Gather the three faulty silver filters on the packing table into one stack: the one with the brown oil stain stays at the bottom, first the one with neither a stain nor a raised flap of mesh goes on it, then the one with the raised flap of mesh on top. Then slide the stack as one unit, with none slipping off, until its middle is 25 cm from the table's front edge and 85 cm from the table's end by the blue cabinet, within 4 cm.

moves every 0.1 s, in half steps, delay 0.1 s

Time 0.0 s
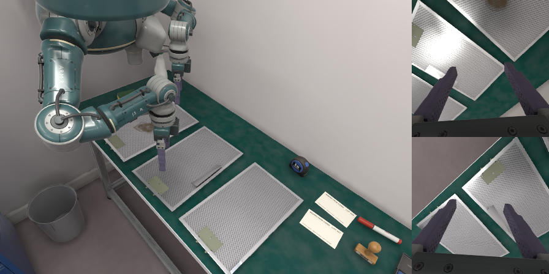C544 R480645376500600500501500600080e436588341 L485638445500600500501500600080e484583500

hold
L508496507
L519490515
L544478531
L565468548
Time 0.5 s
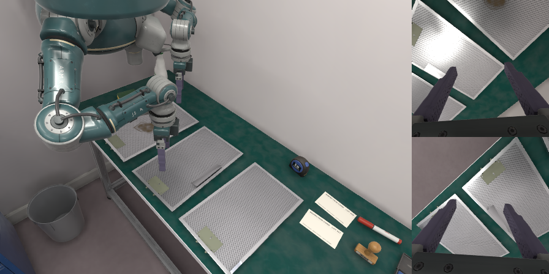C544 R480645376500600500501500600080e436588341 L487637447500600500501500600080e484582502

L585460561
L595454568
L598452570
L597452572
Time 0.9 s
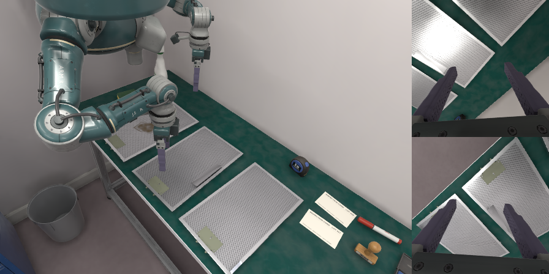C544 R480645376500600500501500600080e436588341 L503629458500600500501500600080e485576509

L597452572
L595452571
L595454568
L593456567
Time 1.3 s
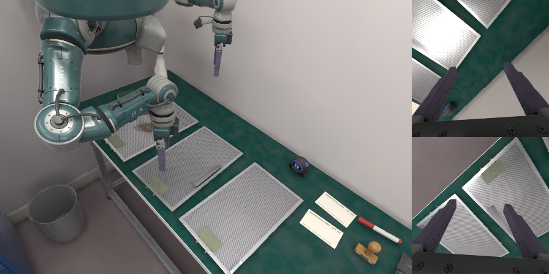C544 R480645376500600500501500600080e436588341 L521620471499600499501501600080e485569514

L577462554
L557472541
L533484523
L515494510
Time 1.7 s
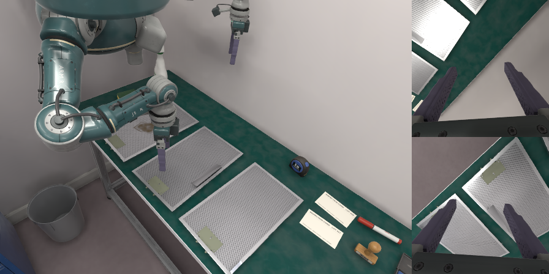C544 R480645376500600500501500600080e436588341 L534613481499600499501501600080e487563510

hold
hold
hold
R503502499501502498500
R509504500502506497500
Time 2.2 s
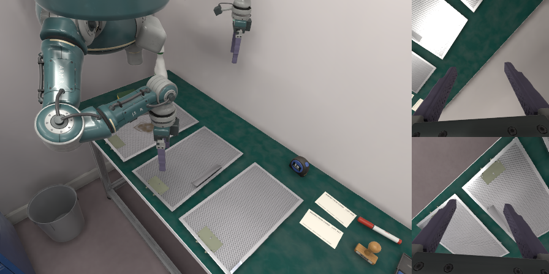C544 R480645376500600500501500600080e436588341 L535613482500600500501500600080e487562509

R519508499504512493500
R530512499506518490500
R541516495507524483500e495498497
R550518491509530480500e495496497
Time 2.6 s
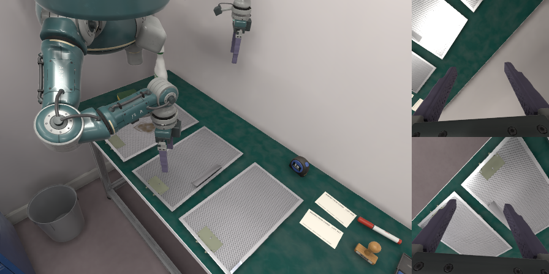C544 R483647375504600502508498600080e436589342 L535613482500600500501500600080e487562509

R562518484511536476500e493496496
R570518477513540473500e489500499
R578518470513544468500e488500498
R581516460513546464500e487498499
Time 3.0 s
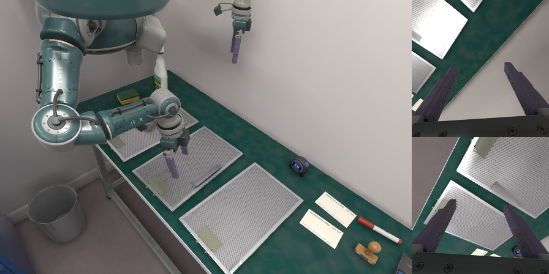C544 R494650373519598506528488595080e435589341 L535613482500600500501500600080e487562509

R585512449515548460500e485498498
R585506437517546457500e483498497
R582500426516546454500e483498497
R575494418515544451500e483498497
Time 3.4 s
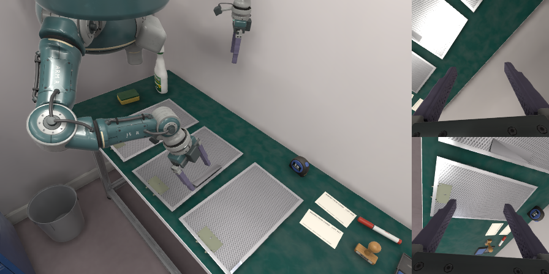C544 R510653364544590506550470581080e432589341 L535613482500600500501500600080e487562509

R565488415515540451500e482498499
R555480414515534451500e480498498
R543472414518526451500e480498498
R527470419517520452500e480498498
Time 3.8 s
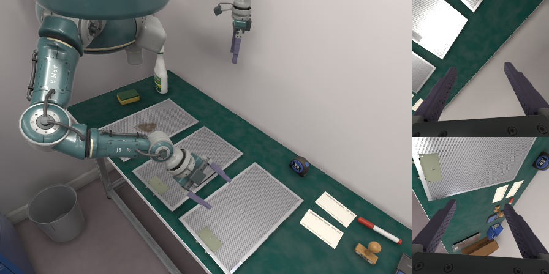C544 R522651349570572500556445562080e429588341 L535613482500600500501500600080e487562509

R514466425518514455500
R500466438519506458500
R489466450519500462500e481500501
R475468463520494468500e481500501
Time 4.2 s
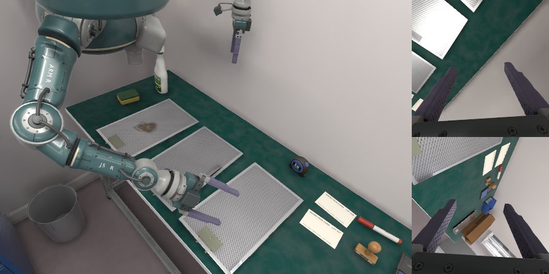C544 R526645335587548500542424549080e426587340 L535613482500600500501500600080e487562509

R462470477522488473500e481498501
R452474487523482479500e484496500
R443478496523478483500e487496499
R439484503523478488500e488496500
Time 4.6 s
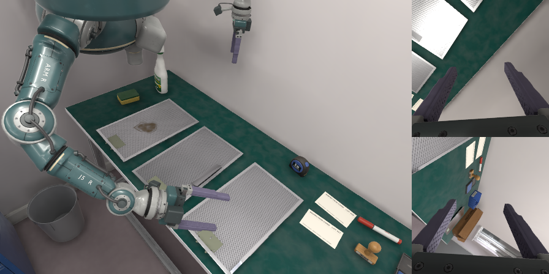C544 R519639329594531512524411539080e423586340 L535613482500600500501500600080e487562509

R435486510523476495500e489496499
R433488513523476499500e489496499
R432490515524476502500e490496501
R432492515521478503500e493496501
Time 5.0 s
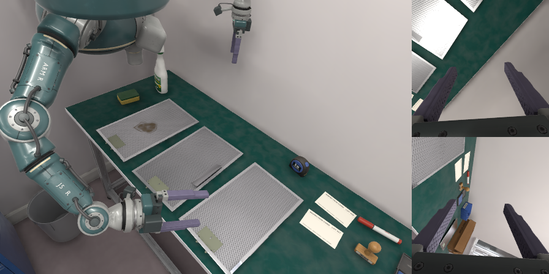C544 R507637330592524530515405528080e420585340 L535613482500600500501500600080e487562509

R438492516520480504500e495496502
R444492515517482507500e493496501
R451494514515486506500
R459496512512488507500
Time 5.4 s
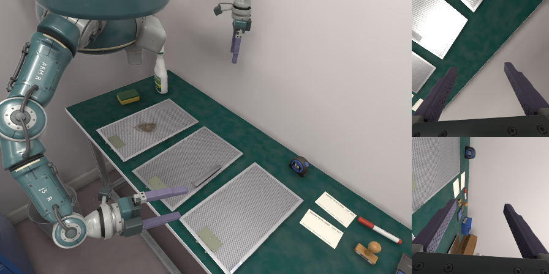C544 R495635333587522545516403517080e419585340 L535613482500600500501500600080e487562509

R470496509510492506500
R482496504507494504500
R490498501
hold
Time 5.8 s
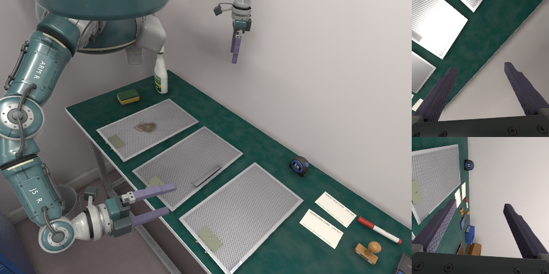C544 R489634334583522551519402512080e418584339 L535613482500600500501500600080e487562509

hold
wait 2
R502506501e499508502 L502506501e500502500
R500516500e499518502 L502516501e500512500
R500526500e500528500 L500526500e500524500
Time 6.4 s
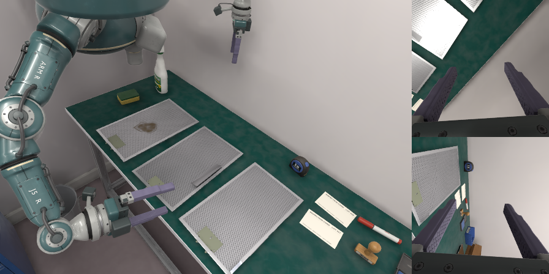C544 R488635334583522552518402511080e418584340 L535613482500600500501500600080e487562509

R500536500e500536500 L500536500e499536502
R500544500e502546501 L500544500e499544502
R500554500e507556504 L500554500e499550502
R500554500e507556504 L500554500e499548502
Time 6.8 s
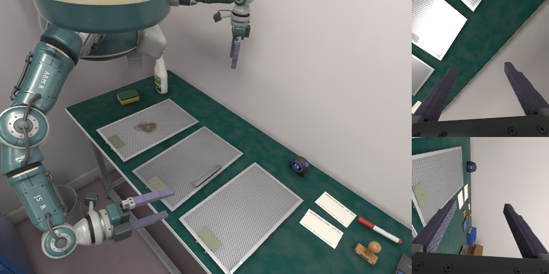C544 R488641335583522552518402511080e418591340 L535620482500600500501500600080e487568509

R500550500e503550502 L500548500e499546502
R500546500e500544500 L500544500e500544500
R501546498e501544498 L500544500e500546500
R501546498e501546498 L500548500e500548500
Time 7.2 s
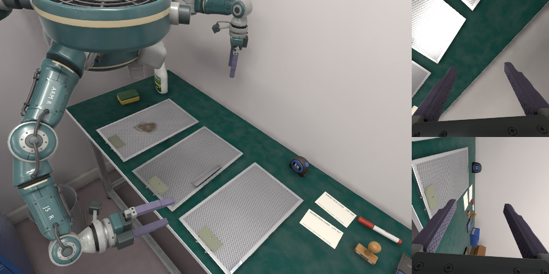C544 R488651335583521552518402511080e419601340 L535629482500600500501500600080e487577509

R501548498e500548500 L500548500e500548500
R500550500e500550500 L500550500e500550500
R500548500e498548499 L500548500e500548500
R500548500e500548500 L500548500e500548500
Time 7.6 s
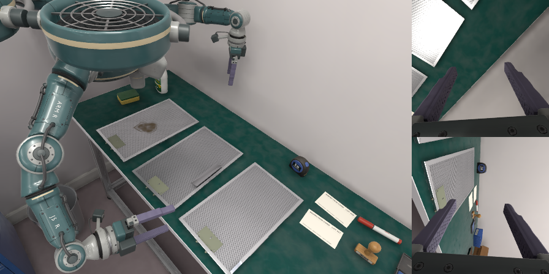C544 R488660335583522552518402511080e419610340 L535638482500600500501500600080e487586509

R500546500e500546500 L500546500e500546500
R500546500e500546500 L500546500e500546500
R500548500e500548500 L500548500e500548500
R500546500e498548499 L500546500e500548500
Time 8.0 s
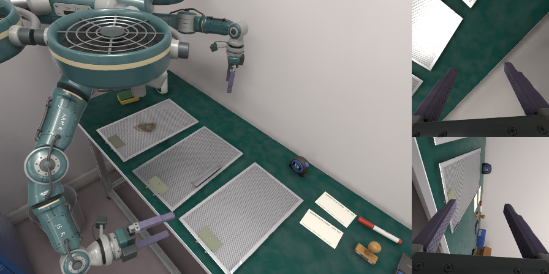C544 R488669335583521552518402511080e419619340 L535647482500600500501500600080e487595509

R500548500e500548500 L500546500e500548500
R500548500e502548501 L500548500e500548500
R500546500e502546501 L500546500e500546500
R500542500e500542500 L500542500e500542500
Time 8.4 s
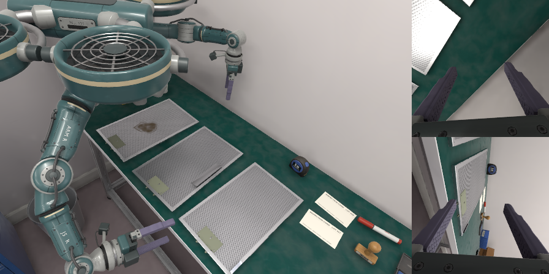C544 R488678335583521552518402511080e419628340 L535656482500600500501500600080e487604509

R500540500e497540498 L500540500e500540500
R500544500e499542497 L500544500e500544500
R500546500e501546498 L500546500e500546500
R500546500e500546500 L500546500e500546500
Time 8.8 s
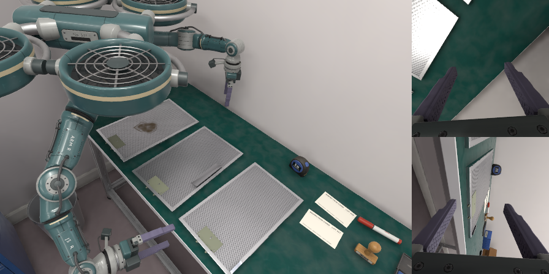C544 R488686335583521552518402511080e419636340 L535664482500600500501500600080e487612509

R500546500e500548500 L500546500e500546500
R500544500e498546499 L500544500e500546500
R500542500e497542498 L500542500e500544500
R500536500e494534494 L500534500e500540500
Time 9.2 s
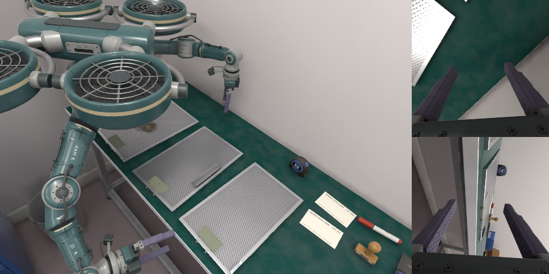C544 R488694335583521552518402511080e419645340 L535673482500600500501500600080e487621509

R500526500e494524494 L500526500e500530500
R500514500e496514495 L500514500e500518500
hold
hold
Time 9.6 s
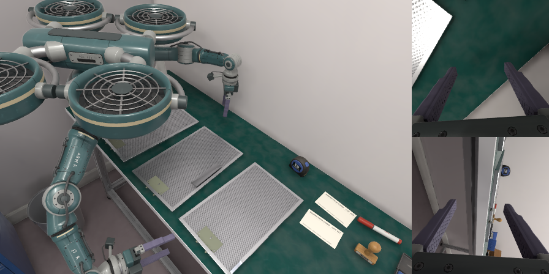C544 R488700335583521552518402511080e418650339 L535678482500600500501500600080e487627509

hold
hold
R509500505497500505500
R521500512491500511500
R537496520487498520500
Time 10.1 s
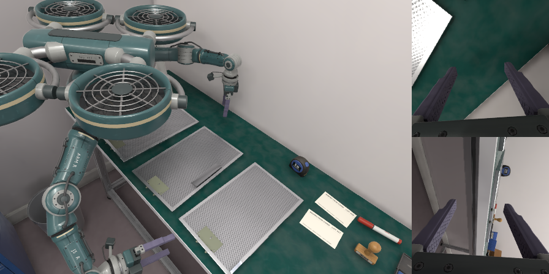C544 R489700335583522551519403512080e418649339 L535678482500600500501500600080e487627509

R548498529484498525500
R552502534485498524500
R548508533489500517500
R537510525495500509500
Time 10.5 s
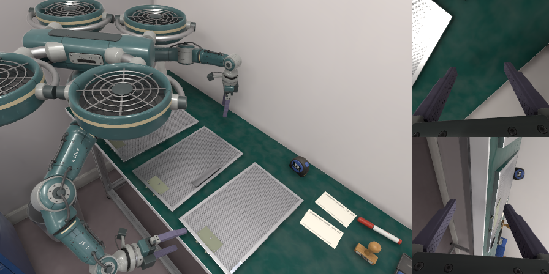C544 R497700340578539549532408521080e419637335 L535678482500600500501500600080e487627509

R525510516
R514506508
hold
hold
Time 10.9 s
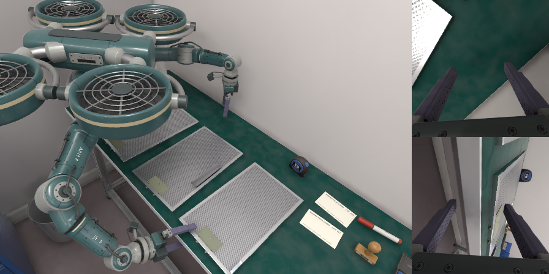C544 R502701343576543549536410523080e422636334 L535678482500600500501500600080e487627509

hold
R498502499
R498506499
R500508500
R500510500
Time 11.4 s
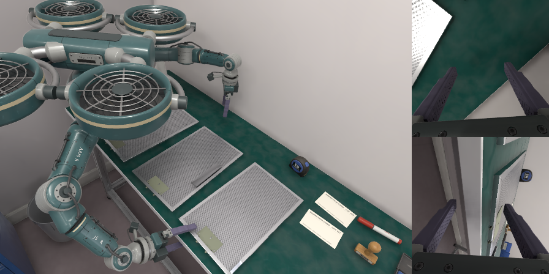C544 R502702343576543549536410523080e423637334 L535678482500600500501500600080e487627509

R500510500
R500512500
R501512498
R500512500
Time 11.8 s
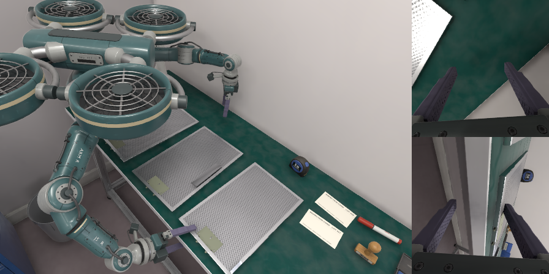C544 R502703343576543549536409523080e423639335 L535678482500600500501500600080e487627509

R500500500
hold
hold
hold
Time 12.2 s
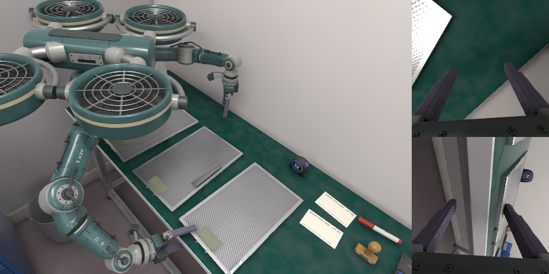C544 R502704343576542549535409523080e423639335 L535678482500600500501500600080e487627509

hold
hold
R497502498499502502500
R493502496
R480502487
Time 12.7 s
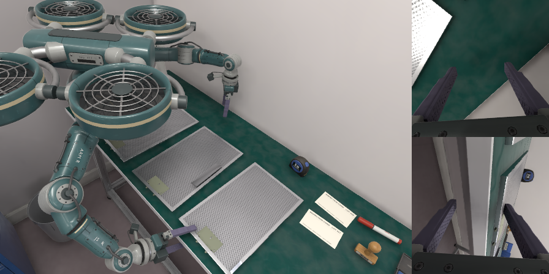C544 R502704343576543548536410523080e423639335 L535678482500600500501500600080e487627509

R463504475
R447504464
R435504460
R429504459
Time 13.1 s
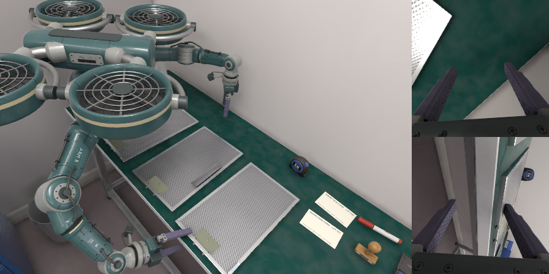C544 R497703340577543548536410523080e421638335 L535678482500600500501500600080e487627509

R432504458
R444504465
R459502475500500500460
R478492495505500496460
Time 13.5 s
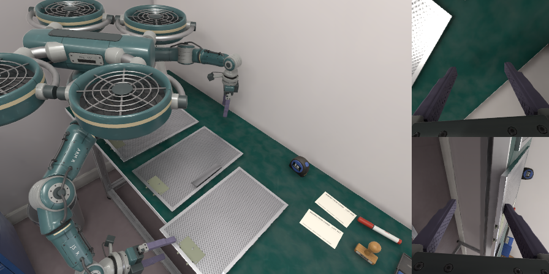C544 R486703332577542548536409523080e418638335 L535678482500600500501500600080e487627509

R494480510510498487460
R509470525515498476500
R516468534520496468460
R517474539524496465460
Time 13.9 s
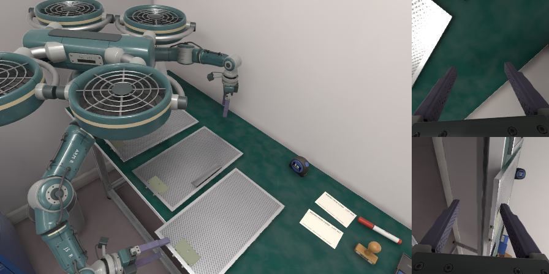C544 R484701333579534551529406518063e416641336 L535678482500600500501500600080e487627509

R515478538524496465460
R515484536521496470500
R510488528516498475500
R506492517509498484500
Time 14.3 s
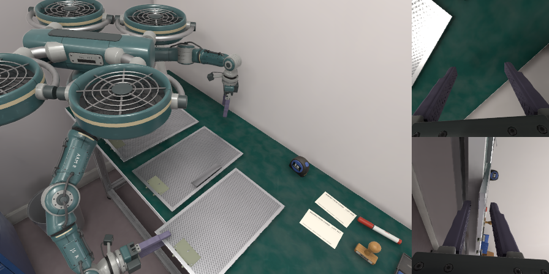C544 R487696340583509556507400504027e417652341 L535678482500600500501500600080e487627509

hold
hold
R500500500500500500492
R500502500
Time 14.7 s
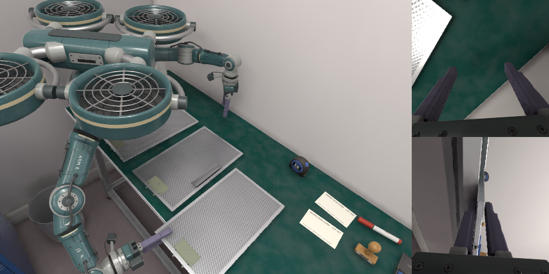C544 R488695342583500556500400501014e419656343 L535678482500600500501500600080e487627509

hold
hold
hold
hold
R500494500 L500494500
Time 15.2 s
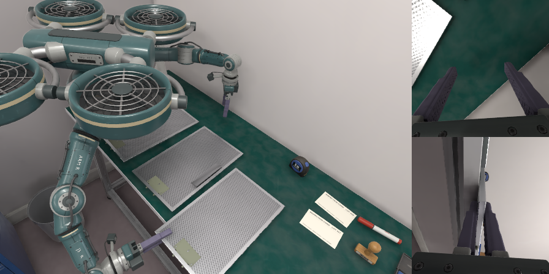C544 R488695342583500556500400500009e419656343 L535678482500600500501500600080e487627509

R500482500e498480499 L500482500e500482500
R501464498e498464499 L500464500e500464500
R501450498e498454499 L501454498e500454500
R500450500e497454501 L500454500e500456500
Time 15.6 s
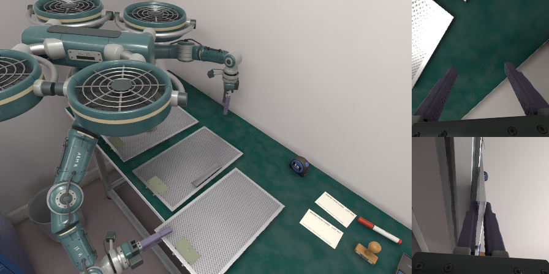C544 R488691342583501556501400501009e418652342 L535674482500600500501500600080e487624509

R499462502e504466505 L500464500e500462500
R499480502e506484506 L500482500
R502494501502500497500
R500498500
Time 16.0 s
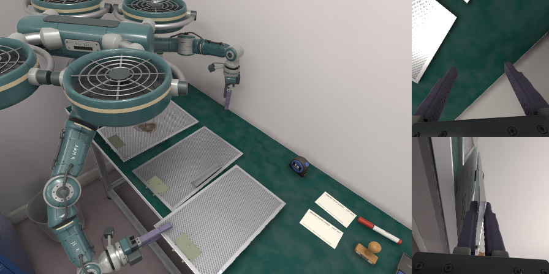C544 R487685342583501556501400501009e419645343 L535668482500600500501500600080e487617509

hold
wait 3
Re504488493
Re509482489
Re518478485
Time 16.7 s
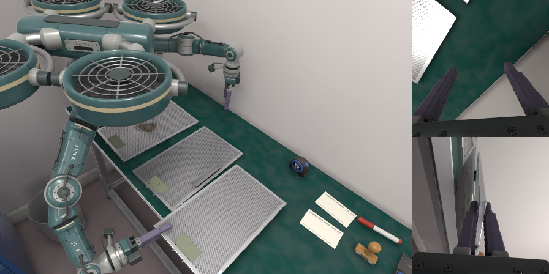C544 R487685342583501556501400500009e419646343 L535668482500600500501500600080e487617509

hold
R501498498e522474485
Re519482490
hold
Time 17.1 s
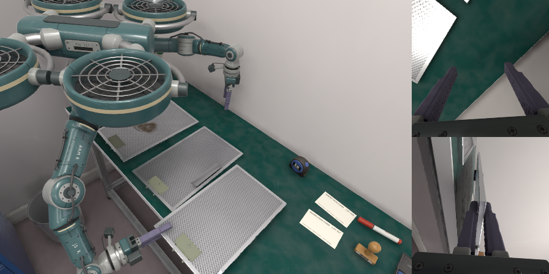C544 R487685342583500556500400500009e421643340 L535668482500600500501500600080e487617509

Re516490495
hold
Re516490495
Re515492497
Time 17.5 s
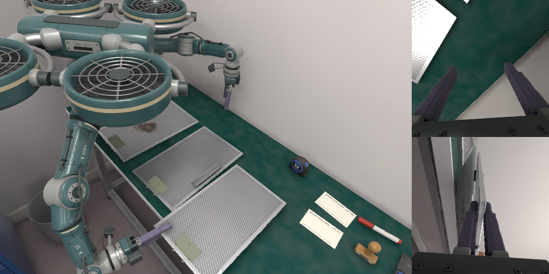C544 R488685342583501556501400500009e425640339 L535668482500600500501500600080e487617509

R495498504e518488496
R489496512e514478492
R475494525e501468487
R456492542502500497500
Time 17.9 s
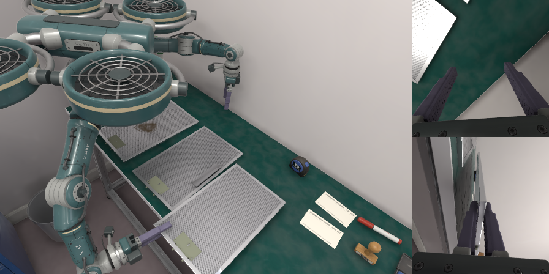C544 R487685343583500556500400500009e426639338 L535668482500600500501500600080e487617509

R441490561503498495500
R430490573
R423492581502498497500
R419494585
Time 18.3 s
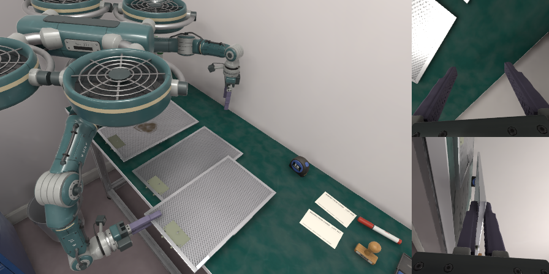C544 R477684353583498556499400499009e424631335 L535668482500600500501500600080e487617509

R417496589
R413498591
R412498593
R412498593
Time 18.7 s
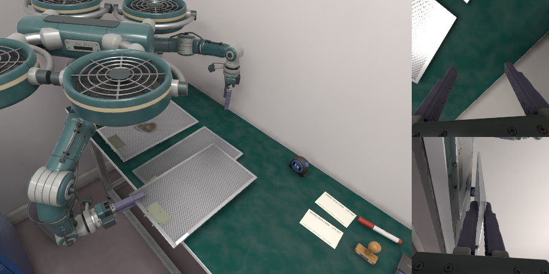C544 R462683369583498555499400499009e421629335 L535668482500600500501500600080e487617509

R412498593
R413500591
R413500591501500498500
R413500591
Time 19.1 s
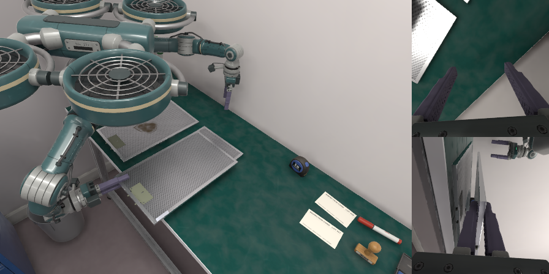C544 R445683386583498555498400499009e413634338 L535668482500600500501500600080e487617509

R412500593
R414500589
R413500591e447540555
R411500590501500498500e444538565
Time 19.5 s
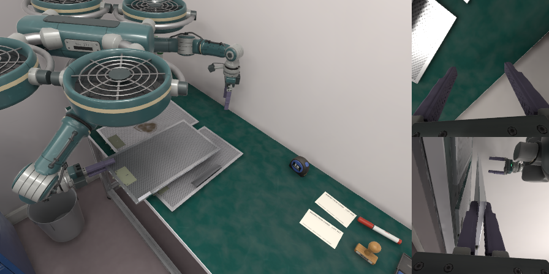C544 R429683402584498555498400499009e402640346 L535668482500600500501500600080e487617509

R413500591e444536572
R414500589e441528582
R414502589e445526591
R419506585e451522601
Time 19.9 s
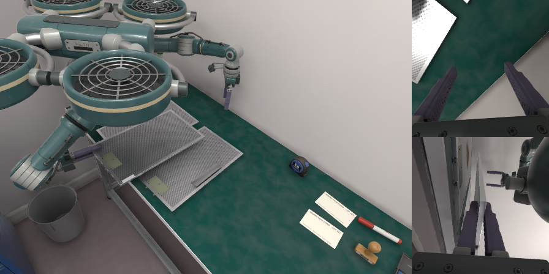C544 R412683419584497554498400498009e391647359 L535668482500600500501500600080e487617509

R429510575e462520602
R447510558e475514587
R466508536e486510563
R484504516e494506531
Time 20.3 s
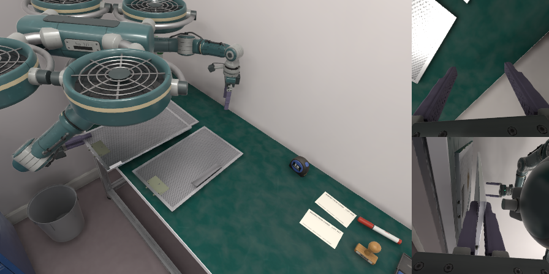C544 R399684434584497554498400498009e384650377 L535668482500600500501500600080e487617509

Re499504511
hold
R501500498499502497500
hold
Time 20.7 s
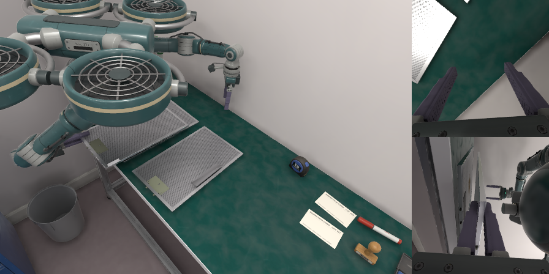C544 R397685436584498554498400499009e383651381 L535668482500600500501500600080e487617509

hold
hold
R500496500 L500504500
Re500506484 L500512500e500512500
Re498512474 L500522500e500522500
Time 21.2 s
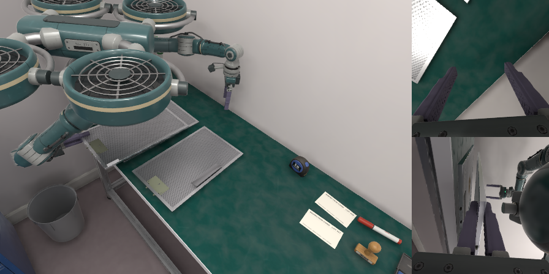C544 R397685436584498554498400499009e383651381 L535668482500600500501500600080e487617509

Re497518469 L500530500e500532500
Re496518470 L500534500e500536500
Re498522471 L500540500e500540500
Re499522472 L500542500e500542500
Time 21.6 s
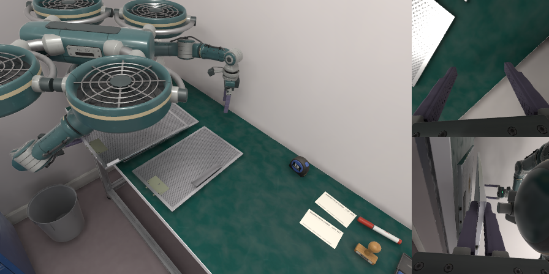C544 R397685436584498554498400499009e382653376 L535673482500600500501500600080e487622509

R500498500e499522477 L500540500e500540500
Re499520481 L500534500e500536500
R500500500e501516487 L500526500e500528500
Re500512491 L500518500
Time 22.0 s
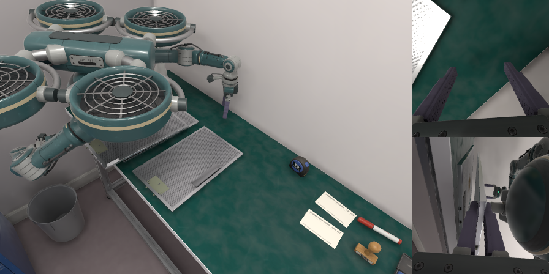C544 R397685436584498554498400499009e381657372 L535681482500600500501500600080e487630509

R500500500
hold
hold
R501512498
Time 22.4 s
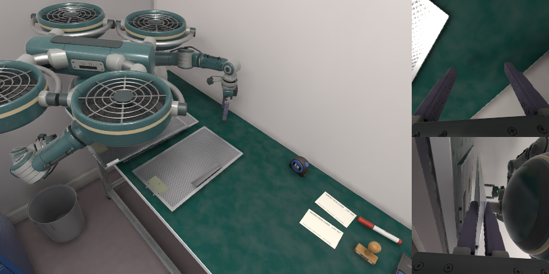C544 R397685436584498554498400499009e381659370 L535683482500600500501500600080e487632509

R501522498501500498500
R501532498502500501500
R500534500
R500530500499500502500
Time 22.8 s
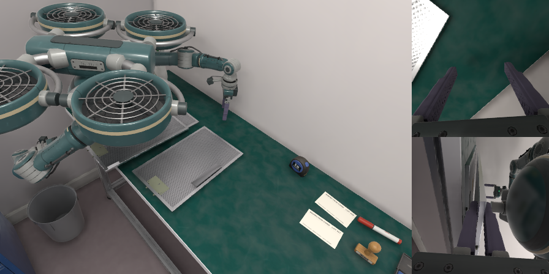C544 R397689435584498554499400499009e382660372 L535683482500600500501500600080e487632509

R500522500496500503524
hold
hold
hold
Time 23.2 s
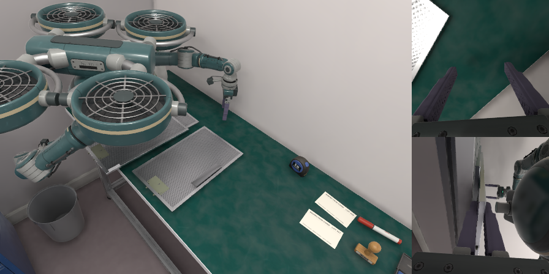C544 R397693435584500554500400500010e382662374 L535683482500600500501500600080e487632509

hold
hold
R498502499500500500540
R492504493499500502540
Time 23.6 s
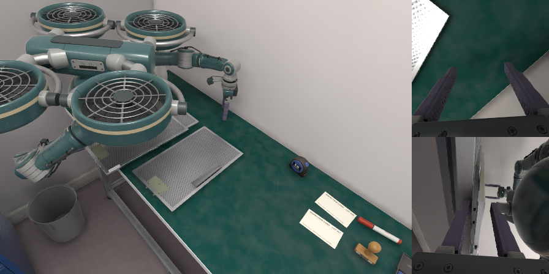C544 R397693435584500554500400500037e382662374 L535683482500600500501500600080e487632509

R485508485497500505538
R475512475495500509500
R467516465493500512500
R468518459493500512500
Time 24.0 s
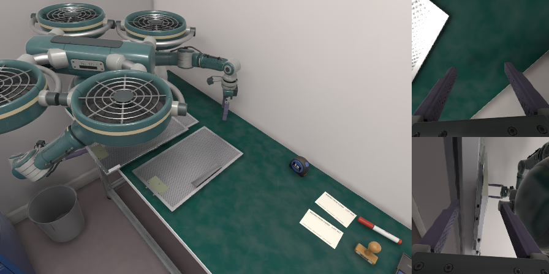C544 R393694432584504554504400502073e381661374 L535683482500600500501500600080e487632509

R481520453490500513500
R513522436490502513500
R542522420490502513500
R565522408492502514500
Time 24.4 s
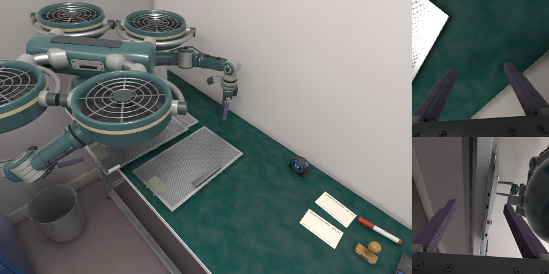C544 R392698422584514553512401508080e381658371 L535683482500600500501500600080e487632509

R573520406493502512500e561480406
R571518413493504512500e565484419
R563516427494504510500
R552512465496502507500
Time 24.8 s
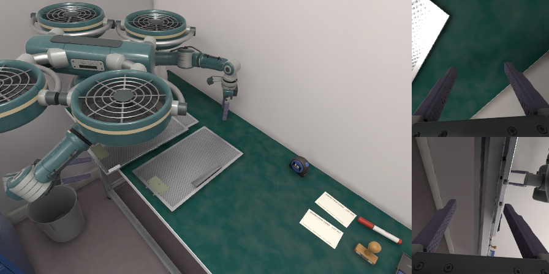C544 R405702405583524551521403512080e391654353 L535683482500600500501500600080e487632510

R542506503496502503500
R539502540
R540500559e510518503
R545500568500500500500e510522506
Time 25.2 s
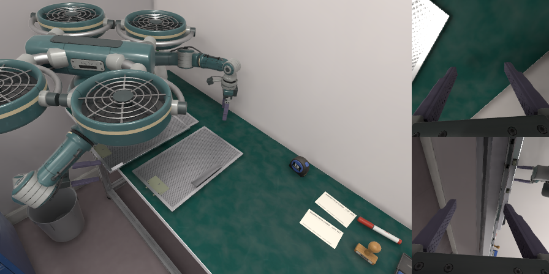C544 R413703406583527550523404514080e397653348 L535683482500600500501500600080e487632509

R541500566
R534500553
R525500541
R516498525
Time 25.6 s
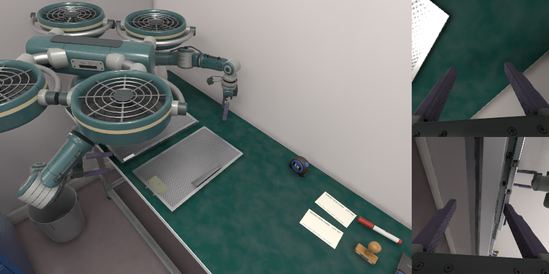C544 R420703417583527550523404514080e397656349 L535683482500600500501500600080e487632509

R507498508
R489496483
R472494459
R465494451
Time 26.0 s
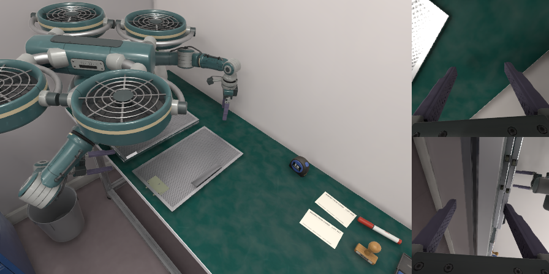C544 R421702418583527550523404514080e397657350 L535683482500600500501500600080e487632509

R471494457
R484496475
R492498489
hold
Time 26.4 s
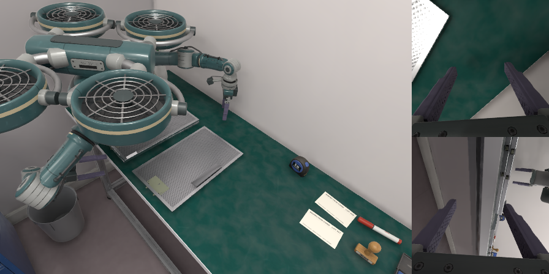C544 R416701411582527550523404514080e398654348 L535683482500600500501500600080e487632509

hold
hold
R509500491500498500500
R521500479501494498500
R538498460502490497500
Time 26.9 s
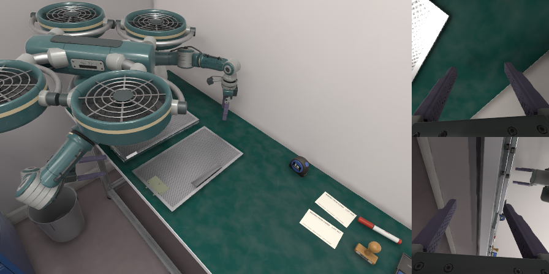C544 R416701410582527550523404514080e398654347 L535683482500600500501500600080e487632509

R554498443505488496500
R566498431505484496500
R572498423503482495500
R574496420503482495500
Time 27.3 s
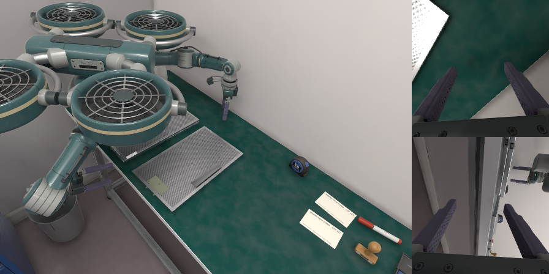C544 R426701399578523559519403513080e408649340 L535683482500600500501500600080e487632509

R574496420504484493500
R569498424505484496500
R565498433503486495500
R550498447502490497500
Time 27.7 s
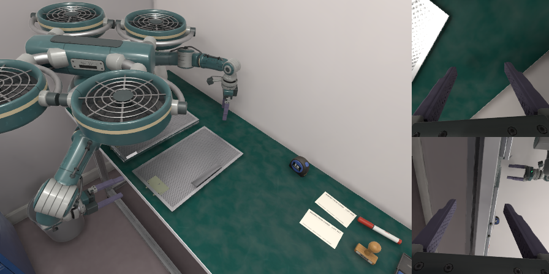C544 R440701384571519568514402513080e420640334 L535683482500600500501500600080e487632510

R533498466502494497500
R515500481
hold
hold
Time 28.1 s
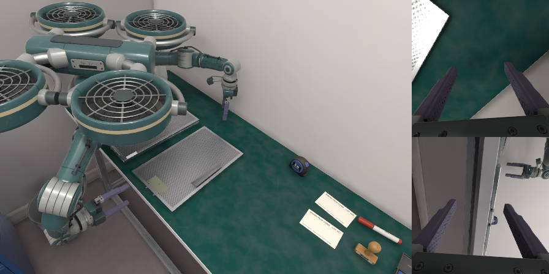C544 R446700378568517571512402512080e424638333 L535683482500600500501500600080e487632509

hold
hold
L500496500
R500502500e495500502 L500486500e500486500
Re490498506 L500476500e500476500
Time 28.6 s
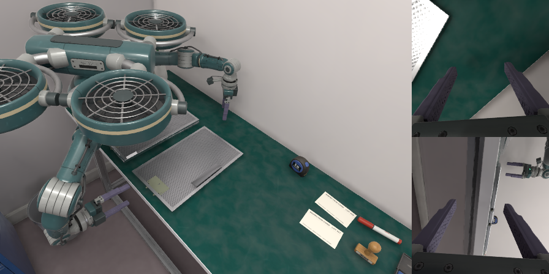C544 R446700378568517571512402512080e423638333 L535683482500600500501500600080e487632509

Re486496508 L500468500e500466500
Re485494510 L500464500e500462500
Re484496512 L500462500e500460500
Re484494512 L500458500e500458500
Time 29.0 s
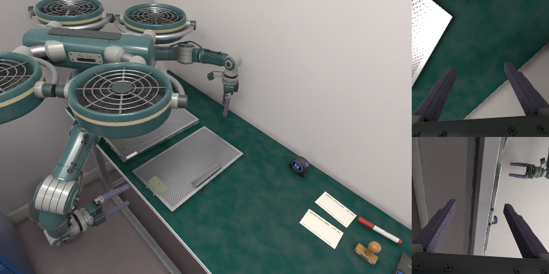C544 R446701378568517571512401512080e421637335 L535677482500600500501500600080e487626509

R500500500e486494513 L500462500e500462500
R500500500e490494510 L500466500e500466500
R500498500e492494510 L500474500e500474500
L500486500
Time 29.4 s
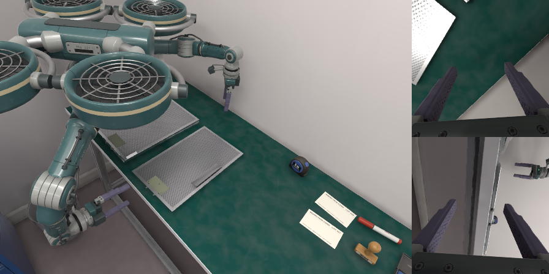C544 R446700378568517571512401512080e419636337 L535669482500600500501500600080e487619509

hold
hold
hold
hold
R509498509495500504500
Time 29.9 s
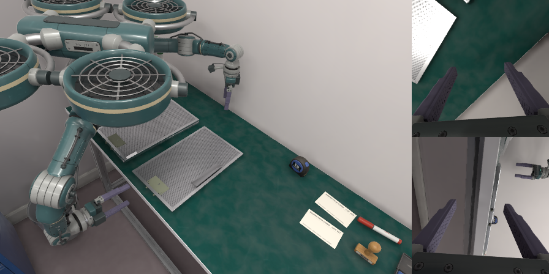C544 R446700378568517571512402512080e418636338 L535668482500600500501500600080e487617509

R517498519492500510500
R531498531485500515500
R538500539482498515500
R541504546485498515500
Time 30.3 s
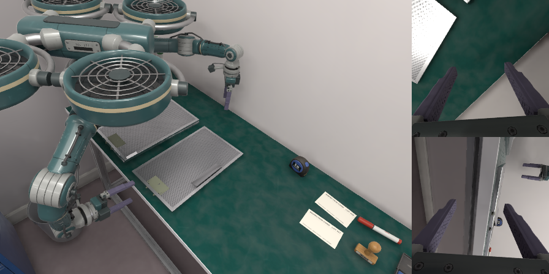C544 R450700382567526569518404519080e420632336 L535668482500600500501500600080e487617509

R539512542490498510500
R528518532
R516520516
R497516501
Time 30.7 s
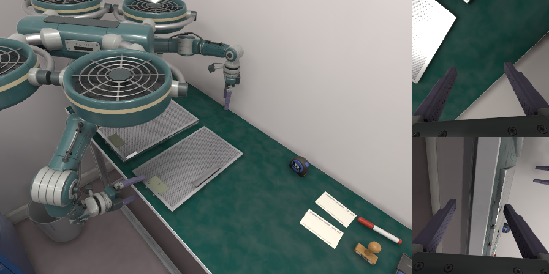C544 R456703389565534568524406525080e423628334 L535668482500600500501500600080e487617509

R482510488
R461504471
R442504456
R431502448
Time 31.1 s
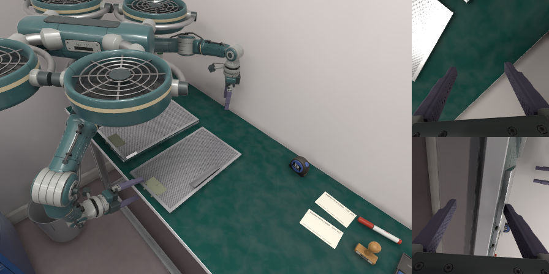C544 R453704387565533568523406524080e422630335 L535668482500600500501500600080e487617509

R429502447
R440502455
R454502468499500502460
R478492486504500497460
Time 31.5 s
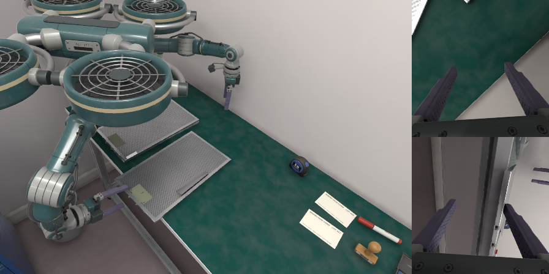C544 R441704378565533568523406524080e420631336 L535668482500600500501500600080e487617509

R499480502508500493460
R517470514517498486500
R528468520522496480500
R530472524524496477500
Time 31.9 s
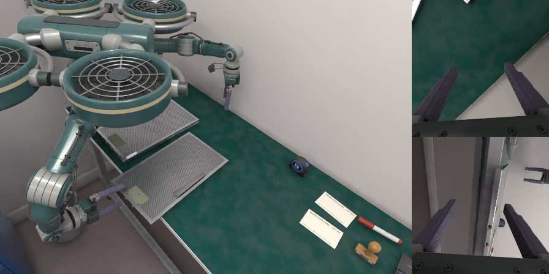C544 R441700378566525571518403518080e419632336 L535668482500600500501500600080e487617509

R529476525524496477500
R527482522522498480460
R521486516518498485460
R513492510510500490460
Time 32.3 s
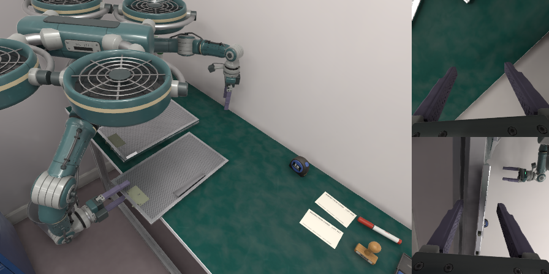C544 R447696383566505575503400503051e418638339 L535668482500600500501500600080e487617509

R504496505505500496467
hold
R498500499500500500478
hold
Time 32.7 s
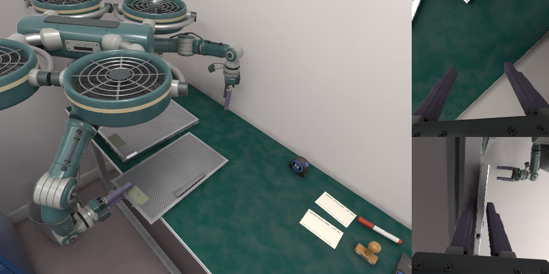C544 R448695383566500575500400500015e418640340 L535668482500600500501500600080e487617509

R500500500
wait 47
R500498500
R500490500
R500480500
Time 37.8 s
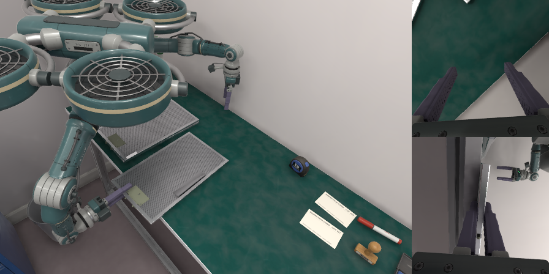C544 R448695383566500575500400500009e418640340 L535668482500600500501500600080e487617509

R500464500501500498500
R500454500504500497500
R500454500
R500466500
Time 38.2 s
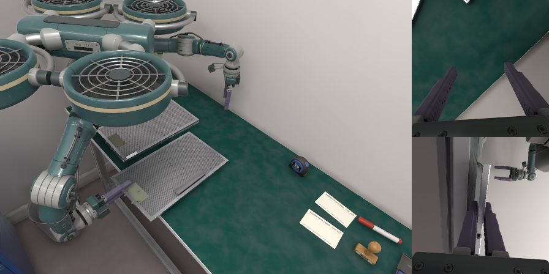C544 R448689383567500575500400500009e419635337 L535668482500600500501500600080e487617509

R500480500
hold
R500498500
hold
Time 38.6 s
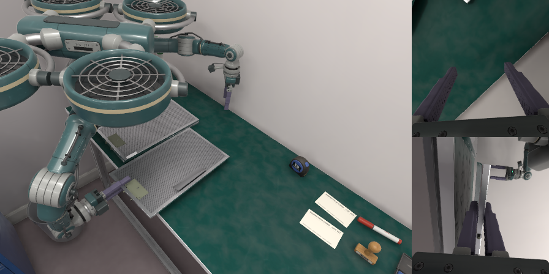C544 R448685383567499575500400499009e420631336 L535668482500600500501500600080e487617509

R502500501502500497500
hold
hold
R500498500
R495496504
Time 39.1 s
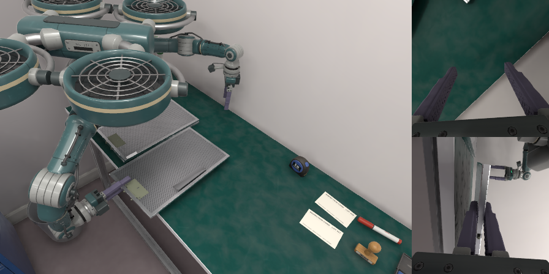C544 R448685384567498575499400499009e420632336 L535668482500600500501500600080e487617509

R487496511
R471492527
R454490546501502498500
R441486561502502497500
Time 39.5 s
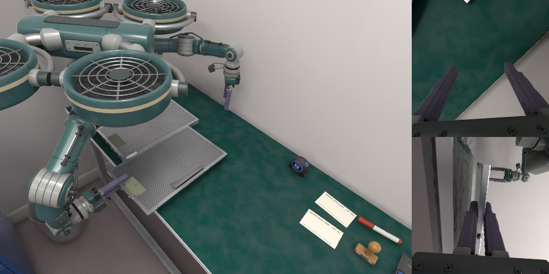C544 R444684387567498574499400499009e419632336 L535668482500600500501500600080e487617509

R431488571502502497500
R422488578502502497500
R418492582501504498500
R416494586
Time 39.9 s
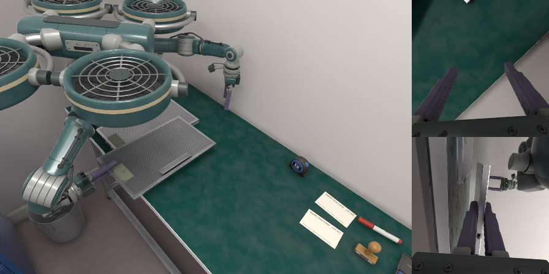C544 R431682400568497573498400498009e414635338 L535668482500600500501500600080e487617509

R415496588500502500500
R415496588501502498500
R413498587
R416500586501502498500
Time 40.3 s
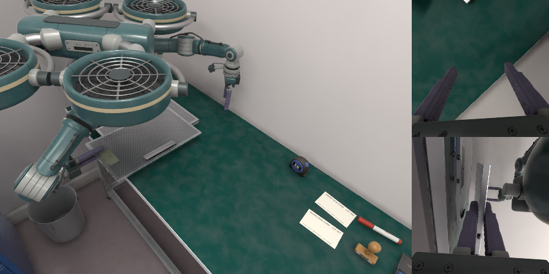C544 R415681416570497571498400498009e403642346 L535668482500600500501500600080e487617509

R420502582500502500500
R434504569500502500500
R450502550
R470502529
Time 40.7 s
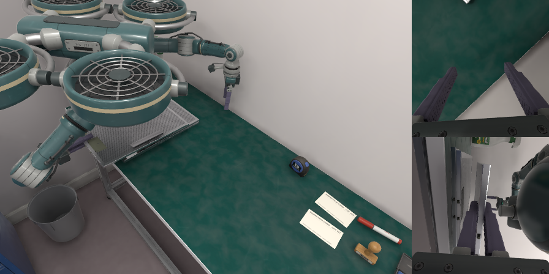C544 R401682431572497570498400498009e391648360 L535668482500600500501500600080e487617509

R487502511500500500500
R498500503
hold
hold
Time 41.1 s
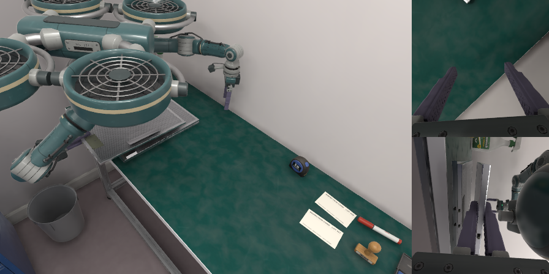C544 R399682433572498569498400498009e388648364 L535668482500600500501500600080e487617509

R501512498
R502524501
R502534501500500500500
R502534501
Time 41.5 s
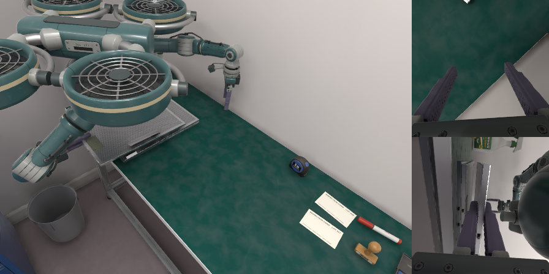C544 R399685433572498570498400498009e389649365 L535668482500600500501500600080e487617509

R500528500499500502500
R502520501497500501524
hold
R500504500499500502500
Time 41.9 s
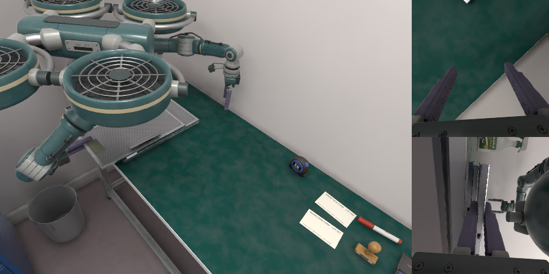C544 R399690433572499569499400500009e389652369 L535668482500600500501500600080e487617509

hold
hold
R500500500
R498500499500500500540
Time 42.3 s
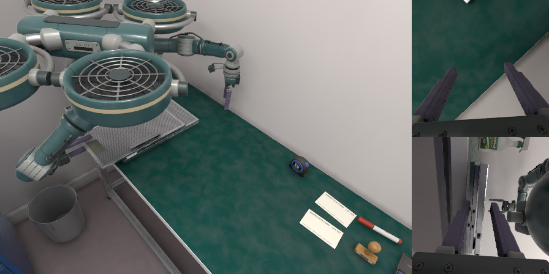C544 R399690433572500569499400500033e389652369 L535668482500600500501500600080e487617509

R492504493499500502540
R482508483495500504538
R470514472492500510500
R461518463490500510500
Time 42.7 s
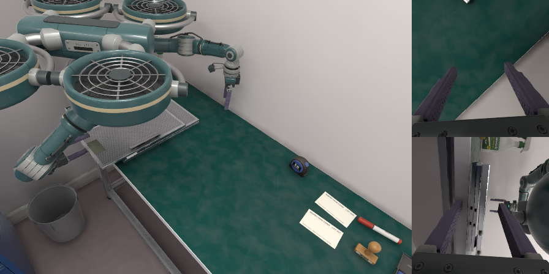C544 R397691432572502569501400501064e388652369 L535668482500600500501500600080e487617509

R459520463489500512500
R463522468489500512500
R472522480488502514500
R479524488486502513500
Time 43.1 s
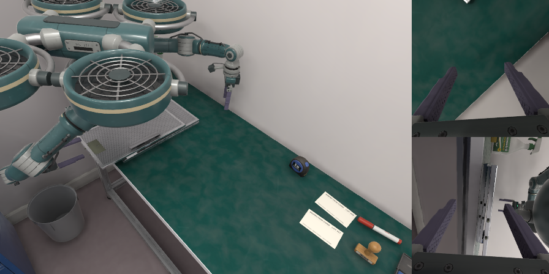C544 R389695425571512569509401509080e386650370 L535668482500600500501500600080e487617509

R484524496486502513500
R487524499488502514500
R497518505491502511500
R508512514494500506500
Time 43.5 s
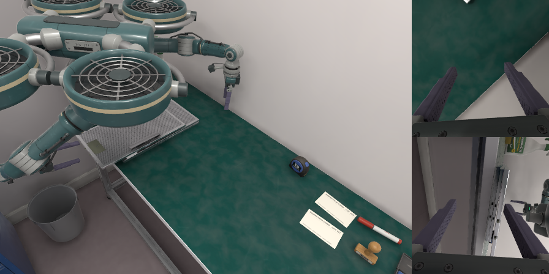C544 R387699424571524566518403516080e384648371 L535668482500600500501500600080e487617509

R529506530
R548502545e518504476
R560500556e519508478
R560500556e518508485
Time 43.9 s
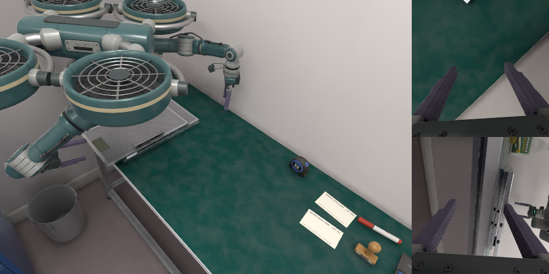C544 R393700430570527566519404518080e385648368 L535668482500600500501500600080e487617509

R551500549 L500500500
R540500538
R527500526
hold
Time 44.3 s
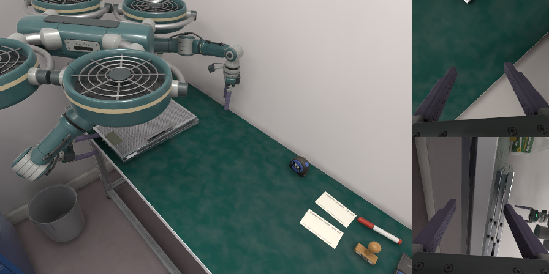C544 R402700439570526566519404518080e388649367 L535668482500600500501500600080e487617509

R486496488
R466494467
R454492456
R460492462
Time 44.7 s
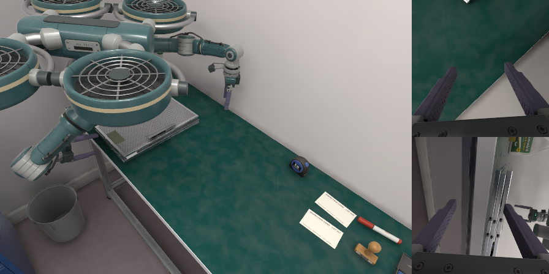C544 R399700436570526566519404518080e387649366 L535668482500600500501500600080e487617509

R474494477
hold
hold
hold
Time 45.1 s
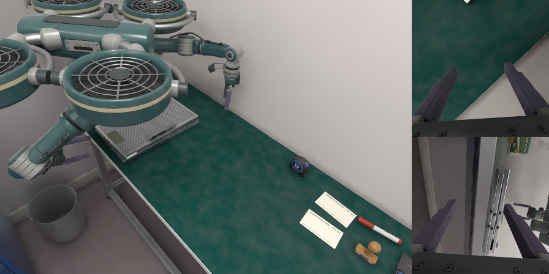C544 R394699432570526566519404518080e386647366 L535668482500600500501500600080e487617509

hold
R500494500 L500494500
R500484500e501484498 L500484500e500484500
R500470500e501470498 L500468500e500468500
R500456500e501458498 L500456500e500456500
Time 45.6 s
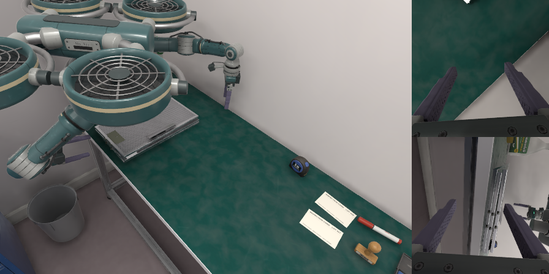C544 R394697432570526566519404518080e386647366 L535666482500600500501500600080e487616509

R502448501e501452494 L500448500e501452498
R500448500e500452496 L500450500e501452498
R501452498e501452498 L500452500e501454498
R501452498e500452500 L500452500e500452500
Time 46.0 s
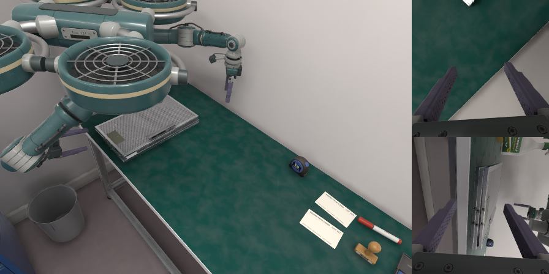C544 R394687432570527566519404518080e386638365 L535657482500600500501500600080e487608509

R502452501e500452500 L500450500e500452500
R500454500e500454500 L500454500e500454500
R500454500e500454500 L500454500e500454500
R500456500e499454502 L500456500e500454500
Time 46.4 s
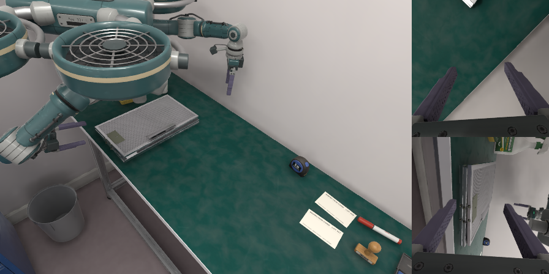C544 R395678432570526566519404518080e386629365 L535648482500600500501500600080e487599509

R500454500e500454500 L500454500e500454500
R500458500e502456501 L500458500e500456500
R500454500e502456501 L500456500e500456500
R500454500e500452500 L500454500e500452500
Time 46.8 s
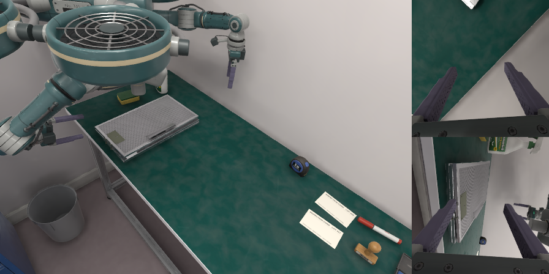C544 R394670432570526566519404518080e386620365 L535639482500600500501500600080e487590509

R500454500e500454500 L500454500e500454500
R500456500e500454500 L500454500e500454500
R500454500e500454500 L500454500e500456500
R500454500e500454500 L500454500e500454500
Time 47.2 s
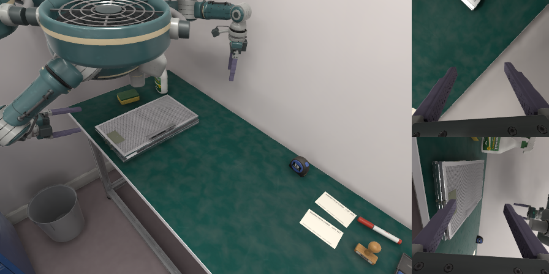C544 R395661432570526566519404518080e386612365 L535631482500600500501500600080e487581509

R500458500e501456503 L500460500e500456500
R500468500e502462508 L500468500e500462500
R502484501 L500484500e500478500
L500494500
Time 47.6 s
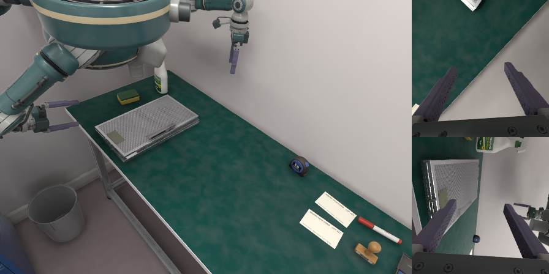C544 R395654432570526566519404518080e386604366 L535624482500600500501500600080e487573509

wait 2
R498498499
hold
L500500500500502500500
L502502501500508500500
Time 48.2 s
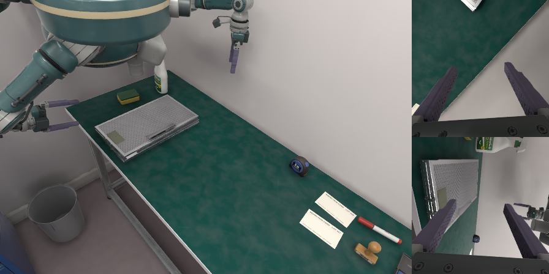C544 R395654432570526566519404518080e387603366 L535623482500600500501500600080e487572509

L504508500503516499500
L506514501504526497500
L506518501505534498500
L508518502505538498500
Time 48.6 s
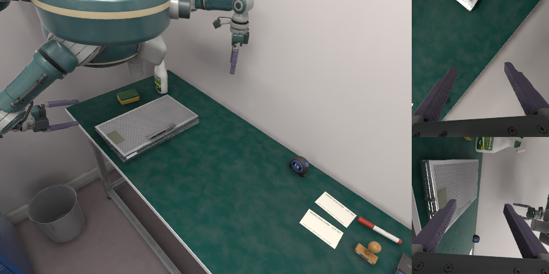C544 R395654432570526566519404518080e387603366 L536625482501600501510499599080e488573509

L509518500505538498500
L509520500505540496500
L509520500504540497500
L508520502505540498500
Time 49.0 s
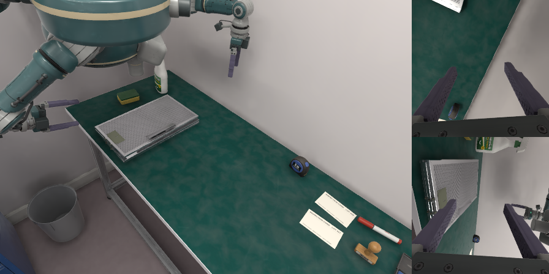C544 R395654432570526566519404518080e386603366 L537628482503600504535495594080e488574508

L508518502505538498500
L506518501505536496500
L504518500504536497500
L502518501505538498500
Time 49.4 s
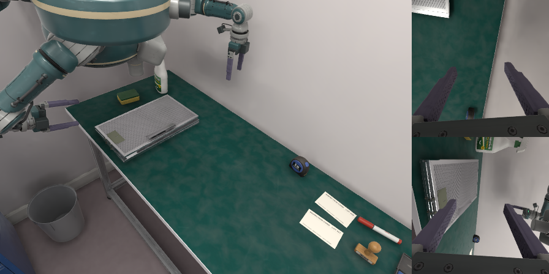C544 R395654432570526566519404518080e386603366 L539632483505600506557492582080e488575507

L499520502505540498500
L496520503506540497500
L496520503504538497500
L497518501504538497500
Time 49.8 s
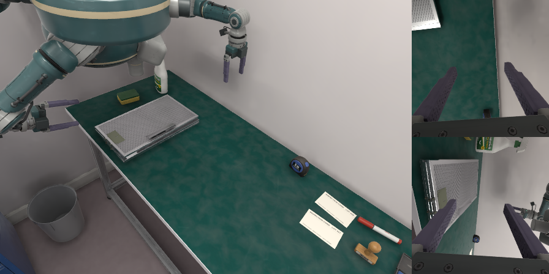C544 R395654432570526566519404518080e387603366 L539636483508599508576488564080e487577509

L496520503505540498500
L496520503506540497500e493504517
L496518503505536498500e495502513
L496516500504536497500e494504515
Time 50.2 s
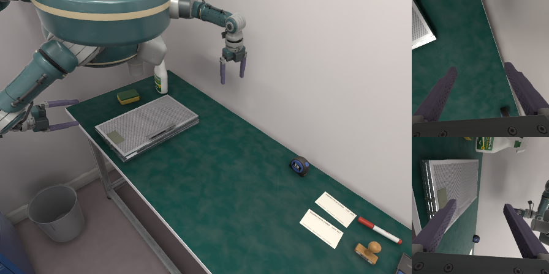C544 R395654432570526566519404518080e387603366 L538639483512599509589485542080e486579511

L493516501504536497500e494506515
L486520501504538497500
L478522502505540498500
L476520503505540498500
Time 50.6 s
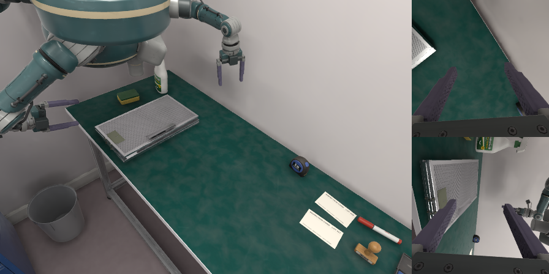C544 R394654432570526566519404518080e386602366 L537643483516598508596483520080e485580514

L475518504505538498500
L473520503504538497500
L473522503505540498500
L474520502505540498500
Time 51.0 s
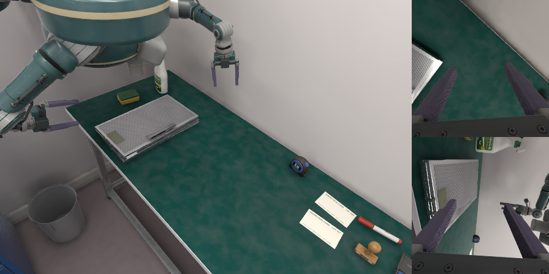C544 R395654432570526566519404518080e387603366 L532646484519598507598481494080e482582519

L477518501505538498500
L477518501504534497500
L473518503504536497500
L463520505505538498500
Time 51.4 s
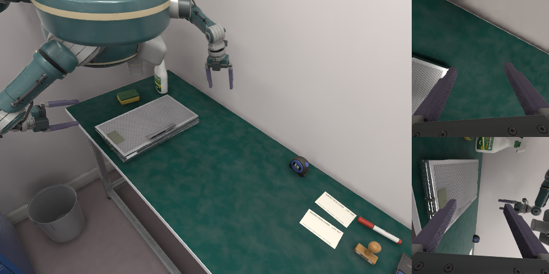C544 R395654432570526566519404518080e387603366 L527650484522597505593480469080e479583524

L454520504505540498500
L450520504505538498500
L450518504504538497500
L450520504505540498500
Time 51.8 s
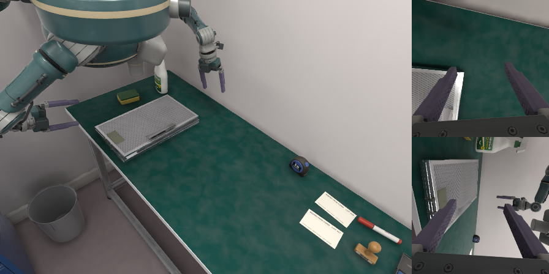C544 R395654432570526566519404518080e387603366 L520654485525597503582480446080e475584529

L448522503505540498500
L448520503505538498500
L450518504504538500500
L450520504504538500500e479496521
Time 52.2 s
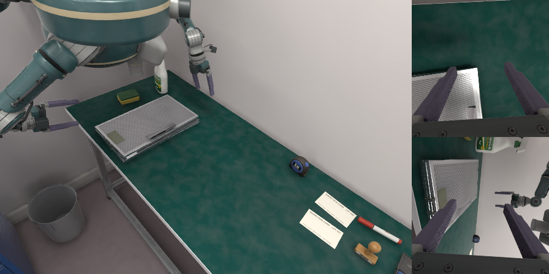C544 R395654432570526566519404518080e387603366 L510658486527596499565481427080e470585534

L447520505505540498500
L441520504504538497500
L434518504504538497500
L431518505505536498500
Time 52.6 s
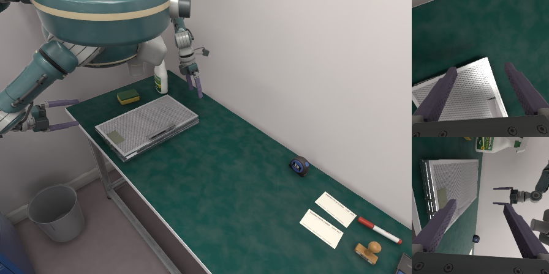C544 R395654432570526566519404518080e387603366 L500661487527596496544483412080e465584538

L431520505505536498500
L429520504505538498500
L424522506505540498500
L424520506505540498500
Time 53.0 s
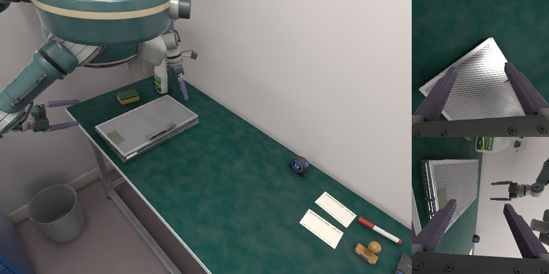C544 R395654432570526566519404518080e387603366 L487665487527596492522486403080e459586542

L428520506505538498500
L428520506505538498500
L424520506505540498500
L421520507504538497500
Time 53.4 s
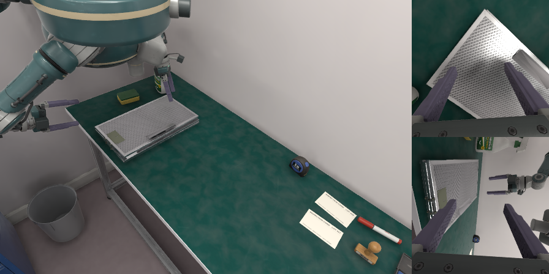C544 R395654432570526566519404518080e387603366 L473669489526596489496490401080e453587545

L421518507503538499500
L421518507504536500500
L419518506505536498500e462510506
L414520507505538498500e458512506
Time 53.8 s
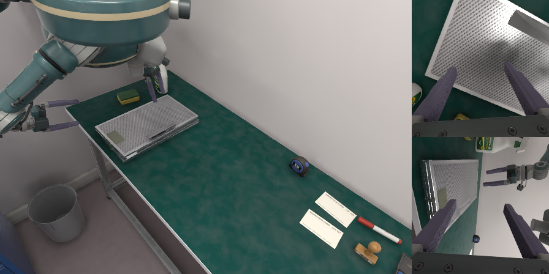C544 R395654432570526566519404518080e387603366 L458672490524596485471492404080e446587547

L410522510505540498500e456510505
L413520509505540498500e464510503
L416518506504538497500e467512498
L414520507504538497500e471514498
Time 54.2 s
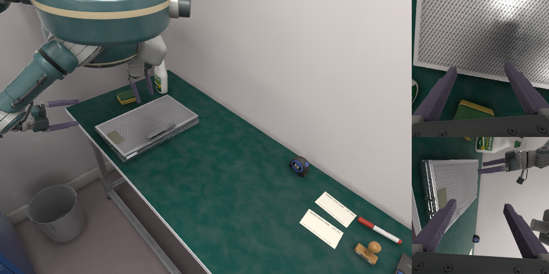C544 R395654432570526566519404518080e386603366 L442676491521596483448496415080e438589548

L414520507505538498500e472516496
L434516504504530500500e477514496
L460508503503518499500
L483504502500508500500
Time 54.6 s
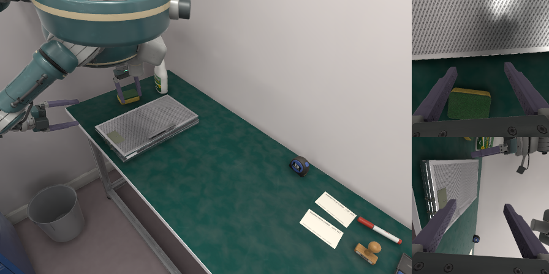C544 R394654432570526566519404518080e386603366 L426680492518597482430500429080e433592547

hold
hold
hold
R500502500 L501502498
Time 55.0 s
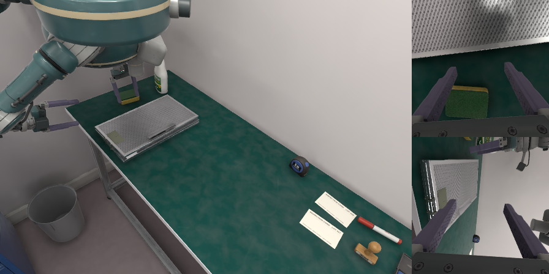C544 R395654432570526566519404518080e387603366 L424680493518597481427500432080e432593547

R500512500e500510500 L501512498e500512500
R500528500e500528500 L500528500e500528500
R500546500e500544500 L500544500e500544500
R500556500e501552503 L500554500e501554498
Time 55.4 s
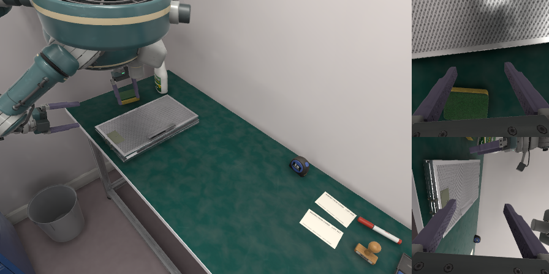C544 R394657432570526566519404518080e386605366 L424683493517597481427500432080e432595547

R502556501e500554504 L500558500e501556498
R502548501e500548500 L500550500e500550500
R500536500e499540493 L500536500e498538503
Re499522493
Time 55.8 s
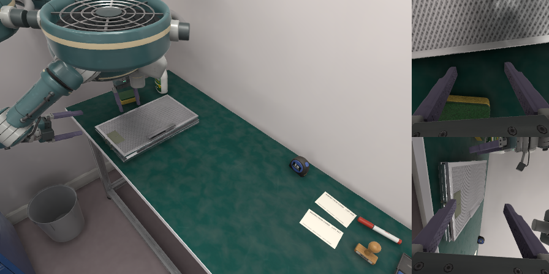C544 R395667432570526566519404518080e386615367 L424694493518597481427500432080e432605547

hold
hold
hold
hold
L500502500
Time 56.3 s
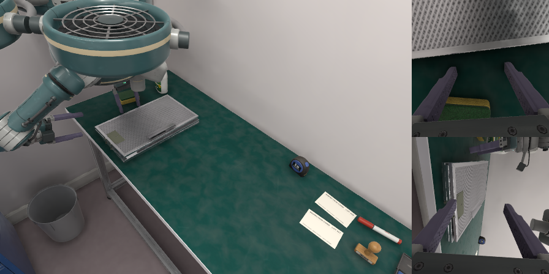C544 R395668432570526566519404518080e386617366 L424695493517597481427500432080e432607547

hold
L504504497
L508504493501500498500
L515504485
L522502478
L526500469
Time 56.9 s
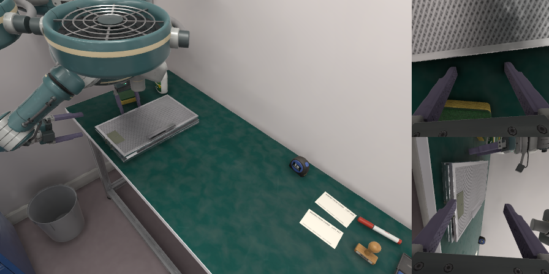C544 R395668432570526566519404518080e386617366 L425695491518597481427501432080e433609547

L531500465
L535500458500498500500
L543500451498496499500
L557500433496496495500
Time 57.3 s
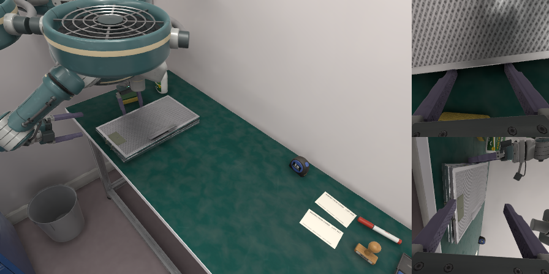C544 R394668432570526566519404518080e386617366 L430695486517597482427500431080e435613544

L567498425492494493500
L572498419490494490500
L575498418488494489500
L579498416489494487500
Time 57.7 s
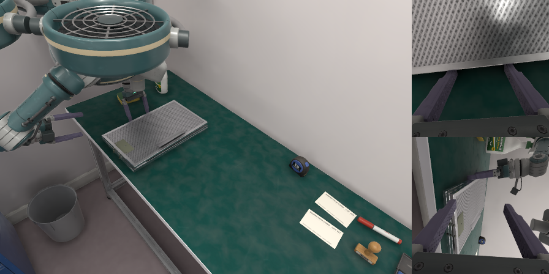C544 R394668432570526566519404518080e386617366 L440695474520596480429500429080e441622537

L584498414489494487500
L583496416488494489500
L588498416486496488500
L587498418487496486500
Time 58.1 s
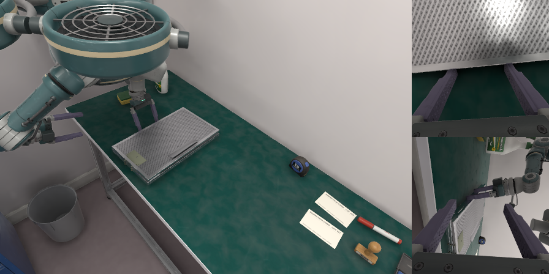C544 R394668432570526566519404518080e386617366 L454695460527593476432501427080e448629528

L588498419487498486500
L591496418487498486500
L589496421489498487500
L588498423489498487500
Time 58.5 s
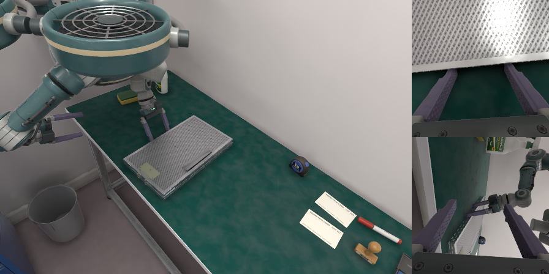C544 R394668432570526566519404518080e386617366 L468695445534589470433500426080e455632518

L582500426491500488500
R499500502 L580500430490502490500
L581500433490504490500
L583500432490504490500
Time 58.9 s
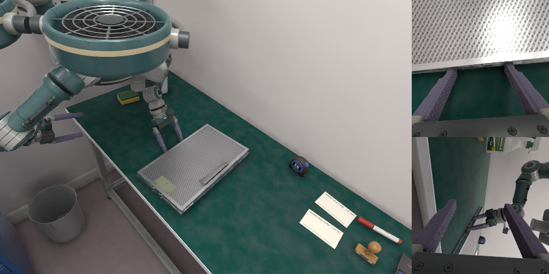C544 R395668432570526566519404518080e386617366 L484695431540584464433500426080e461633507

L581500433490504490500
L579500432490504490500
L579500432491504488500
L576500433491504488500
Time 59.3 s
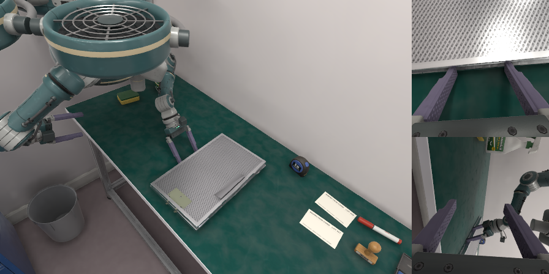C544 R395668432570526566519404518080e386617366 L500694418545579458431500427080e466631497

L572500437491504491500
L564500446493504492500
L556500453493504492500
L540502465
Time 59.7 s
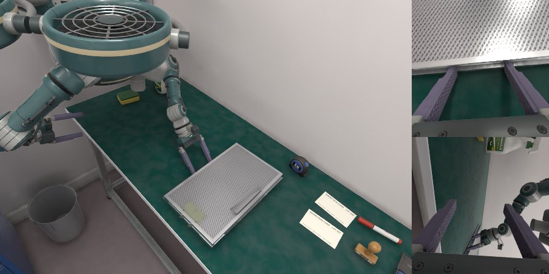C544 R395668432570526566519404518080e386617366 L514694406548574452429500429080e469628483

L527502476496502495500
L513502489
hold
hold
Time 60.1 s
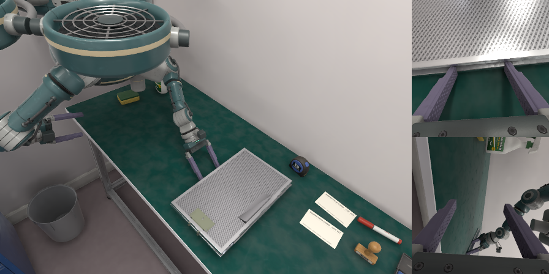C544 R395668432570526566519404518080e386617366 L520694401550571450428501430080e469626476

hold
L495496504
L489490512499500502500
L479476525
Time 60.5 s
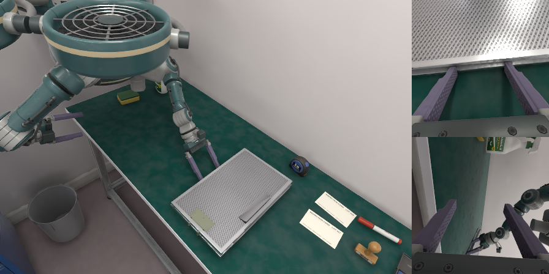C544 R395668432570526566519404518080e386617366 L519694401550571450428501430080e469626476

L472460535499500502500
L464442540
L463432539
L468440533
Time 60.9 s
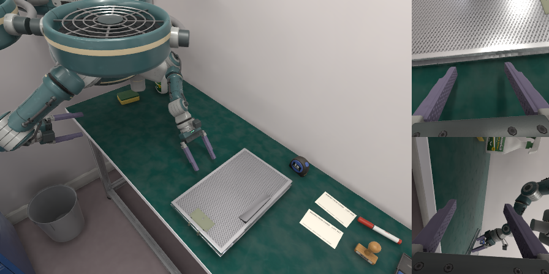C544 R395668432570526566519404518080e386617366 L514685408549571449428500430080e471627488

L477456524
L489476512
hold
hold
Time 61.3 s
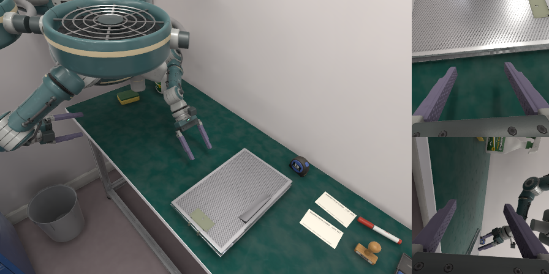C544 R395668432570526566519404518080e386617366 L510678412549571449428500430080e473626496

L498500499
hold
hold
hold
hold
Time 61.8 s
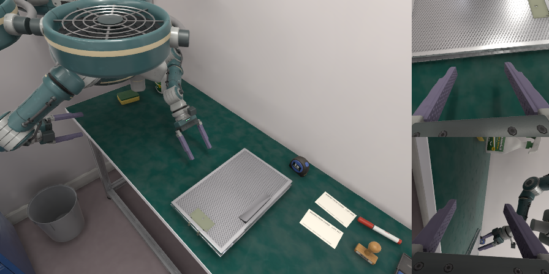C544 R395668432570526566519404518080e386617366 L510678412549571449428500430080e473626496

hold
hold
hold
hold
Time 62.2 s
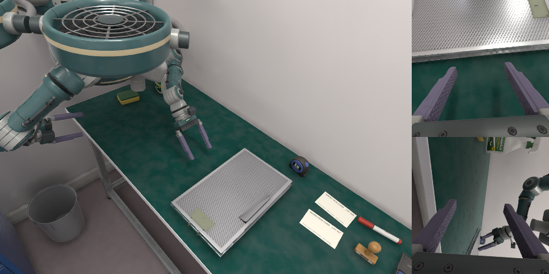C544 R395668432570526566519404518080e386617366 L510678412549571449428500430080e473626496

hold
hold
hold
hold
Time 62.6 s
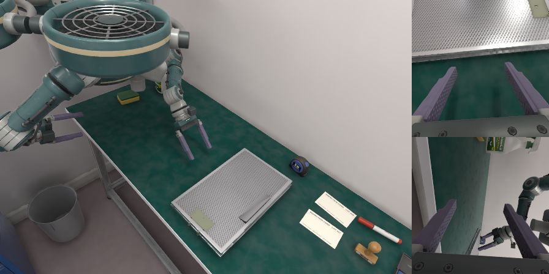C544 R395668432570526566519404518080e386617366 L510678412549571449428500430080e473626496

done
